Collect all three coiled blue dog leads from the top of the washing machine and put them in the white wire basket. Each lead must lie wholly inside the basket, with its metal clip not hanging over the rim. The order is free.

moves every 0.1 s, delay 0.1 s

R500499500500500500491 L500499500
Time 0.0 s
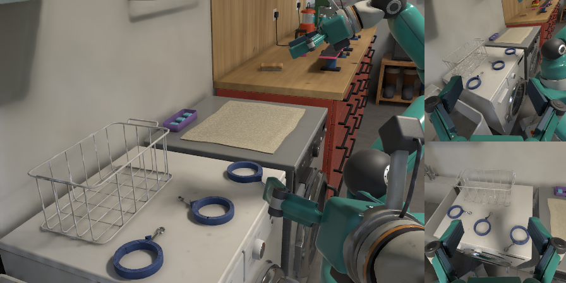C523 R545546492412546513517505598096e641574491 L526557348483519597596526512096e602526312

R498501499500501499500
R494504497500502497482
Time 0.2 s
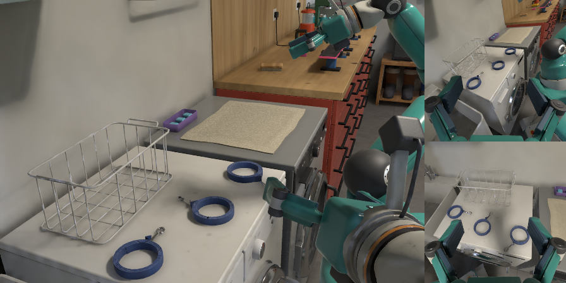C523 R545546492412546513517505598096e641574491 L526557348483519597596526512096e602526312

R486509494500505494500
R478515490499509490478
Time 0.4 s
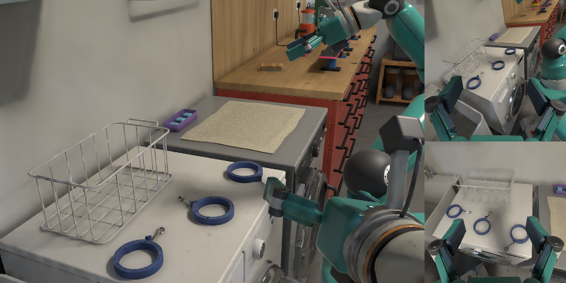C523 R543547492414549515520504598087e641573490 L526557348483519597596526512096e602526312

R469521486499512489500
R463526482499514490491
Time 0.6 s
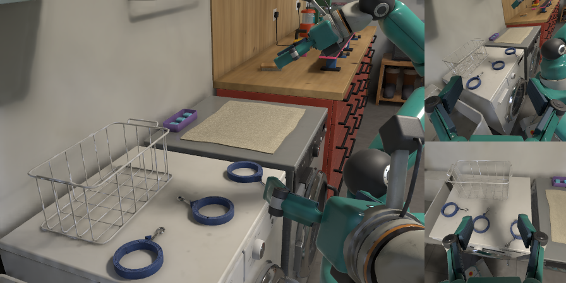C523 R536553488421557523530502595069e636563490 L526557348483519597596526512096e602525312

R460529480499516492500
R460530480499517495487
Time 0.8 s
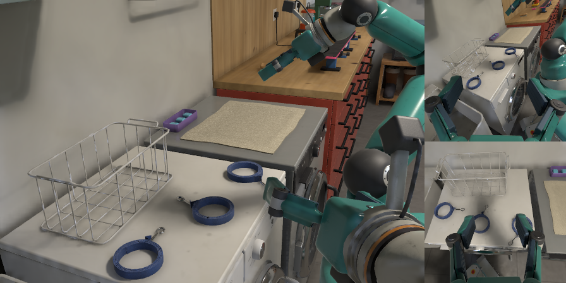C523 R527559484428562532541501591061e629554489 L526557348483519597596526512096e602525312

R460530479499516497500
R462531479499516498500
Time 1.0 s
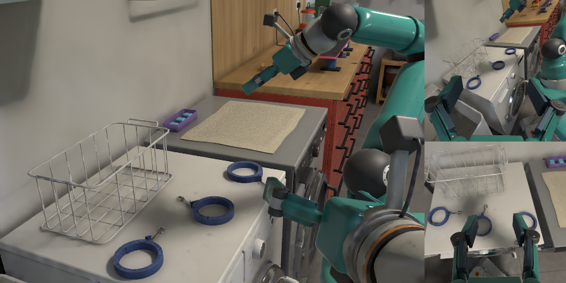C523 R518566480435564540552500585051e620543486 L526557348483519597596526512096e602525312

R463533478499516499500
R463535479499516499500
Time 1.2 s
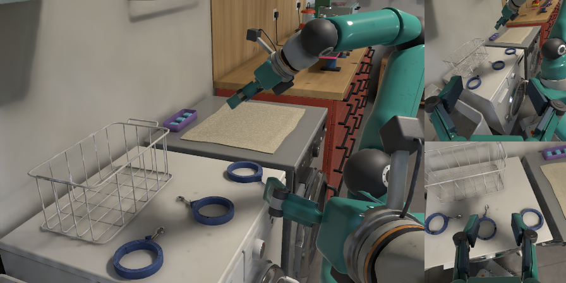C523 R510573475441565547562500579051e608534482 L526557348483519597596526512096e602525312

R466538479499516499500
R470541480499515500500
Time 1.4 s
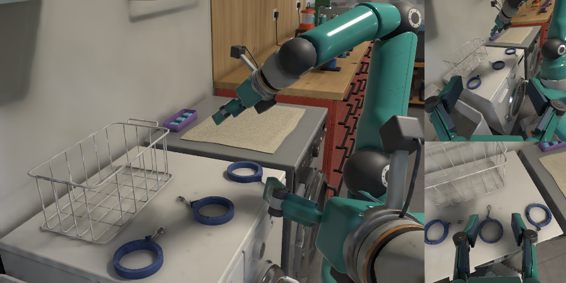C523 R504579472446566552569499573051e600530480 L526557348483519597596526512096e602525312

R475544481499514500500
R479547483499512500500
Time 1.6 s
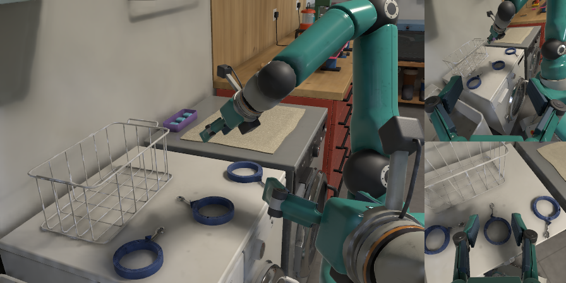C523 R497592466454567559578499563051e577523470 L526557348483519597596526512096e602525312

R483550485499511500500
R487552488498510500500
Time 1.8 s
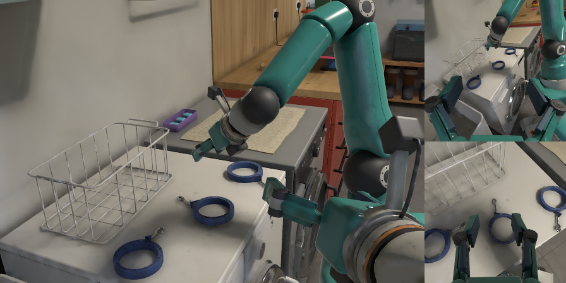C523 R494600464458567561582499558051e570522467 L526557348483519597596526512096e602525312

R490548492497508500500
R493541497497506500500
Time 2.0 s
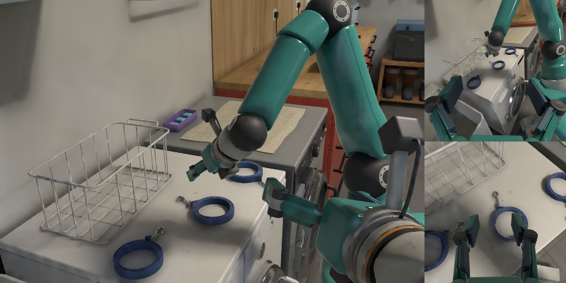C523 R491611461462568563586500551051e556523461 L526557348483519597596526512096e602525312

R495531501
R497520502499501499500
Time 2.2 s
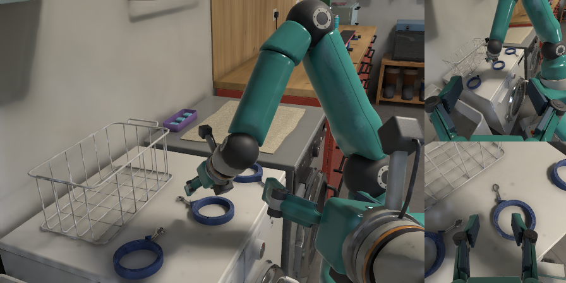C523 R490620461465569564588500548051e547526457 L526557348483519597596526512096e602526312

R499510502
hold
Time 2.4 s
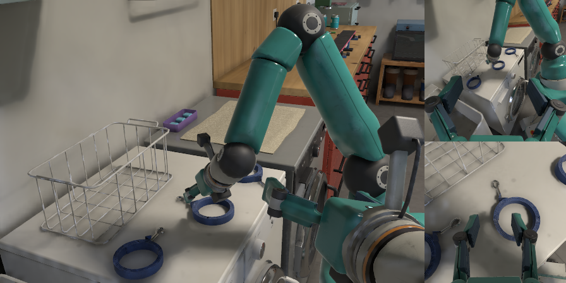C523 R489624461466569564588500547051e542528456 L526557348483519597596526512096e602526312

hold
hold
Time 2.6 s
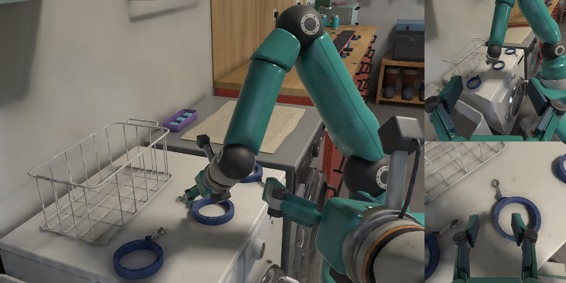C523 R489624462466569563588500548051e542528456 L526557348483519597596526512096e602526312

R500499500
R500500500
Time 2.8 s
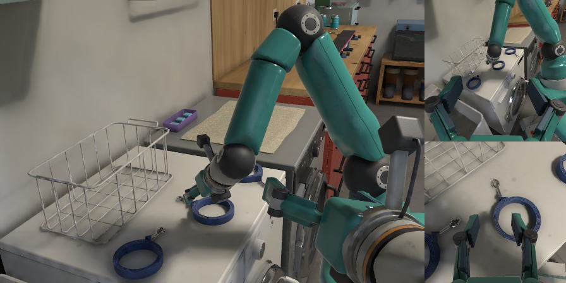C523 R489624462466569563588500548051e542528456 L526557348483519597596526512096e602526312

R499505502
R498512505
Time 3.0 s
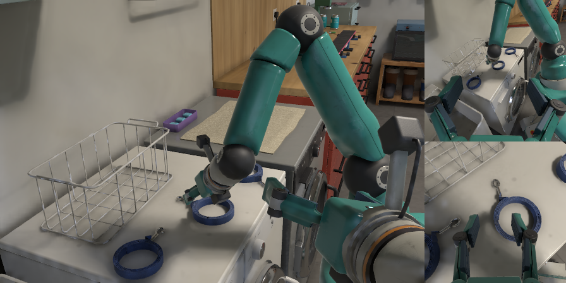C523 R489625462466569563588500548051e542528456 L526557348483519597596526512096e602526312

R496521508
R495526509500501501500
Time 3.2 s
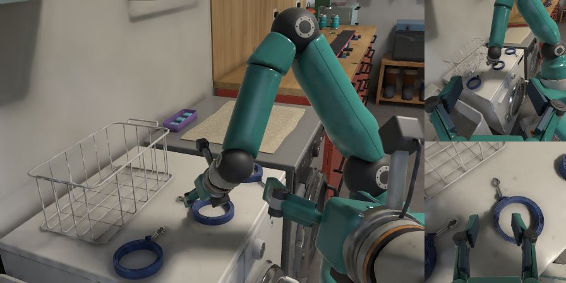C523 R488628463466569563588500548051e540529456 L526557348483519597596526512096e602526312

R496526509
R497521507500500500460
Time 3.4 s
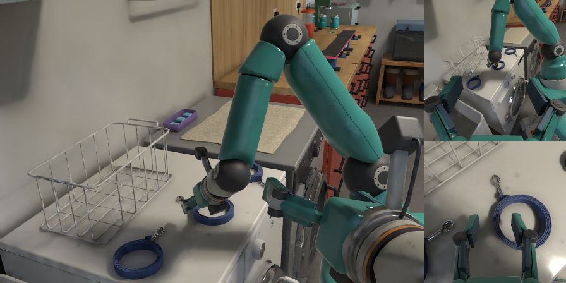C523 R487634465466569564588500547051e535532455 L526557348483519597596526512096e602526312

R498514505500499500460
R499508503500500500460
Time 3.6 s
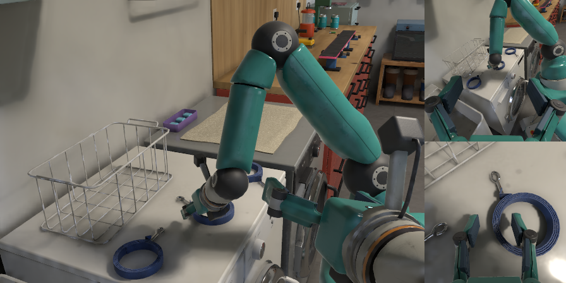C523 R486639467466569564588500547048e529536456 L526557348483519597596526512096e602526312

R500503501500500500460
R500500501500500500462
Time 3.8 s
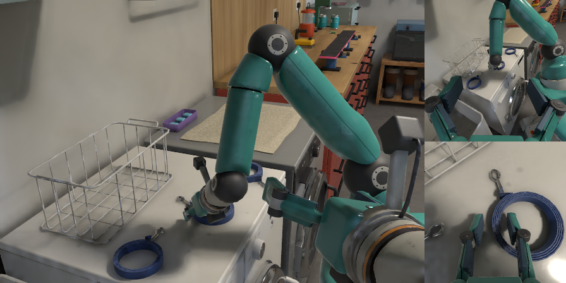C523 R486640467466569564588500547031e528536456 L526557348483519597596526512096e602526312

hold
hold
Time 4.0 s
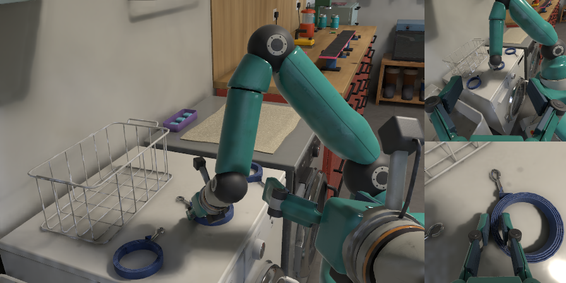C523 R486640467466569564588500547018e528537456 L526557348483519597596526512096e602526312

hold
hold
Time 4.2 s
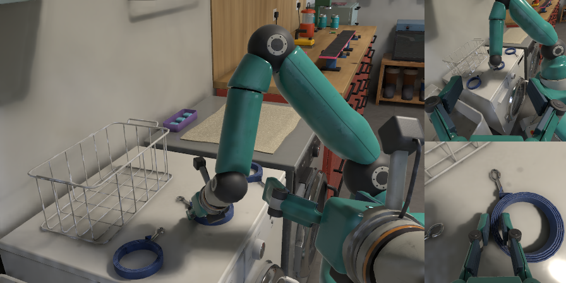C523 R486640467466569564588500547018e528537456 L526557348483519597596526512096e602526312

hold
hold
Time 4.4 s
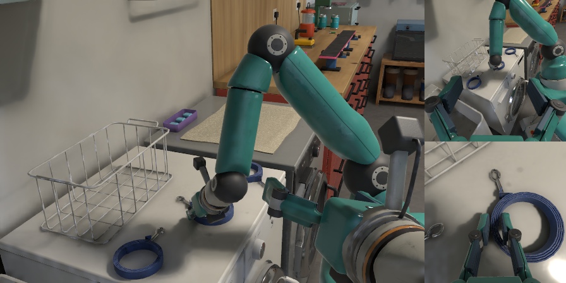C523 R486640467466569564588500547018e528537456 L526557348483519597596526512096e602526312

R500498500
hold
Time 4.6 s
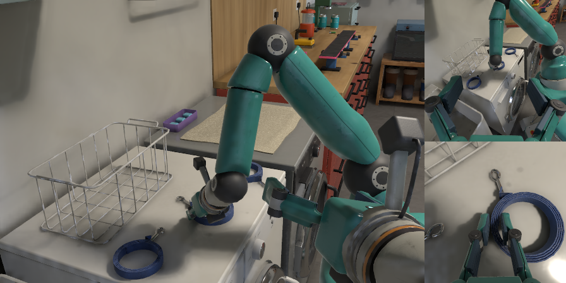C523 R486640467466569564588500547018e528537456 L526557348483519597596526512096e602526312

hold
R501497500
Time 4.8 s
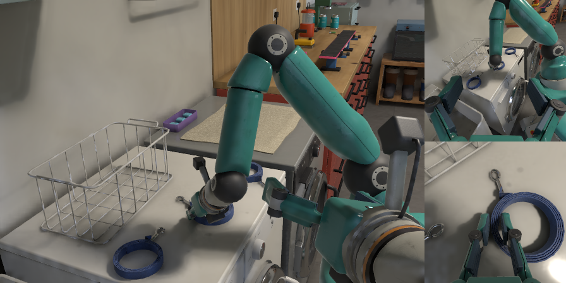C523 R486640467466569564588500547018e528537456 L526557348483519597596526512096e602526312

R500493500500499500500
R500488500
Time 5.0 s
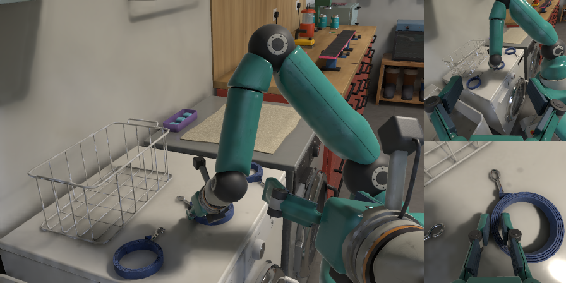C523 R486639467466569564588500548018e529536456 L526557348483519597596526512096e602526312

R499480500500497500500
R497472500500495500500
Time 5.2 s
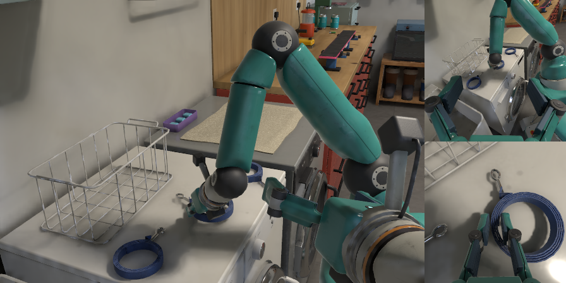C523 R485636467464569563587500549018e533534457 L526557348483519597596526512096e602526312

R496464499501492500500
R495457498501489500500
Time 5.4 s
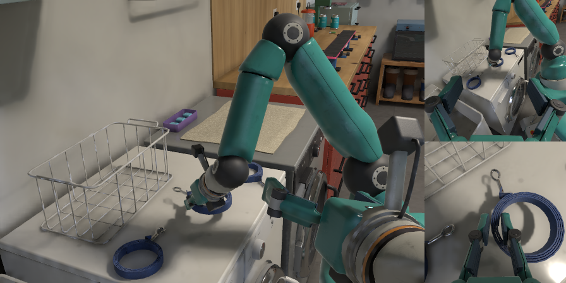C523 R485631467462569561585500552018e536532458 L526557348483519597596526512096e602526312

R494455498500486500500
R494456498500484500500
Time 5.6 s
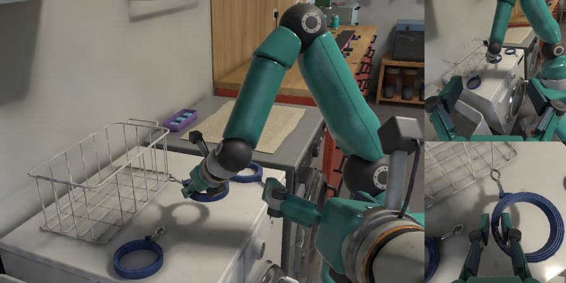C523 R483621466457569558580500560018e544528460 L526557348483519597596526512096e602526312

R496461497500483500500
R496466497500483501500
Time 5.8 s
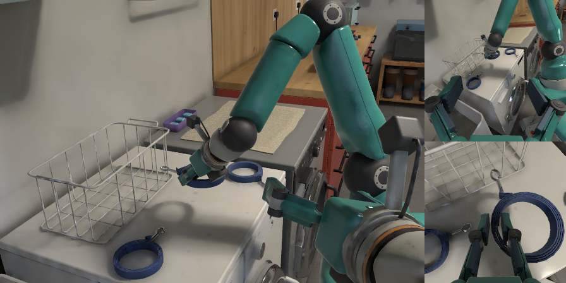C523 R482612466450569552572500569018e555524463 L526557348483519597596526512096e602526312

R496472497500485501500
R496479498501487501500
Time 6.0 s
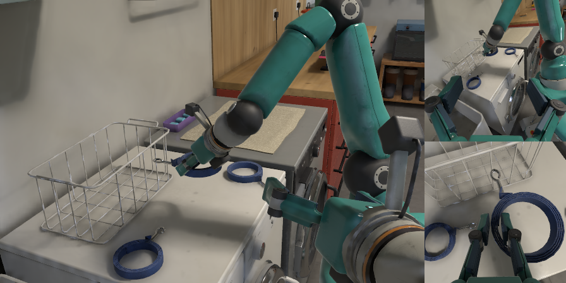C523 R481604465442569544561501579013e567522466 L526557348483519597596526512096e602526312

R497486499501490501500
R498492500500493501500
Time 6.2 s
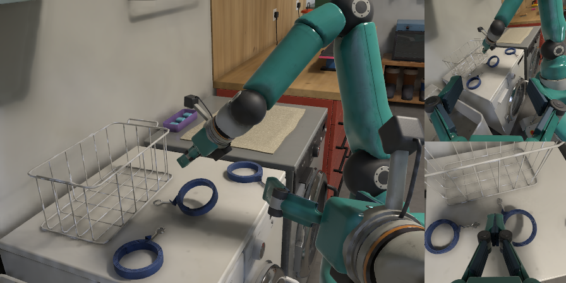C523 R480601465438568540555500584000e571522467 L526557348483519597596526512096e602526312

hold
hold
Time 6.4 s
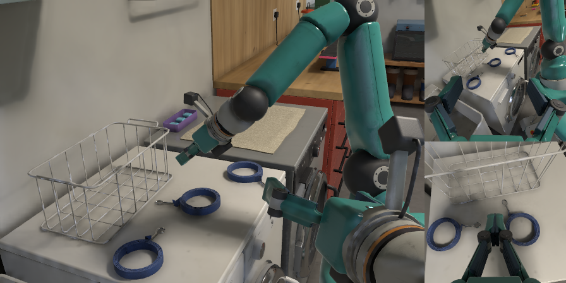C523 R480601465437568538552501585000e572522467 L526557348483519597596526512096e602526312

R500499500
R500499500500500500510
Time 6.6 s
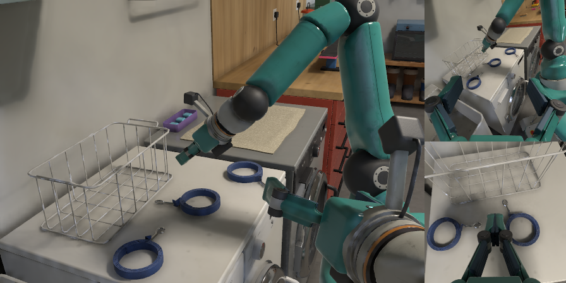C523 R480601465437568538552501585000e572522467 L526557348483519597596526512096e602526312

R500499501500501500500
R500501502501503501521
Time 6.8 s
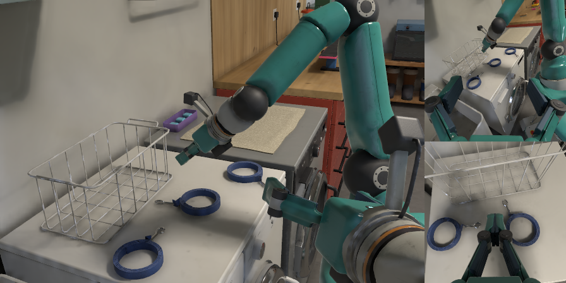C523 R480601465437568538553501585001e572522467 L526557348483519597596526512096e602526312

R499504503502507502500
R499508504502510502520
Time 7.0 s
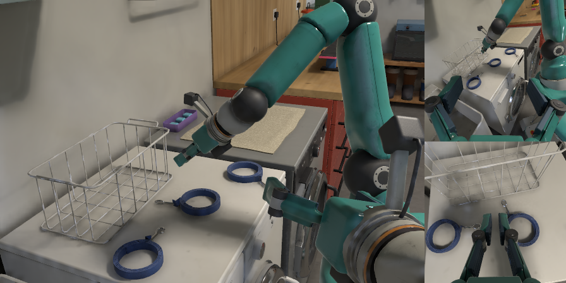C523 R480601465438567541555501584017e571522467 L526557348483519597596526512096e602526312

R501514505502513501500
R505519507501516501515
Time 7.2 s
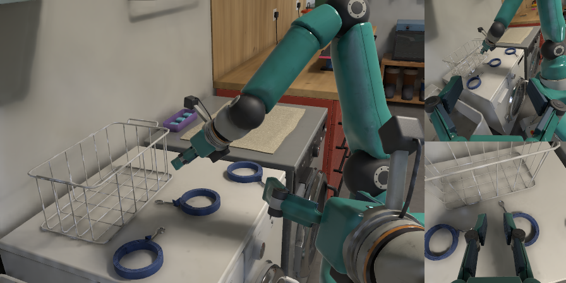C523 R480604466440565546562500579030e567522466 L526557348483519597596526512096e602526312

R507525507499517500500
R509529507498516498516
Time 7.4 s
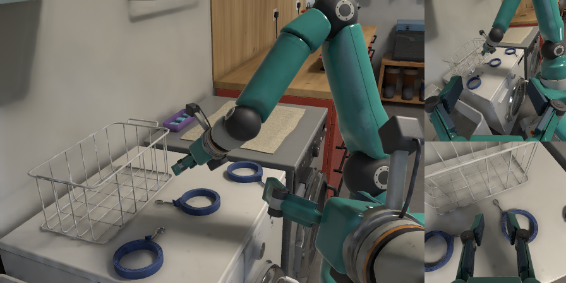C523 R481610468448565555573501568042e557524463 L526557348483519597596526512096e602526312

R506530507498511497500
R501528507498506498500
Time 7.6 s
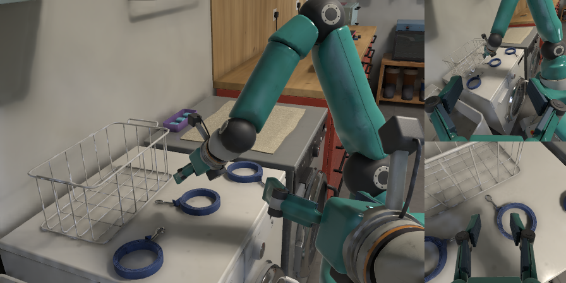C523 R483617469455567559579500561052e551525462 L526557348483519597596526512096e602526312

R499521506
R499513504
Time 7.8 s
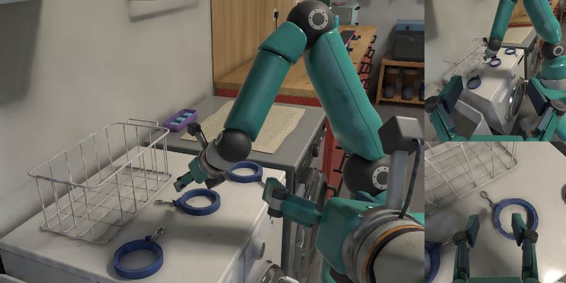C523 R482622471456568559580500560052e547527462 L526557348483519597596526512096e602526312

R500506502
R500501501500500500500
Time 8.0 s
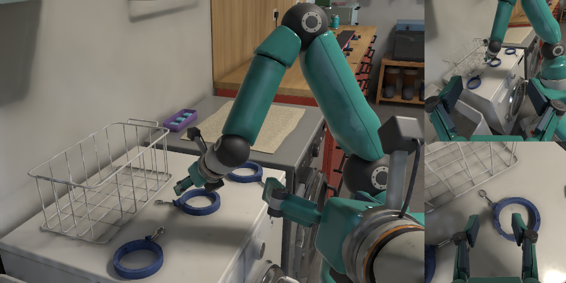C523 R482624471456568559580500560052e546527462 L526557348483519597596526512096e602526312

R500499500
hold
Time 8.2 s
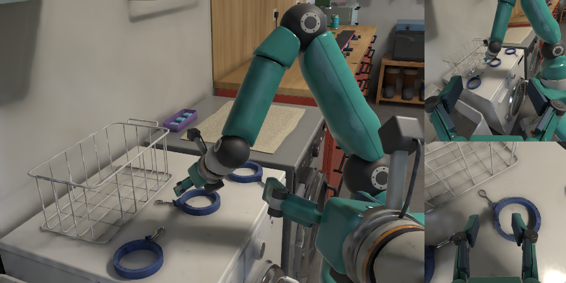C523 R482624471456568559580500560052e545528462 L526557348483519597596526512096e602526312

R500499500
R499503501
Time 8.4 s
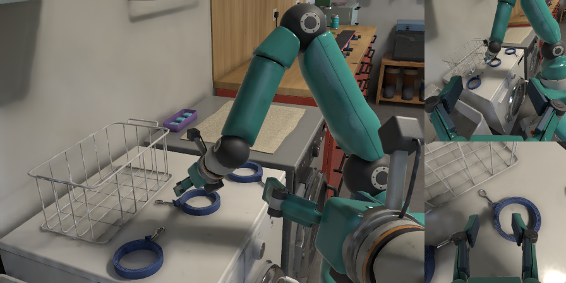C523 R482624471456568559580500560052e545528462 L526557348483519597596526512096e602526312

R498509503
R496518506
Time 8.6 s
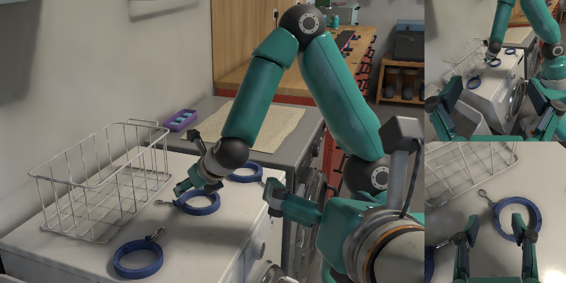C523 R481626472456568559580500560052e543529462 L526557348483519597596526512096e602526312

R494526508
R493527508
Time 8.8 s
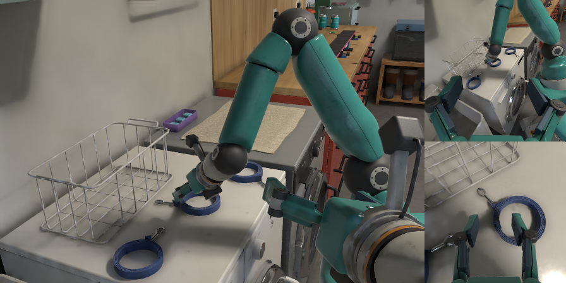C523 R480632474457568559580500559052e538532462 L526557348483519597596526512096e602526312

R494523508500500500460
R497516506500500500460
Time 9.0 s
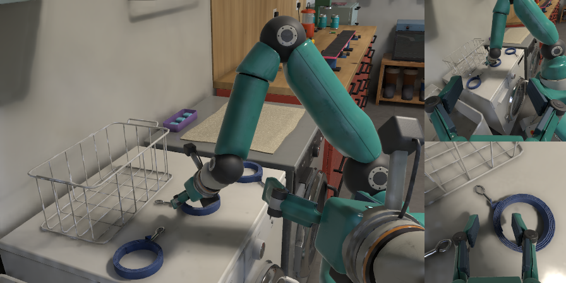C523 R479636475457568559580500559052e535533462 L526557348483519597596526512096e602526312

R499510503500500500460
R499504501500500500460
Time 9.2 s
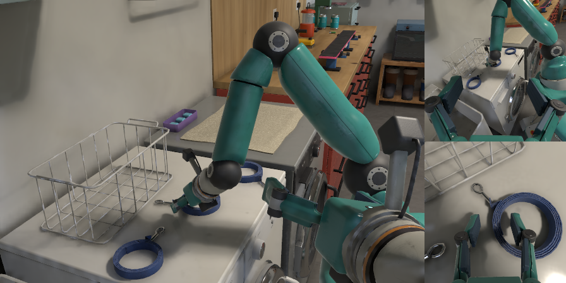C523 R478640476457568559580500559044e532536463 L526557348483519597596526512096e602526312

R500500501500500500462
hold
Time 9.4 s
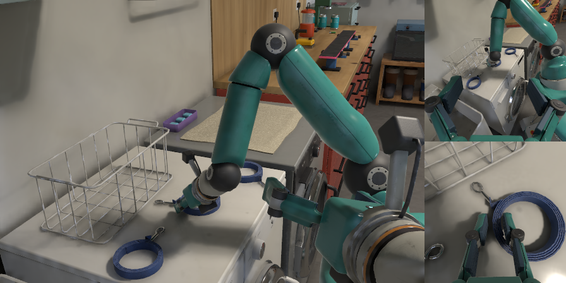C523 R478640476457568559580500559017e530537463 L526557348483519597596526512096e602526312

hold
hold
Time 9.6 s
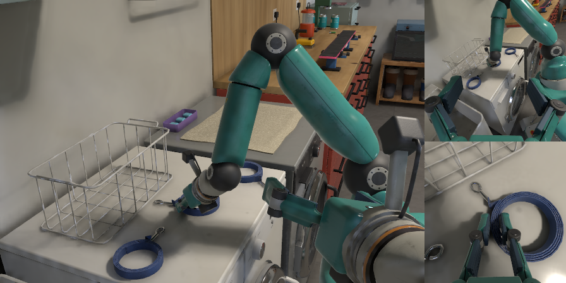C523 R478640476457568559580500559017e531537463 L526557348483519597596526512096e602526312

hold
R501493499
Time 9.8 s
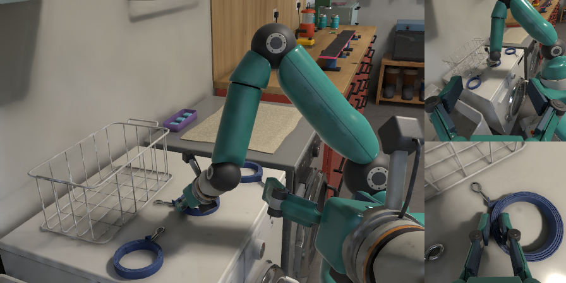C523 R478640476457568559580500559017e531537463 L526557348483519597596526512096e602526312

R501486498500499500500
R501476496500497499500
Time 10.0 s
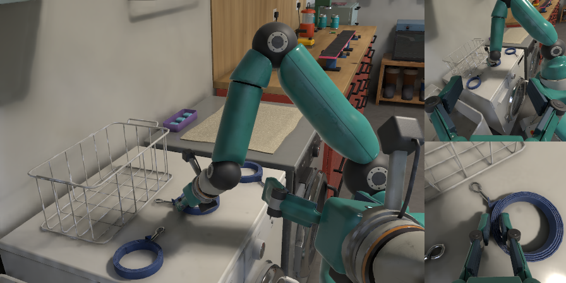C523 R478638476456568558580500560017e533535463 L526557348483519597596526512096e602526312

R500467494500495499500
R500458490500491499500
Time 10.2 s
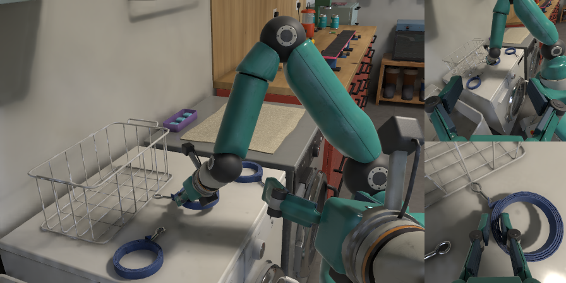C523 R478631475455569557578499563017e539531463 L526557348483519597596526512096e602526312

R499453487499486498500
R497455487499483499500
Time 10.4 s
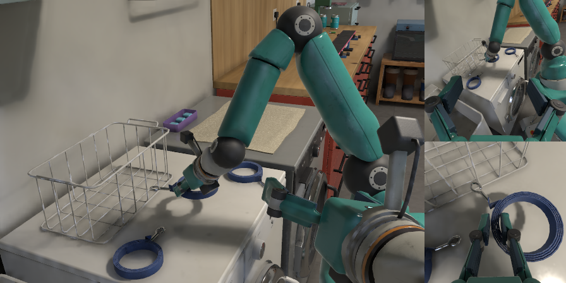C523 R478624472452569554574499568017e543529463 L526557348483519597596526512096e602526312

R495460489500482501500
R494467492500481502500
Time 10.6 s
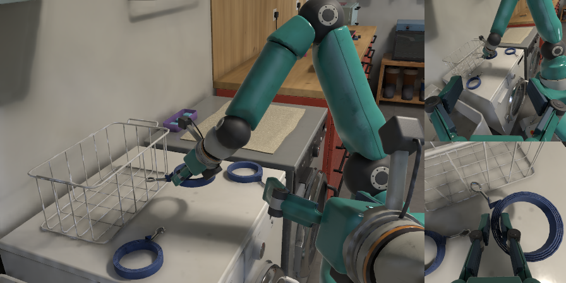C523 R477613469444569545561499579017e558524465 L526557348483519597596526512096e602526312

R494472494500481502500
R494476497501482503500
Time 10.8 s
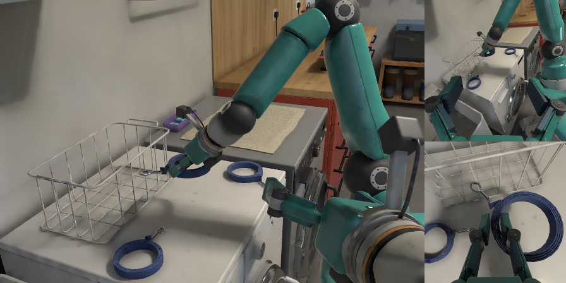C523 R475607468437569536550500587016e566522466 L526557348483519597596526512096e602526312

R494481498501484504500
R495487499501488503500
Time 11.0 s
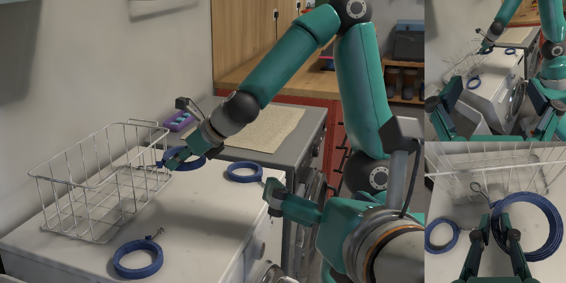C523 R474604467432567530541501591016e568522467 L526557348483519597596526512096e602526312

R496492500500493502500
R498495501500497501500
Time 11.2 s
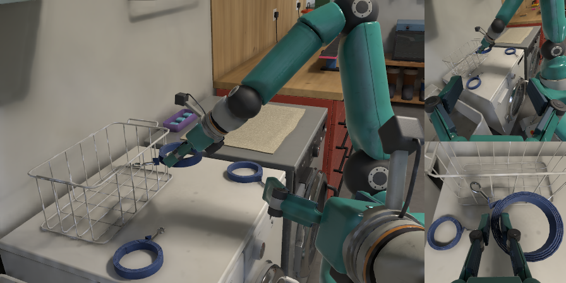C523 R473602467429566525534501594016e572522467 L526557348483519597596526512096e602526312

hold
hold
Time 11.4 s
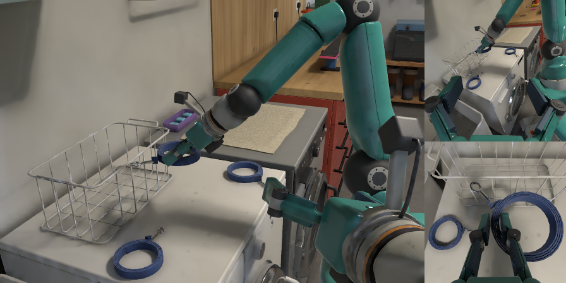C523 R473601467428565523532501595016e573522467 L526557348483519597596526512096e602526312

hold
R498497501501497501500
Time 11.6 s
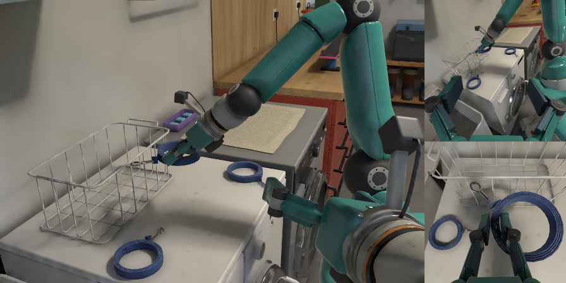C523 R473601467428565523532501595016e573522467 L526557348483519597596526512096e602526312

R495494502501494501500
R491490505501490502500
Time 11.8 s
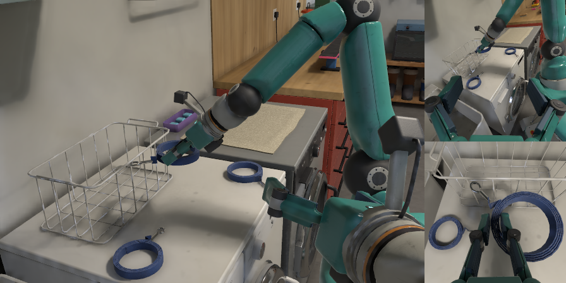C523 R472600468427565521528501596016e573522467 L526557348483519597596526512096e602526312

R486488507501486503500
R480490510501483502500
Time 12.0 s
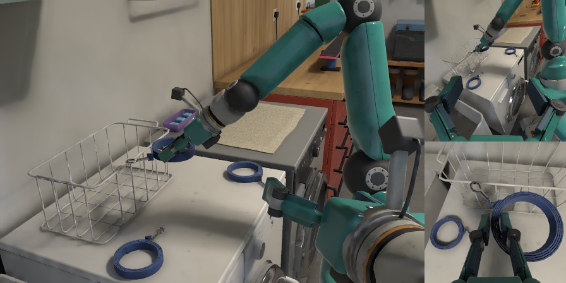C523 R469598469423563513518501598016e573522466 L526557348483519597596526512096e602526312

R473491512501481501500
R469492514501481500500
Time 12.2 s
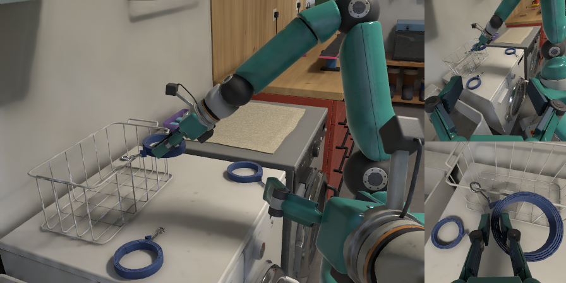C523 R465597471422562506508501600016e572522466 L526557348483519597596526512096e602526312

R468493515501482499500
R468494515501482498500
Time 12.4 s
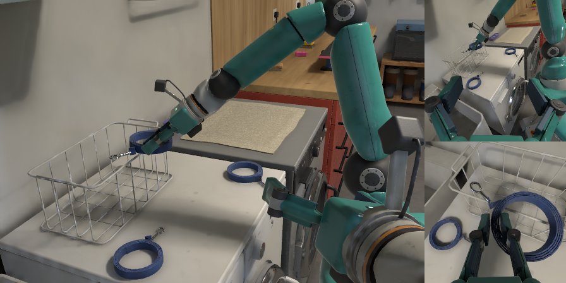C523 R458596474422563495493500600016e567523467 L526557348483519597596526512096e602526312

R466495515501482497500
R466500515501482496500
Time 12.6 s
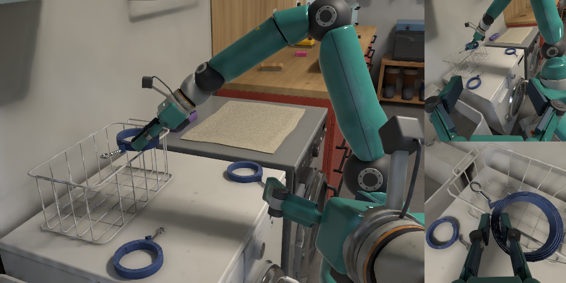C523 R451595477425564485480500598016e559525470 L526557348483519597596526512096e602526312

R468505515501482495500
R470512513501482495500
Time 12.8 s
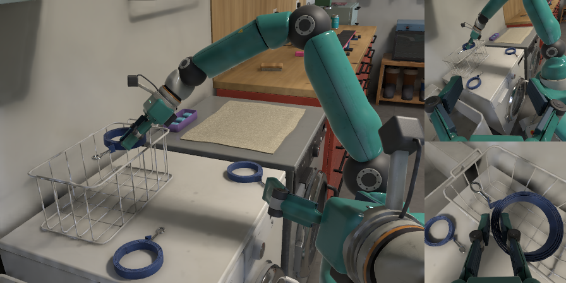C523 R443596481431568475467500594016e550530473 L526557348483519597596526512096e602525312

R473517512500483494500
R477522510499484493500
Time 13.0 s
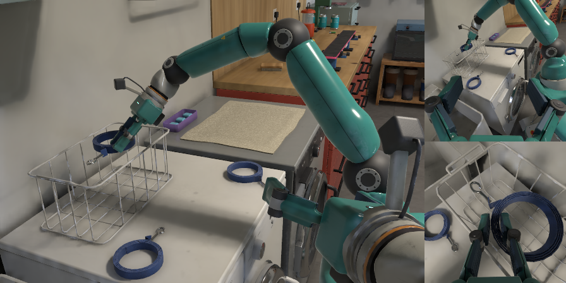C523 R436601484440572464451503587016e535541478 L526557348483519597596526512096e602526312

R481525508497485492500
R486532505495488491500
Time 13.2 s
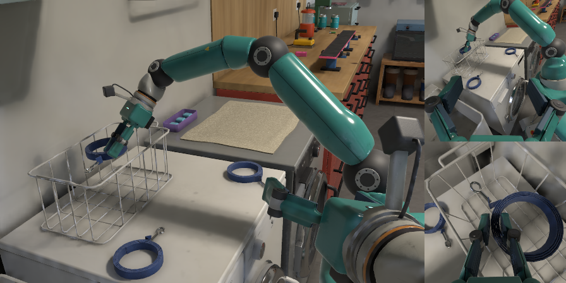C523 R433605485447574459444506583016e531546480 L526557348483519597596526512096e602525312

R491537503493491492500
R496537502494494494500
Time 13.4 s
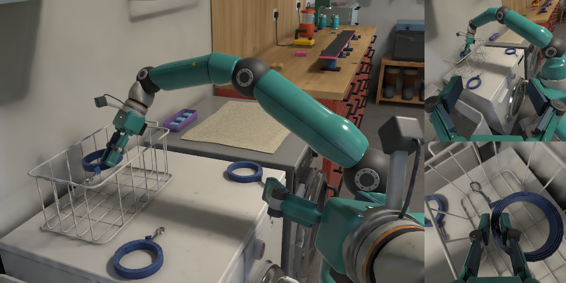C523 R430615486458575449437516576016e518564483 L526557348483519597596526512096e602526312

R500534501495497496500
R501528500496499497500
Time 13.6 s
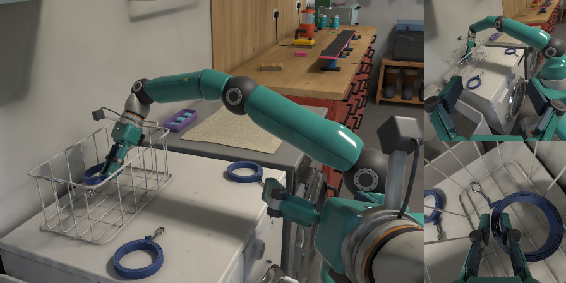C523 R429623486462575445436521574016e515573484 L526557348483519597596526512096e602526312

R502522500
R501516500
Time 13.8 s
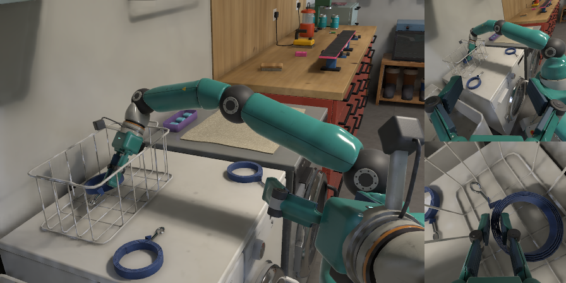C523 R430629486464574444436524573016e514576485 L526557348483519597596526512096e602526312

R501510500500500500519
R501504500
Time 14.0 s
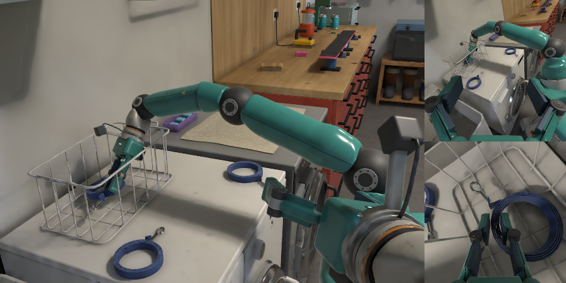C523 R430632486464574444436524573016e513577485 L526557348483519597596526512096e602526312

hold
R501498500500500500500
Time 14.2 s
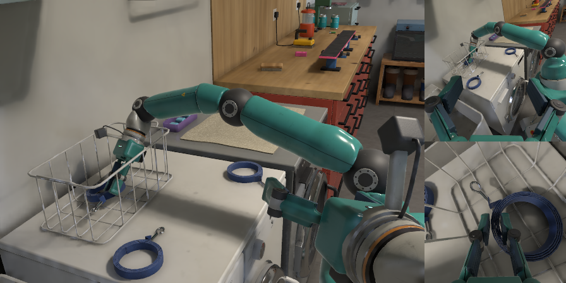C523 R430632486464574444436524573020e513577485 L526557348483519597596526512096e602526312

hold
hold
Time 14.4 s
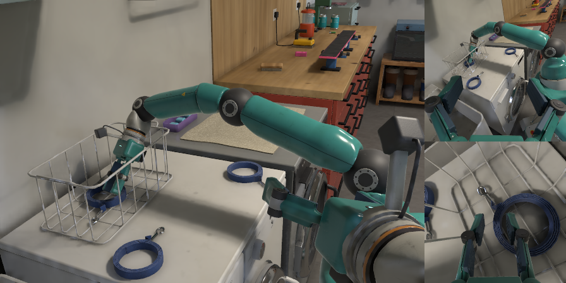C523 R430632486464574444436524573036e514577485 L526557348483519597596526512096e602526312

hold
hold
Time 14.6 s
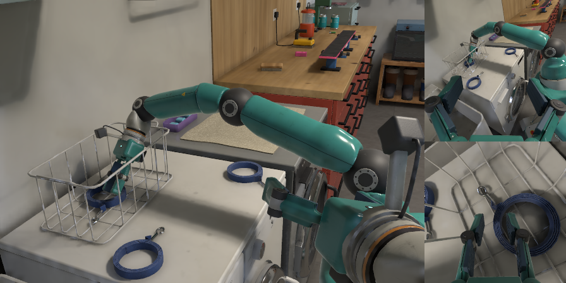C523 R430632486464574444436524573036e514577485 L526557348483519597596526512096e602526312

R500492503
R500483506501500501500
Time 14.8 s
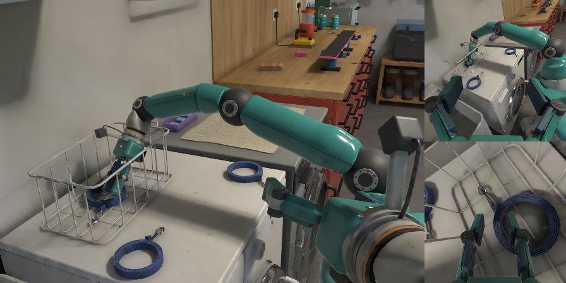C523 R430632486464574444436524573036e514577485 L526557348483519597596526512096e602526312

R501471508503500504500
R501460508505500507500
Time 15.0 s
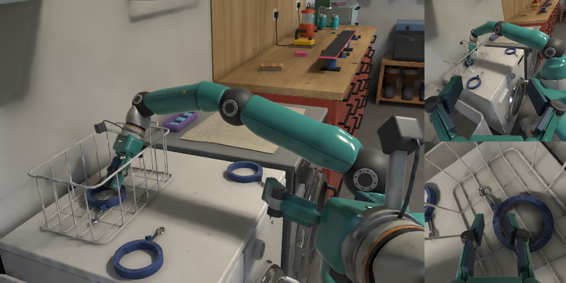C523 R430626488462574445435521573036e515575485 L526557348483519597596526512096e602526312

R503451500506499510500
R506448491506499512516
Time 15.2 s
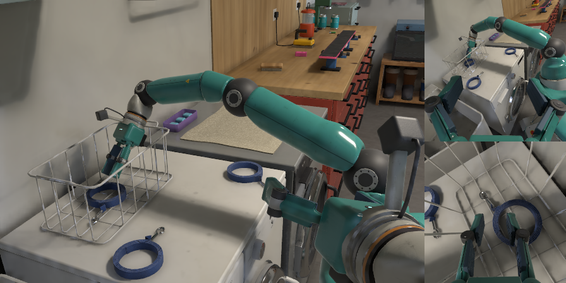C523 R430618489458574447434516574036e516571485 L526557348483519597596526512096e602526312

R512451479504500512500
R519458469501501510500
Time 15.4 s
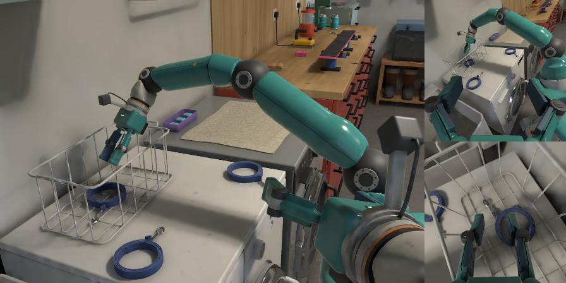C523 R432605485450571451433505574037e525553482 L526557348483519597596526512096e602526312

R525469461499501507500
R530481458498501505500
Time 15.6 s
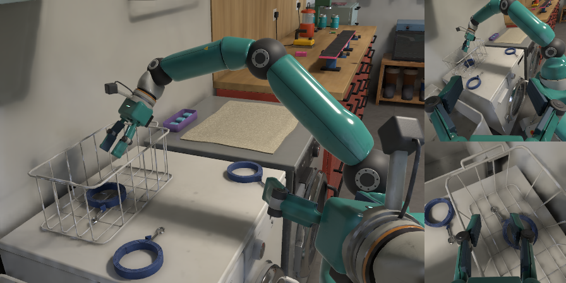C523 R436599479446569451433501575051e530547480 L526557348483519597596526512096e602526312

R533493456498502504500
R533503456498502503500
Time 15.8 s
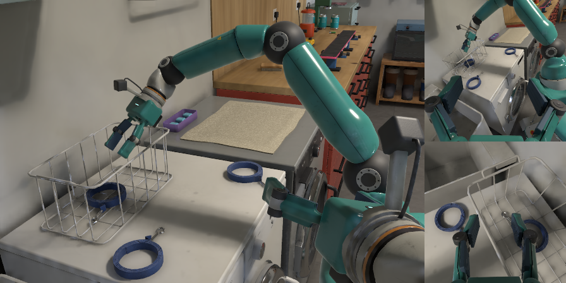C523 R442596470443566451434500575052e538538477 L526557348483519597596526512096e602526312

R529516457498502501500
R522528460
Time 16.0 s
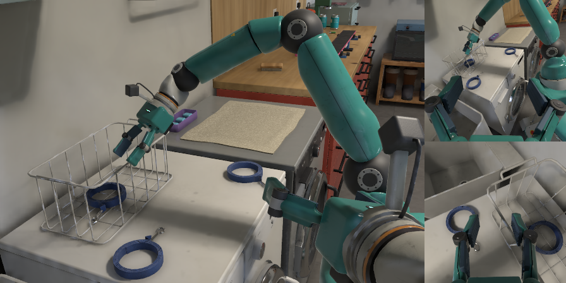C523 R451599458440564451436499577052e548530472 L526557348483519597596526512096e602526312

R514538464500502499500
R508542468501502498500
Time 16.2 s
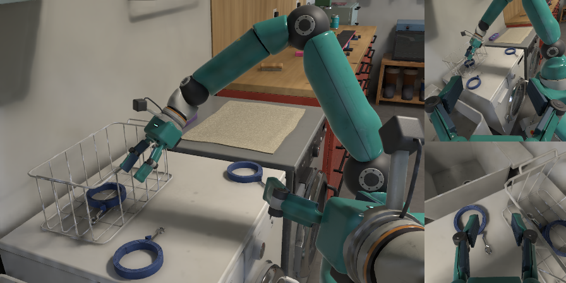C523 R454607450440564452437499578052e548530471 L526557348483519597596526512096e602526312

R504540476501502498500
R499534484501501498500
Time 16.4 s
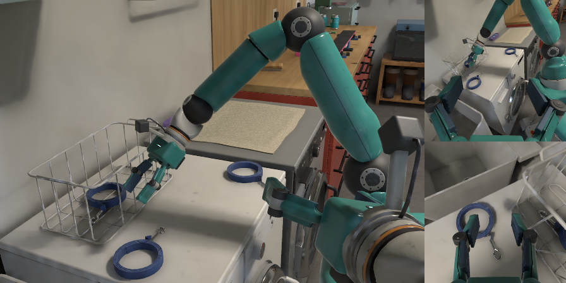C523 R455614445440565453438500579052e547530471 L526557348483519597596526512096e602526312

R497524490
R497515495
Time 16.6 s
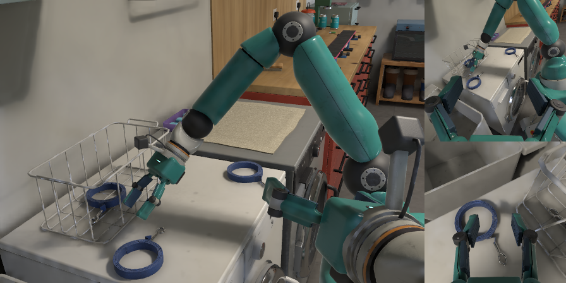C523 R454621442441566454439500579052e542533471 L526557348483519597596526512096e602526312

R499506498
hold
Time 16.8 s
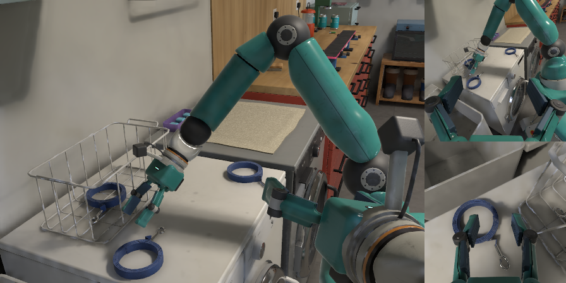C523 R453624441441566454439500579052e539534471 L526557348483519597596526512096e602526312

hold
hold
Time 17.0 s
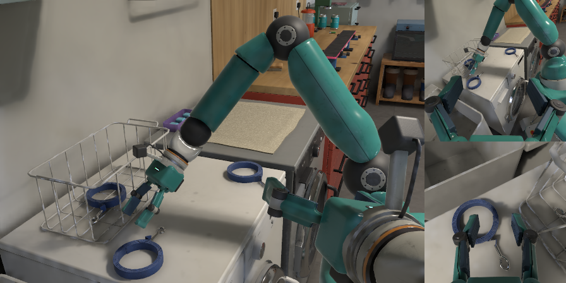C523 R453624441441566454439500579052e539534471 L526557348483519597596526512096e602526312

hold
R498504499
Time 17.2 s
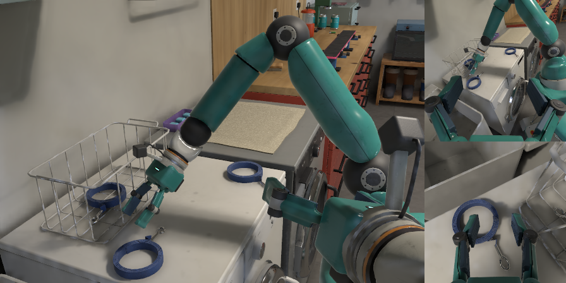C523 R453624441441566454439500579052e539534471 L526557348483519597596526512096e602526312

R496511498
R493521495500501500500
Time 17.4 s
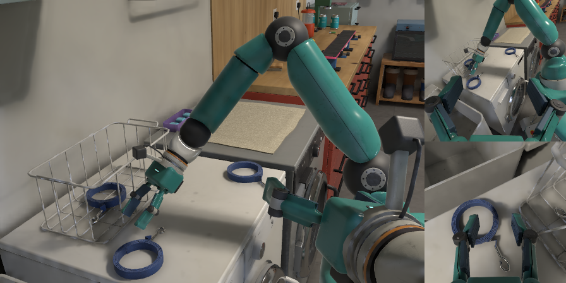C523 R453626441441566454439500579052e538535471 L526557348483519597596526512096e602526312

R491526494
R492526494
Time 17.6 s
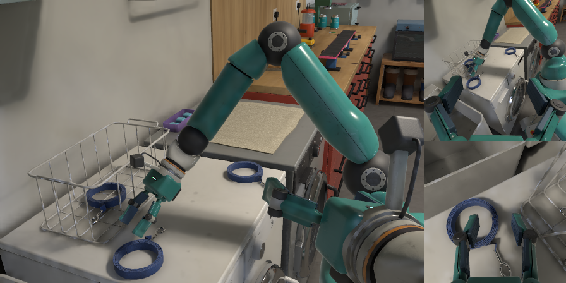C523 R451631440440566454439500579052e535537471 L526557348483519597596526512096e602526312

R494522495500500500460
R496515497500500500460
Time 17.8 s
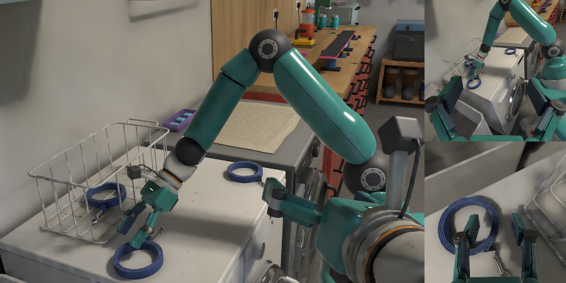C523 R449637438441566455439500579052e530541471 L526557348483519597596526512096e602526312

R497509498500500500460
R499503499500500500460
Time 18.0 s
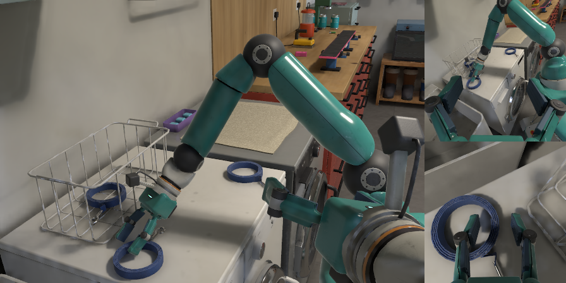C523 R448640438441566454439500579046e527544471 L526557348483519597596526512096e602526312

R500500499500500500460
hold
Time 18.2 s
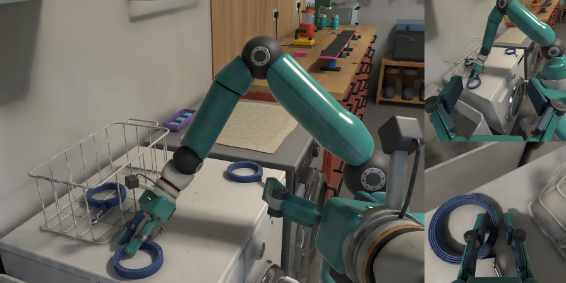C523 R448640438441566454439500579017e526544471 L526557348483519597596526512096e602526312

hold
hold
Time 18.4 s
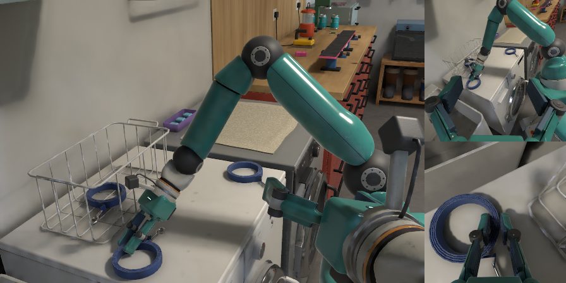C523 R448640438441566455439500579017e526544471 L526557348483519597596526512096e602526312

hold
R500494501
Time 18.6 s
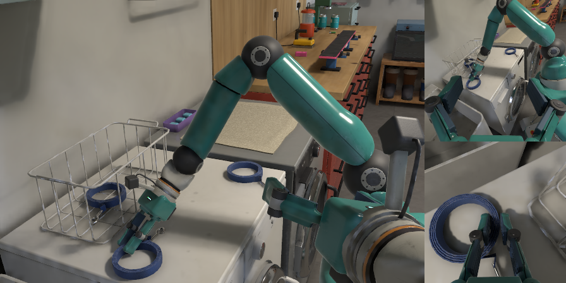C523 R448640438441566455439500579017e526544471 L526557348483519597596526512096e602526312

R501487501
R501478502499500501500
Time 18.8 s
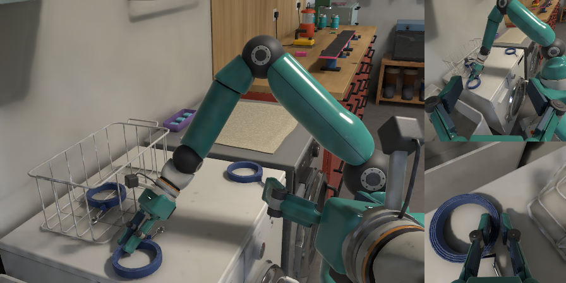C523 R448638438441566455439500579017e527543471 L526557348483519597596526512096e602526312

R502470503
R502461506499501501500
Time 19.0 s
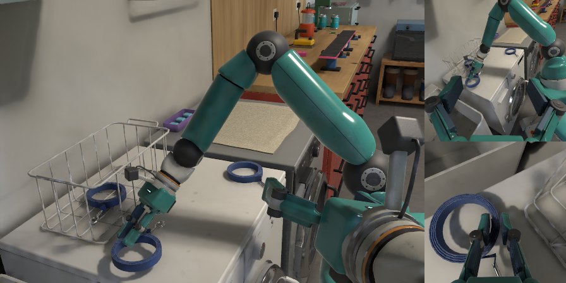C523 R448634438440566454439500579017e529542471 L526557348483519597596526512096e602526312

R503454510498501502500
R503450514498500502500
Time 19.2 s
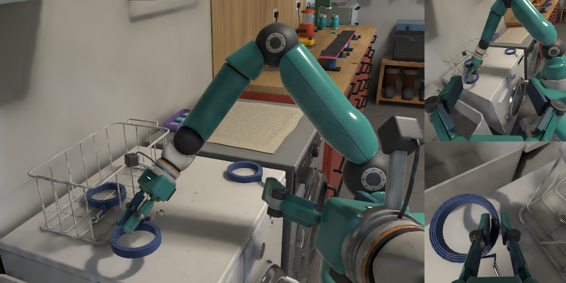C523 R449623440439564454440500580017e537536470 L526557348483519597596526512096e602526312

R502450517498500502500
R499455518
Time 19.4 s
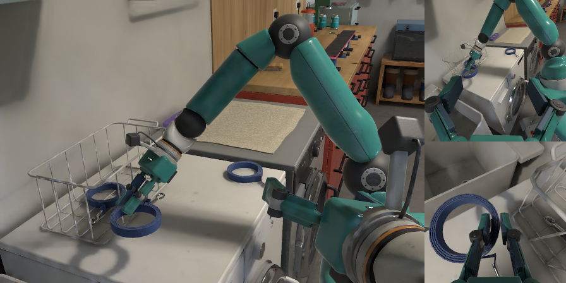C523 R449615443438563453440500580017e540534470 L526557348483519597596526512096e602526312

R497462518499501501500
R495473515
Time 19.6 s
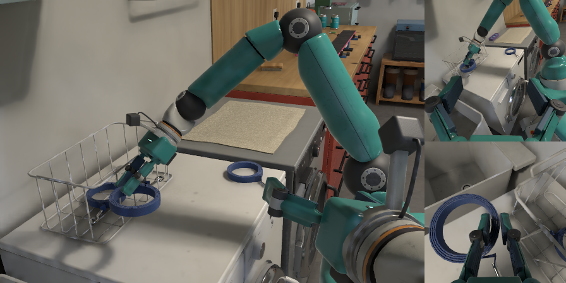C523 R449604448437562453440500580017e547530470 L526557348483519597596526512096e602526312

R495483510
R497491505
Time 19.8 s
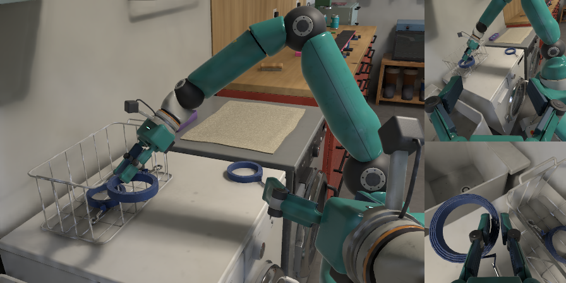C523 R448601450437562453440500580017e547530470 L526557348483519597596526512096e602526312

hold
hold
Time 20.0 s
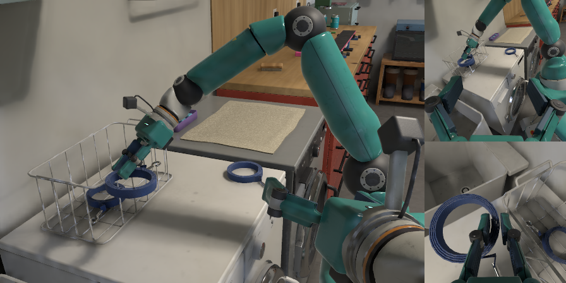C523 R447600451437562453441500580017e547530470 L526557348483519597596526512096e602526312

hold
R496495505
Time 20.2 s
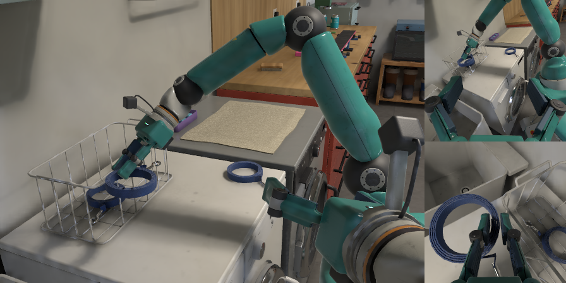C523 R447600451437562453441500580017e547530470 L526557348483519597596526512096e602526312

R490490511500501500500
R480486521
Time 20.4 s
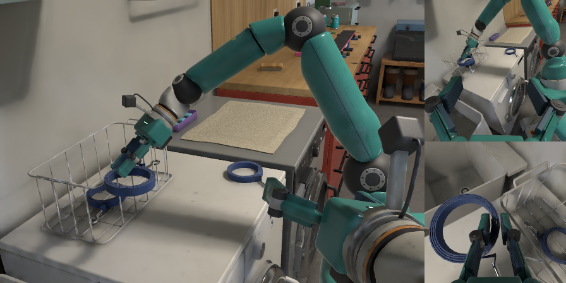C523 R446599452437562454441500581017e547530471 L526557348483519597596526512096e602526312

R471486529501502499500
R464490535501503499500
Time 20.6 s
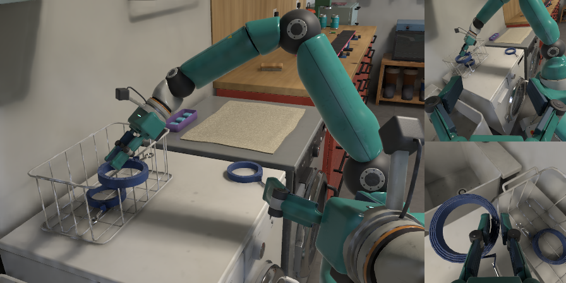C523 R439595459437563455442500581017e542533472 L526557348483519597596526512096e602526312

R459495537500503499500
R458502537500503500500
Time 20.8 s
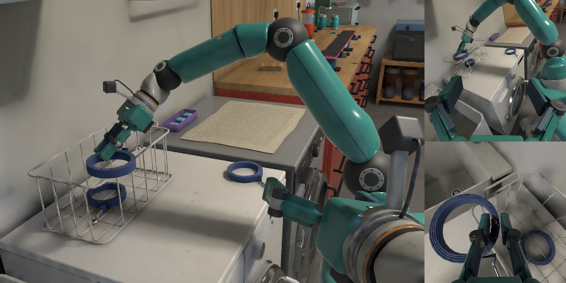C523 R430594467437564456443500582017e535539474 L526557348483519597596526512096e602526312

R459510536500503501500
R467525530501502500500
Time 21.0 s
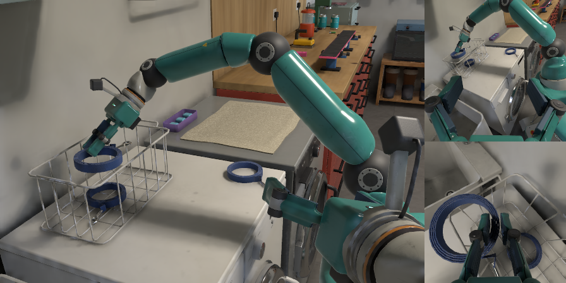C523 R424596472436564457444501583017e530543475 L526557348483519597596526512096e602526312

R476539521502500498500
R485547510502498498500
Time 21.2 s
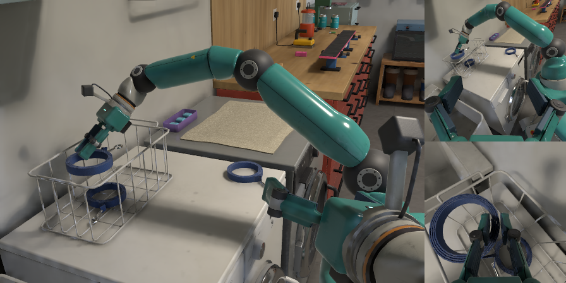C523 R416605479437566458445501583017e519557478 L526557348483519597596526512096e602526312

R492548501502497498500
R496544498501498498500
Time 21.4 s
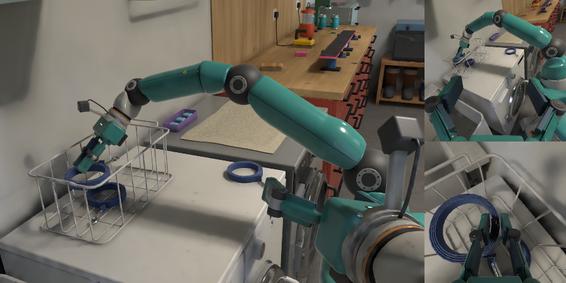C523 R414614480439567458443500582017e517561478 L526557348483519597596526512096e602526312

R498538498501499498500
R499530498
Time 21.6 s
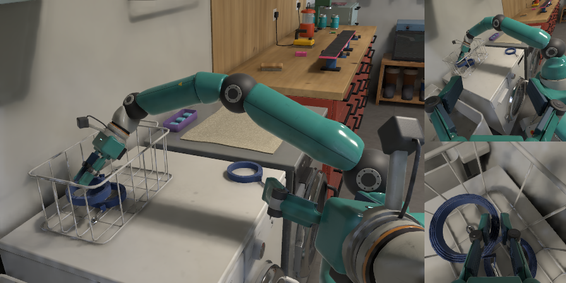C523 R413623479441568457442501582017e514566479 L526557348483519597596526512096e602526312

R500523498
R500515499
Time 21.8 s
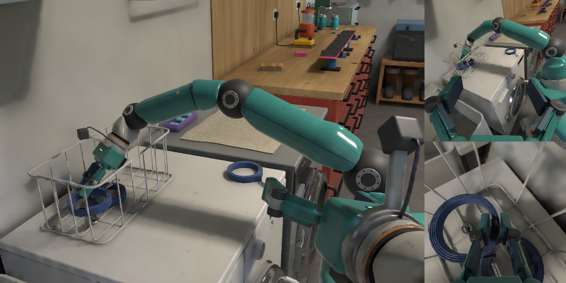C523 R413631479441569458442501581017e512571479 L526557348483519597596526512096e602526312

R500509499500499500519
R500503500
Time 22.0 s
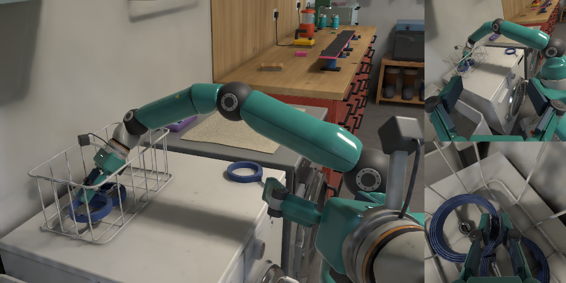C523 R413633478441569458442500581017e512572479 L526557348483519597596526512096e602526312

R501500500
hold
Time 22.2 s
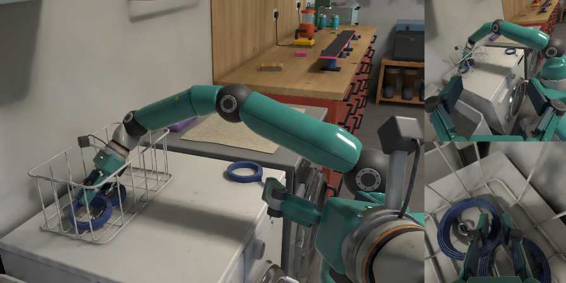C523 R413634478442569457441500581026e512573479 L526557348483519597596526512096e602526312

hold
hold
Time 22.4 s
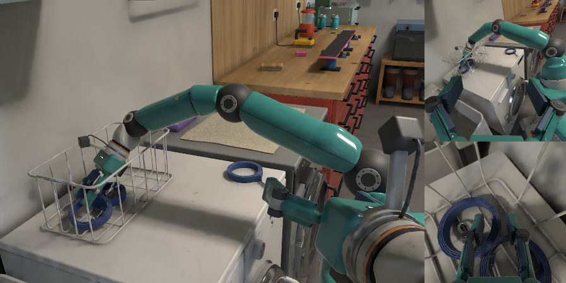C523 R413634478442569457441501581036e512572479 L526557348483519597596526512096e602526312

hold
hold
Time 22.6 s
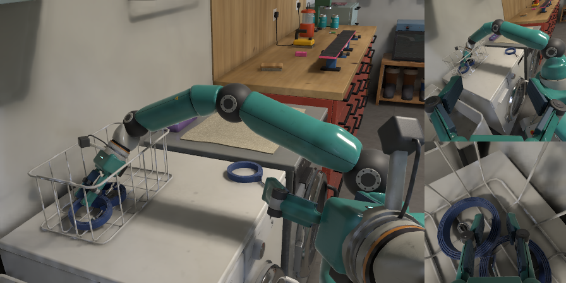C523 R413634478442569457441501581036e512572479 L526557348483519597596526512096e602526312

R502491501
R504482503500501501500
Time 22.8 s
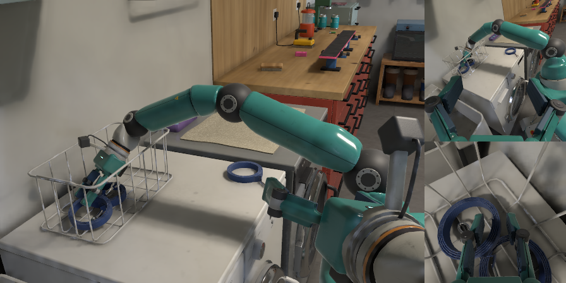C523 R413634478442569457441501581036e512572479 L526557348483519597596526512096e602526312

R510470505499502502500
R516461508499502502500
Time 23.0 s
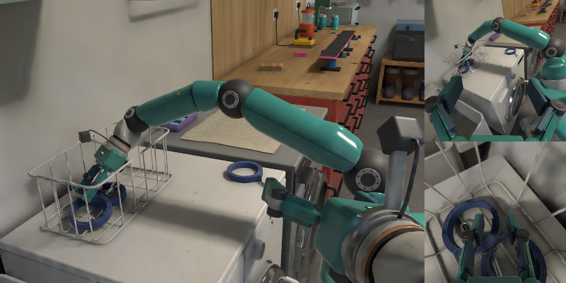C523 R414629479441568458442500581036e513570480 L526557348483519597596526512096e602526312

R523456512499503502500
R529456515499504502516
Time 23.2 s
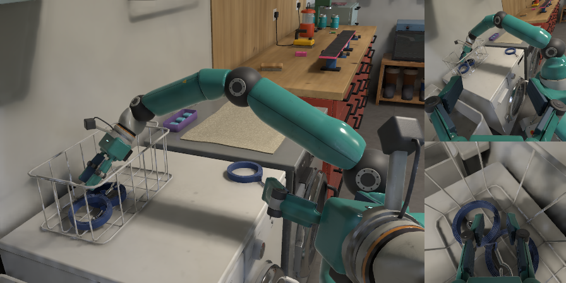C523 R418620481439567458444500583036e517563480 L526557348483519597596526512096e602526312

R536459517498505502500
R540462517498505502500
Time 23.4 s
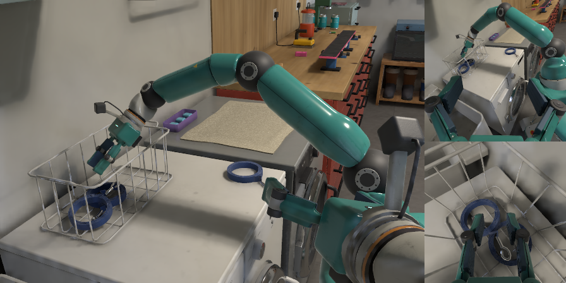C523 R427609485435565460448500585039e528550481 L526557348483519597596526512096e602526312

R544468518499505502500
R547474518499506502500
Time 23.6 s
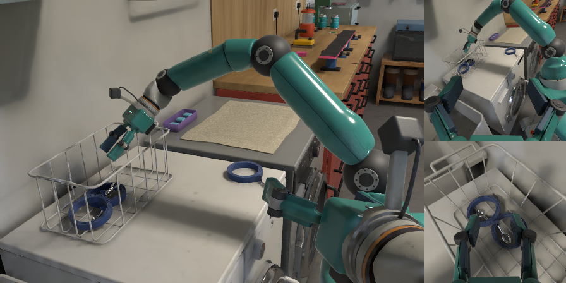C523 R433603488433564462450500587052e532546481 L526557348483519597596526512096e602526312

R550481517499506501500
R552487516499506500500
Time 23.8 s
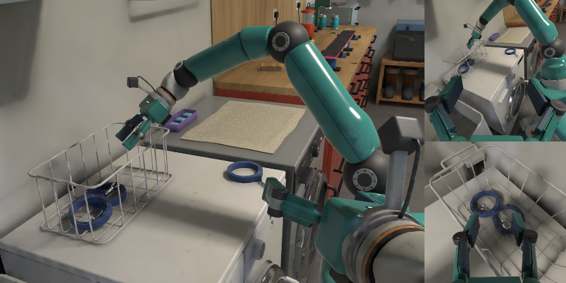C523 R447598493430562465456500590052e546535480 L526557348483519597596526512096e602526312

R554495515500507499500
R555501514500507499500
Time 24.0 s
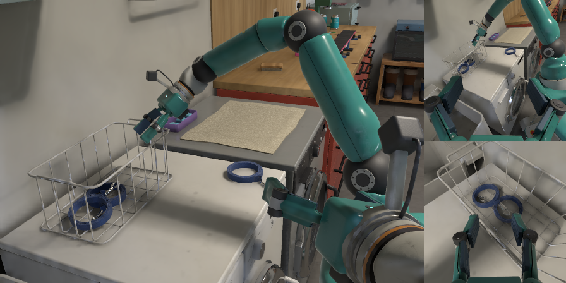C523 R458596496428562469460500592052e554530477 L526557348483519597596526512096e602526312

R555505514500507499500
R554508514500507498500
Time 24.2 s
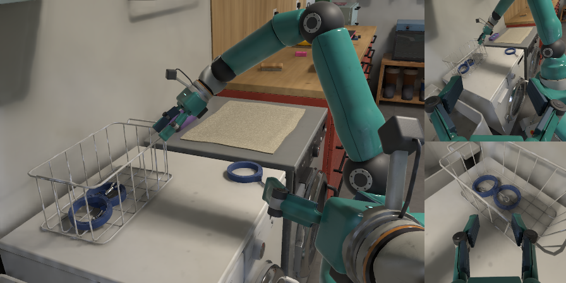C523 R470597499426562473466500594052e561527474 L526557348483519597596526512096e602526312

R554510512500508498500
R555511512500508498500
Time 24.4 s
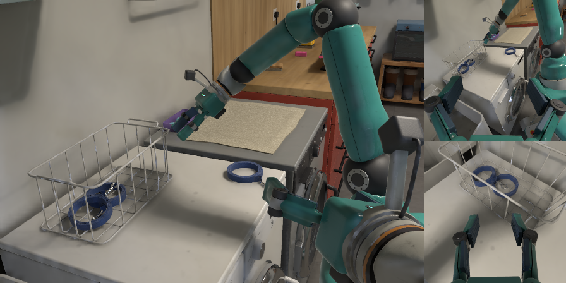C523 R482600502426563478471500596052e566524471 L526557348483519597596526512096e602526312

R555511512501509498500
R554513511501509498500
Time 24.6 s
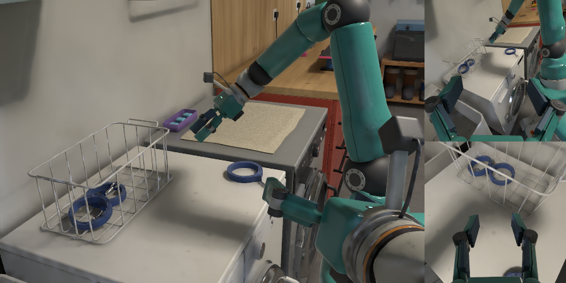C523 R491601504425563481476500597052e568523469 L526557348483519597596526512096e602526312

R554515511500509497500
R553517511500509497500
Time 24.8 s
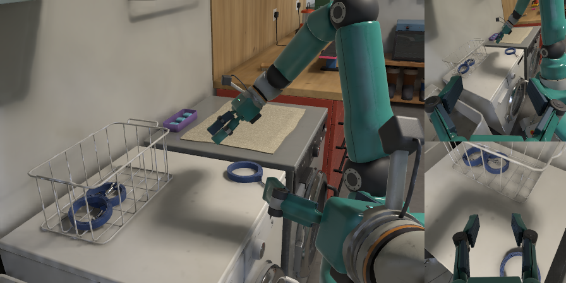C523 R505605507425565488485500599052e571521463 L526557348483519597596526512096e602526312

R551521511500509497500
R547526510500508497500
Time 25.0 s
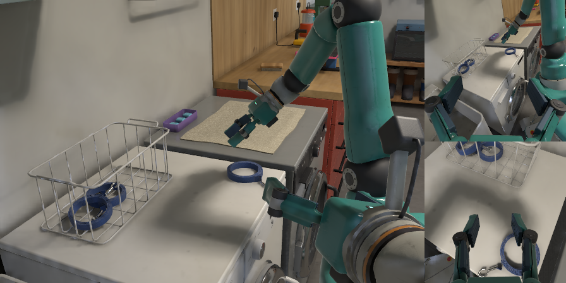C523 R513608508425566492490500599052e571521462 L526557348483519597596526512096e602526312

R536530509500506497500
R524531507500504498500
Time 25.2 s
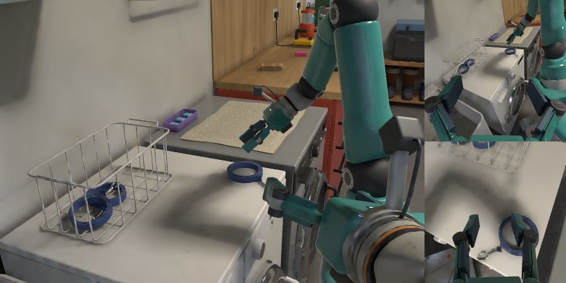C523 R524616511426567497496500600052e570522466 L526557348483519597596526512096e602526312

R513526504500502498500
R506517502500501499500
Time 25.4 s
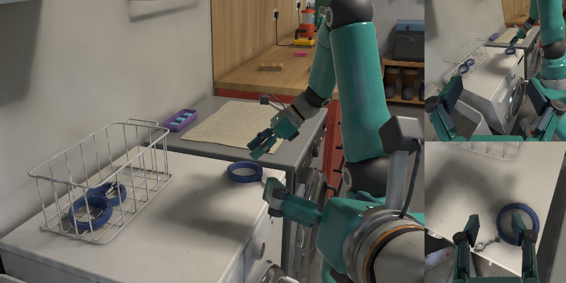C523 R527622512426568498498500600052e570523471 L526557348483519597596526512096e602526312

R502508501
hold
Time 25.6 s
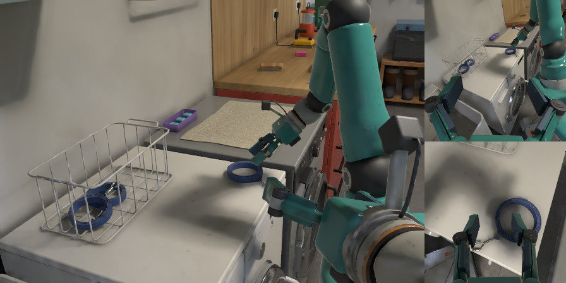C523 R528624512426568499498500600052e569524473 L526557348483519597596526512096e602526312

hold
hold
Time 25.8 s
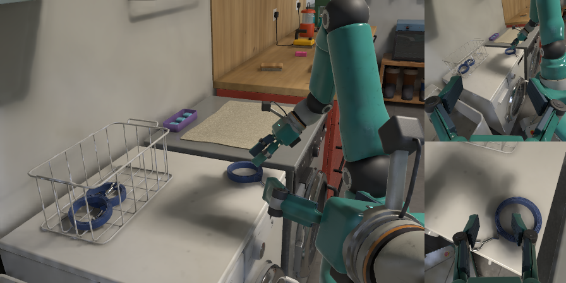C523 R528624512427568499498500600052e569524473 L526557348483519597596526512096e602526312

R498504501
R495511501
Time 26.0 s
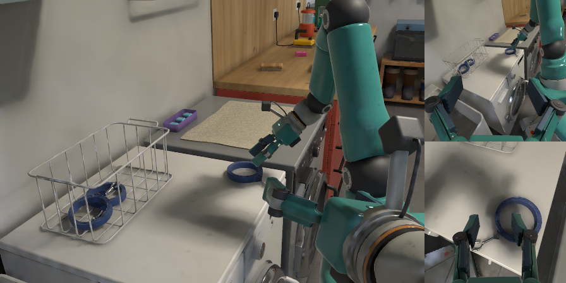C523 R527625512427568499498500600052e569525473 L526557348483519597596526512096e602526312

R492521501
R490527501500500499500
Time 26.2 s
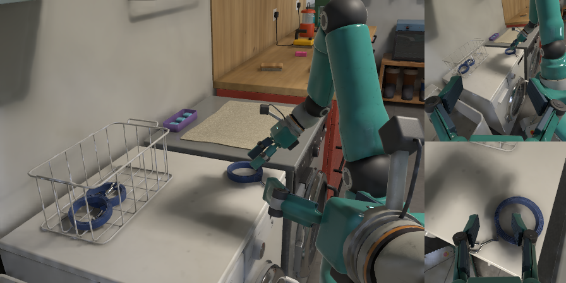C523 R526628512427568499498500600052e569525475 L526557348483519597596526512096e602526312

R490527500
R491522500501501500460
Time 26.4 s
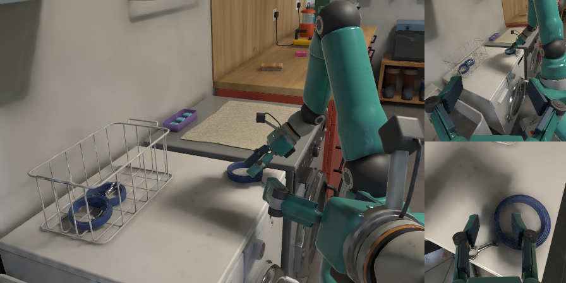C523 R523635512427569499498500600052e567530483 L526557348483519597596526512096e602526312

R494515500500501500460
R497509500500500500460
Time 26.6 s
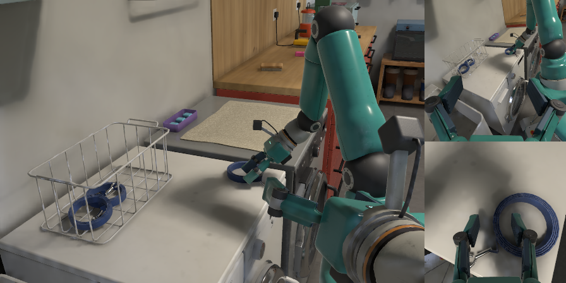C523 R522639512427568499499500600047e567531485 L526557348483519597596526512096e602526312

R499504500500500500460
R500501500500500500470
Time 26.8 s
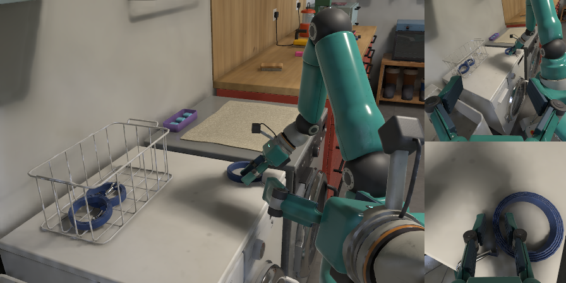C523 R521641512427568499499500600017e566533487 L526557348483519597596526512096e602526312

R500499500
hold
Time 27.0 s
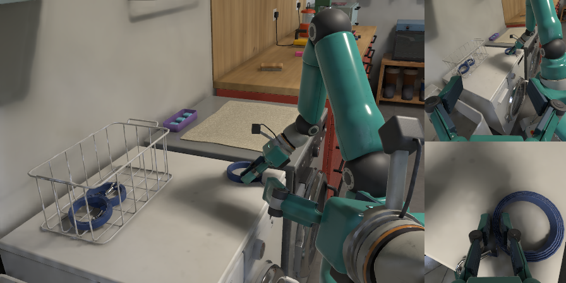C523 R521641512427568499499500600017e566533487 L526557348483519597596526512096e602526312

hold
hold
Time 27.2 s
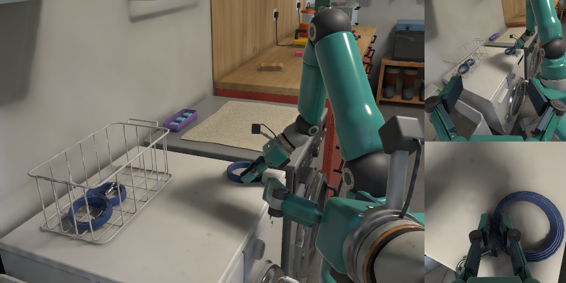C523 R521641512427568499499500600017e566533487 L526557348483519597596526512096e602526312

R500493500
R498486500
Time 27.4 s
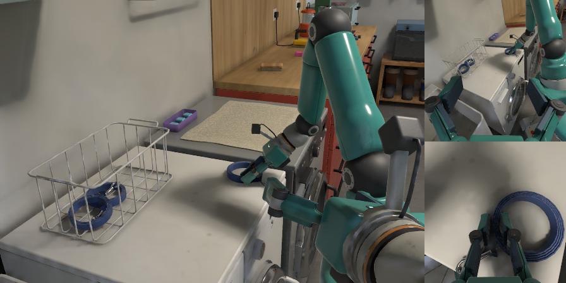C523 R521640512427568499499500600017e566533487 L526557348483519597596526512096e602526312

R494477500500502501500
R488469500501504502500
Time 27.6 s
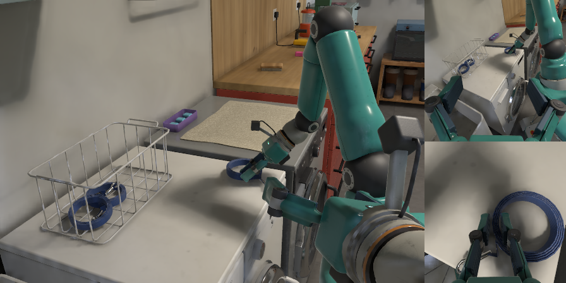C523 R520635512427568500500500600017e567530483 L526557348483519597596526512096e602526312

R479463499501505502500
R470460498501507503500
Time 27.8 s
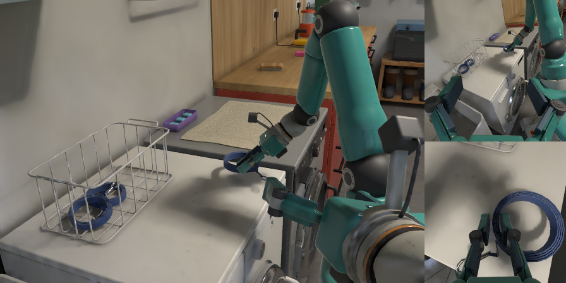C523 R517630512426568502503499600017e567528479 L526557348483519597596526512096e602526312

R463461496501509503500
R459463495501511503500
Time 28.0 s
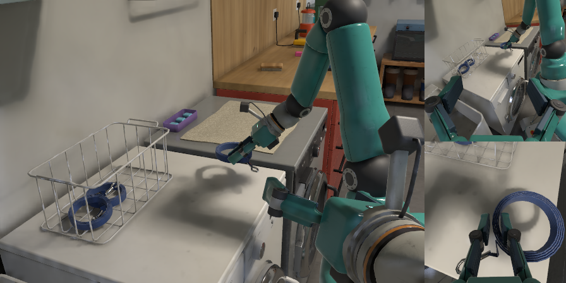C523 R510622512425566507509499600017e568524472 L526557348483519597596526512096e602526312

R457464495501511504500
R457466495501510503500
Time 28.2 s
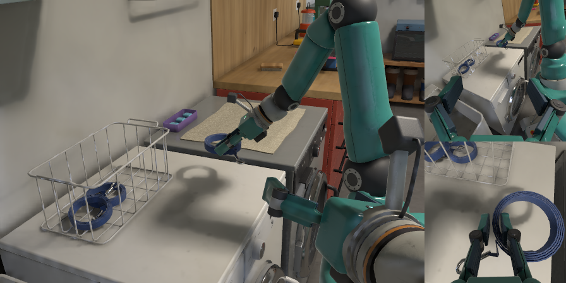C523 R499612510425564515519499598017e572521464 L526557348483519597596526512096e602526312

R459469496501509502500
R463472496500508502500
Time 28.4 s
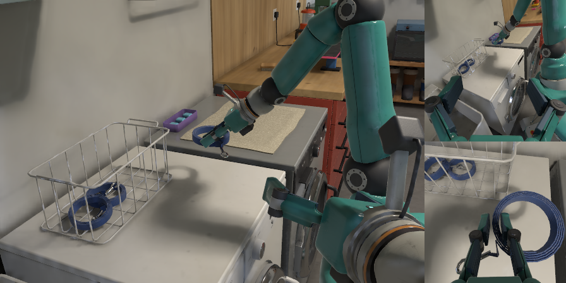C523 R492607509425563520524498597017e573520463 L526557348483519597596526512096e602526312

R472479497500506502500
R482487498500504501500
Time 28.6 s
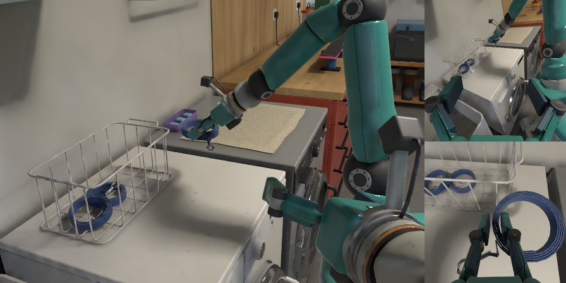C523 R484602508426562524530499595017e574520463 L526557348483519597596526512096e602526312

R492493500
hold
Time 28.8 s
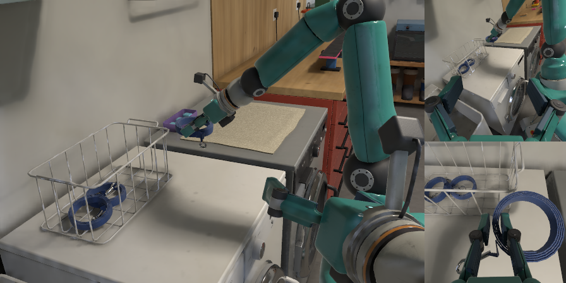C523 R481600508426562526532499595017e574521464 L526557348483519597596526512096e602526312

R500498501
hold
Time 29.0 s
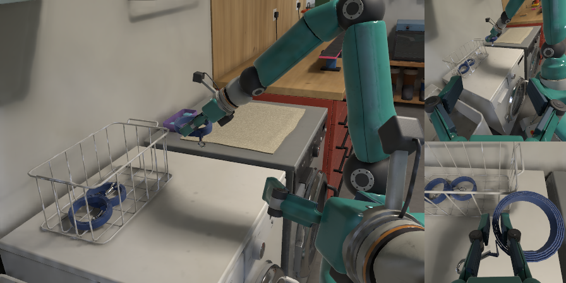C523 R481600508426562526532499595017e574521464 L526557348483519597596526512096e602526312

R499498500
R495495500500502500500
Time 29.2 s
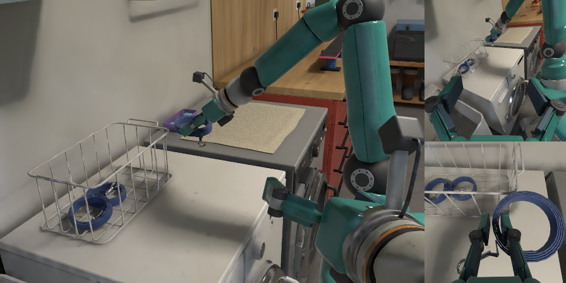C523 R480600508426562526532499595017e574521464 L526557348483519597596526512096e602526312

R488492500500503499500
R475489500499505499500
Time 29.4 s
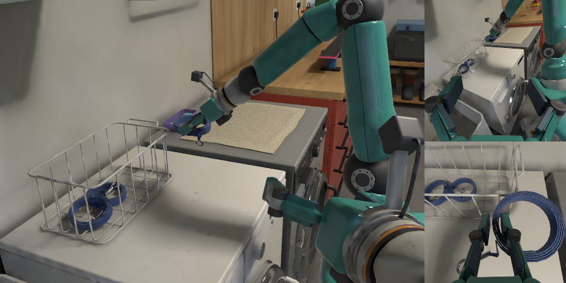C523 R478599508427563527534499594017e573521465 L526557348483519597596526512096e602526312

R463487500499506499500
R454488500499508498500
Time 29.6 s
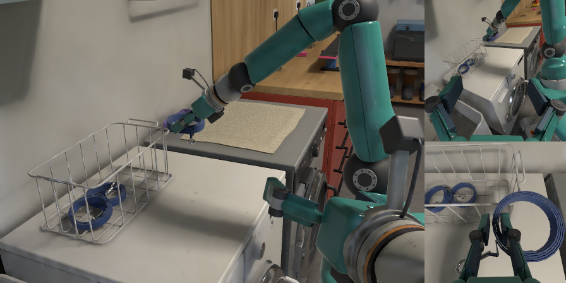C523 R470597508429564530539500592017e569522467 L526557348483519597596526512096e602526312

R450490500499509498500
R448494498498510498500
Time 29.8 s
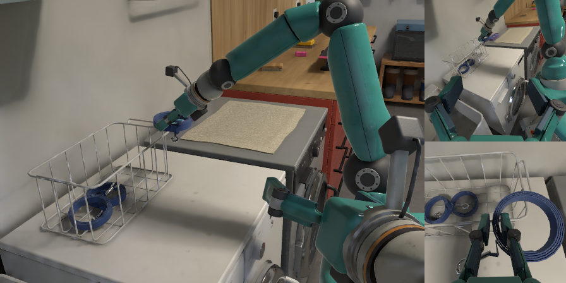C523 R462595508432565533543499590017e565523469 L526557348483519597596526512096e602526312

R448499497498511498500
R450509496498511497500
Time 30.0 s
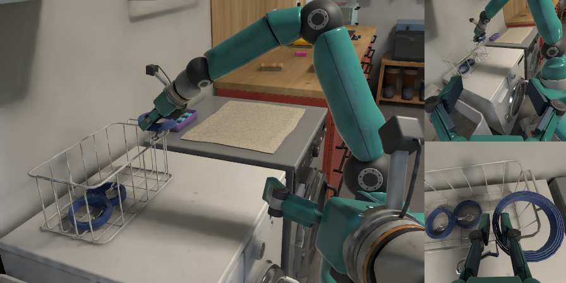C523 R451595507436567537550500587017e556527471 L526557348483519597596526512096e602525312

R453518497497511496500
R458527502497511496500
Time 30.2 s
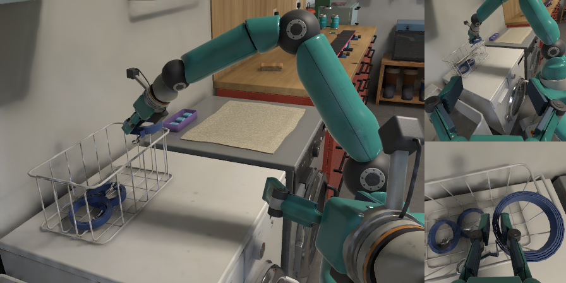C523 R440598506441570541557500582017e544532471 L526557348483519597596526512096e602525312

R464534508497511496500
R472537512497511497500
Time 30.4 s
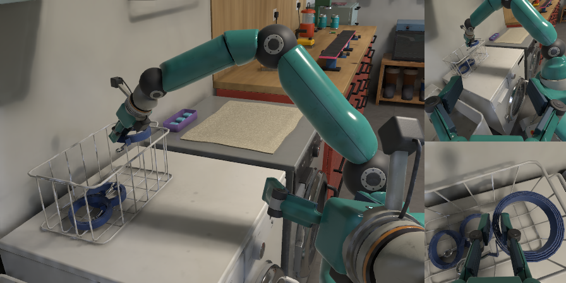C523 R431604506447573543564500577017e533539471 L526557348483519597596526512096e602525312

R479538514497509498500
R488535512498506499500
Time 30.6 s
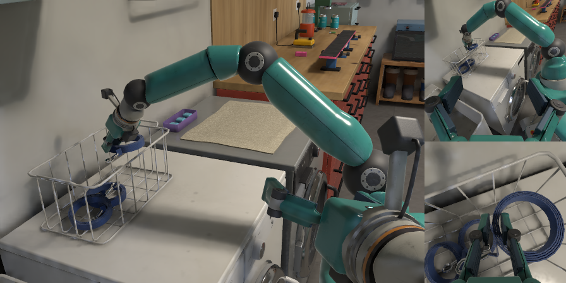C523 R424615509453576545571501571017e520551471 L526557348483519597596526512096e602526312

R494532509499504500500
R498525506
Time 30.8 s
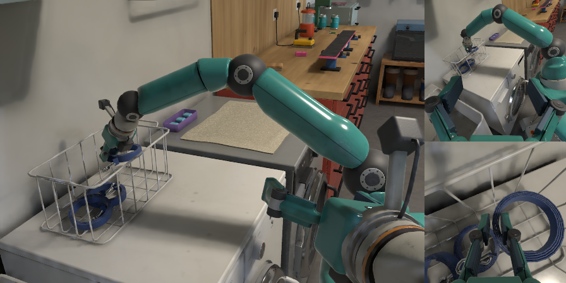C523 R423620511455577546572501569017e518554471 L526557348483519597596526512096e602526312

R500520503
R501514502
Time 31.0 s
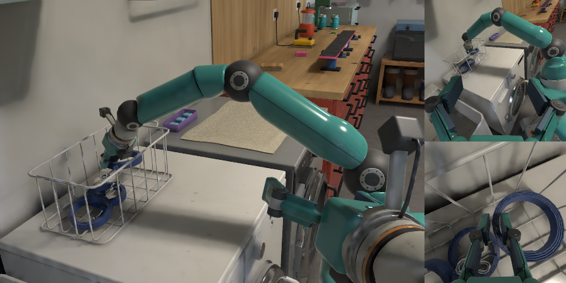C523 R422627512455576546573502568017e515558472 L526557348483519597596526512096e602526312

R501509501500500500519
hold
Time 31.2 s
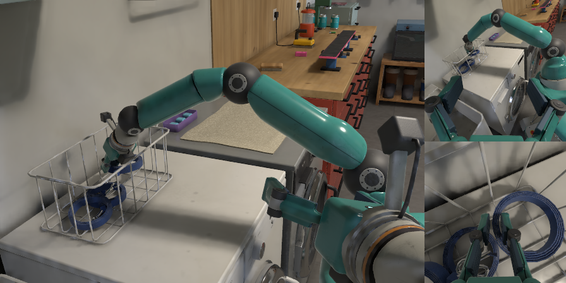C523 R422629512455576546573502568018e515559472 L526557348483519597596526512096e602526312

R501500500
hold
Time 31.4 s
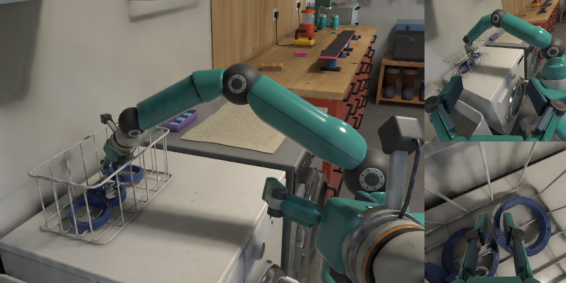C523 R422630512455576546573502568031e515559472 L526557348483519597596526512096e602526312

hold
hold
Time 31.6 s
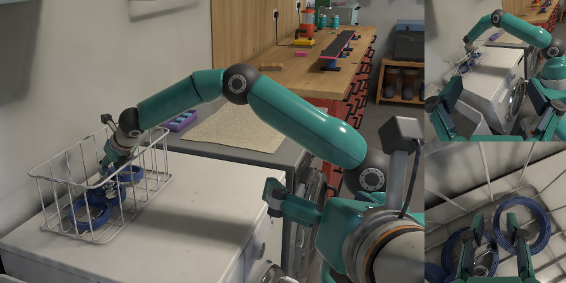C523 R423630512455576546573502568036e515559473 L526557348483519597596526512096e602526312

R500492499499500499500
R501485498
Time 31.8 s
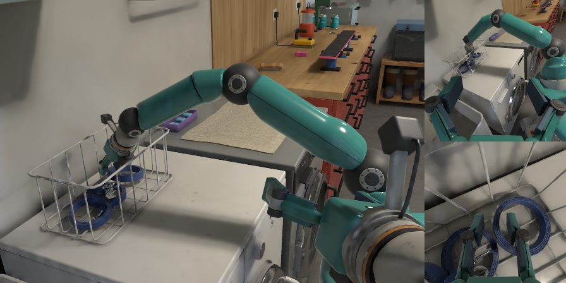C523 R423630512455577546573501568036e515559473 L526557348483519597596526512096e602526312

R503474496500500500500
R508466494501500500500
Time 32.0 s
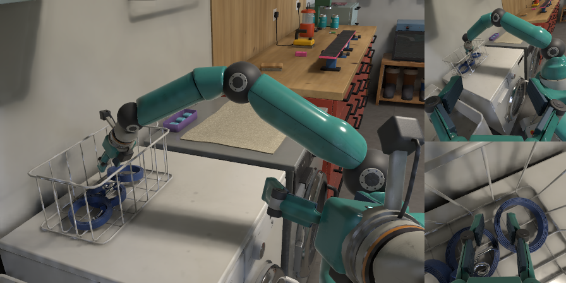C523 R423626511456577546573501568036e515558472 L526557348483519597596526512096e602526312

R516459492502498501500
R523457489504496502515
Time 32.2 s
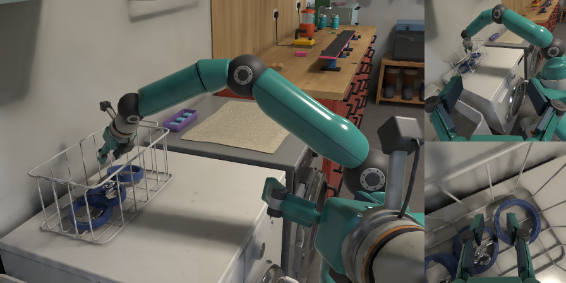C523 R425618510455577546573501569036e518554471 L526557348483519597596526512096e602526312

R529457488505496504500
R532459487505496504530
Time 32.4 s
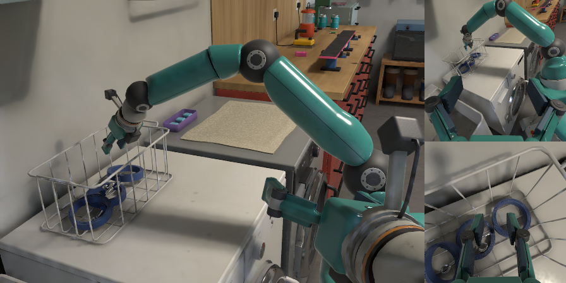C523 R430609507452574547570500571038e524546471 L526557348483519597596526512096e602526312

R533461487504495504500
R534462487503495504527
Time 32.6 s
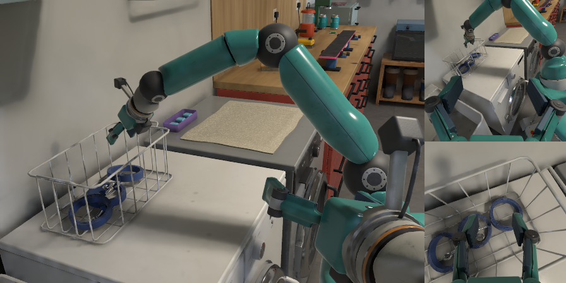C523 R437600505448570549568500573060e533538470 L526557348483519597596526512096e602526312

R534464486503496503500
R534466486502497502523
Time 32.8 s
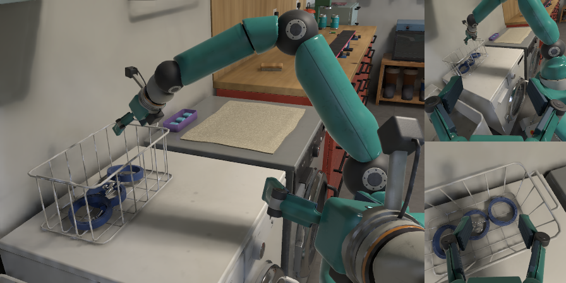C523 R446591501443567548565500576081e548529468 L526557348483519597596526512096e602526312

R530472488501497502500
R524478490
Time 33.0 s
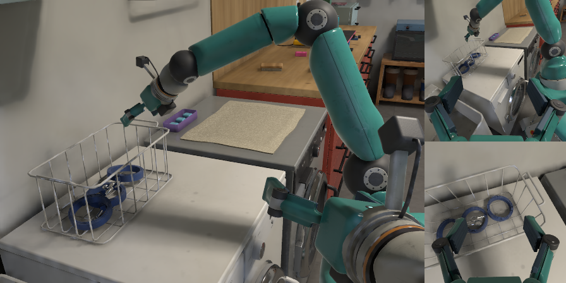C523 R452585499442566548564500577091e552527468 L526557348483519597596526512096e602526312

R517485493500499500500
R511491496500499500500
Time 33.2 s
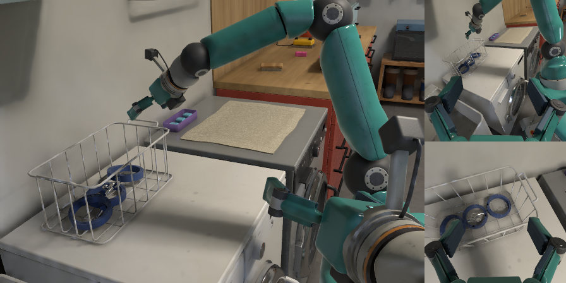C523 R456581497440565547563501578096e559524467 L526557348483519597596526512096e602526312

R505495498
hold
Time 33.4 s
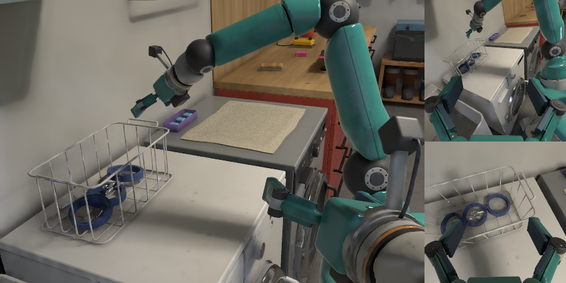C523 R458580496440565547562501579096e562523467 L526557348483519597596526512096e602526312

hold
hold
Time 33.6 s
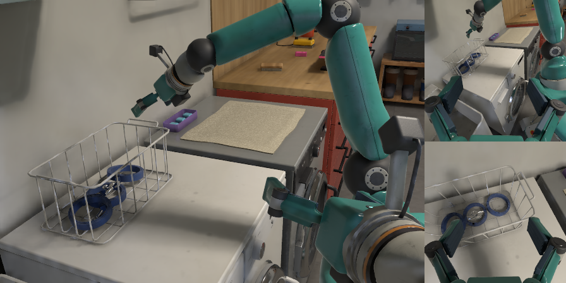C523 R458580496440565547562501578096e563523467 L526557348483519597596526512096e602526312

hold
hold
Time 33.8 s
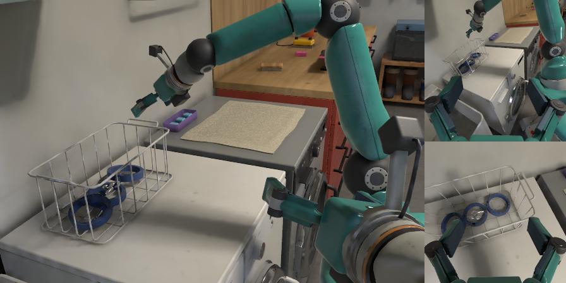C523 R458580496440565547562501578096e563523467 L526557348483519597596526512096e602526312

hold
hold
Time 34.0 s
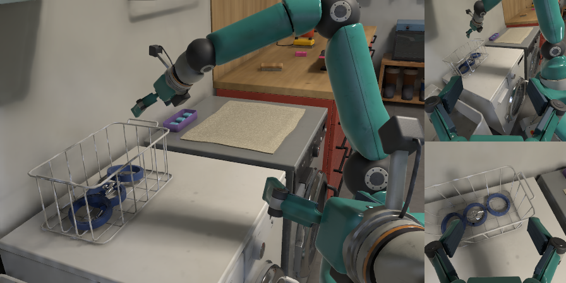C523 R458580496440565547562501578096e563523467 L526557348483519597596526512096e602526312

hold
hold
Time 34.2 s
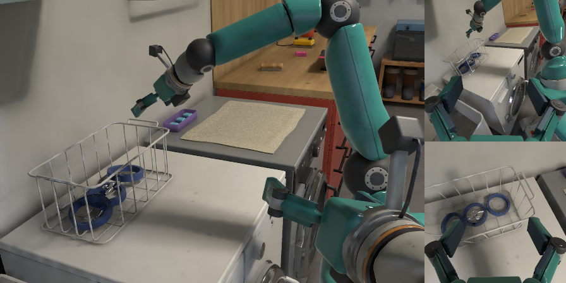C523 R458580496440565547562501578096e563523467 L526557348483519597596526512096e602526312

hold
hold
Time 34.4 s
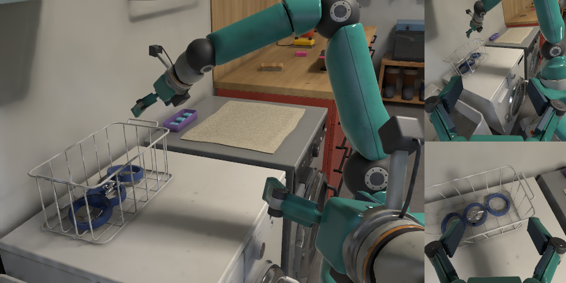C523 R458580496440565547562501578096e563523467 L526557348483519597596526512096e602526312

hold
hold
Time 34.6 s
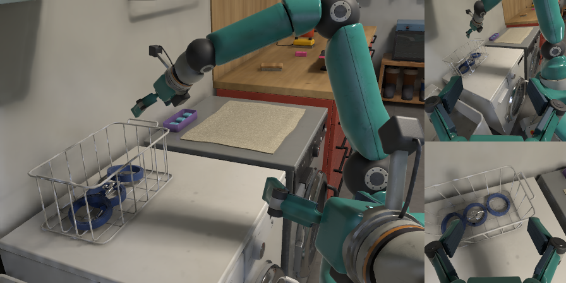C523 R458580496440565547562501578096e563523467 L526557348483519597596526512096e602526312

hold
hold
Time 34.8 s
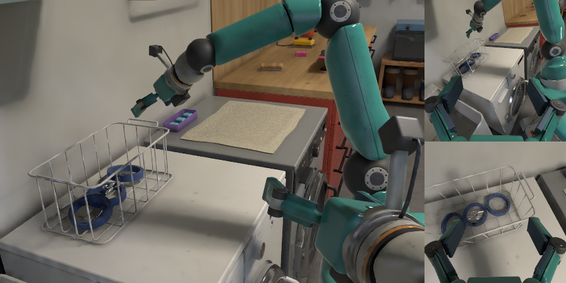C523 R458580496440565547562501578096e563523467 L526557348483519597596526512096e602526312

done
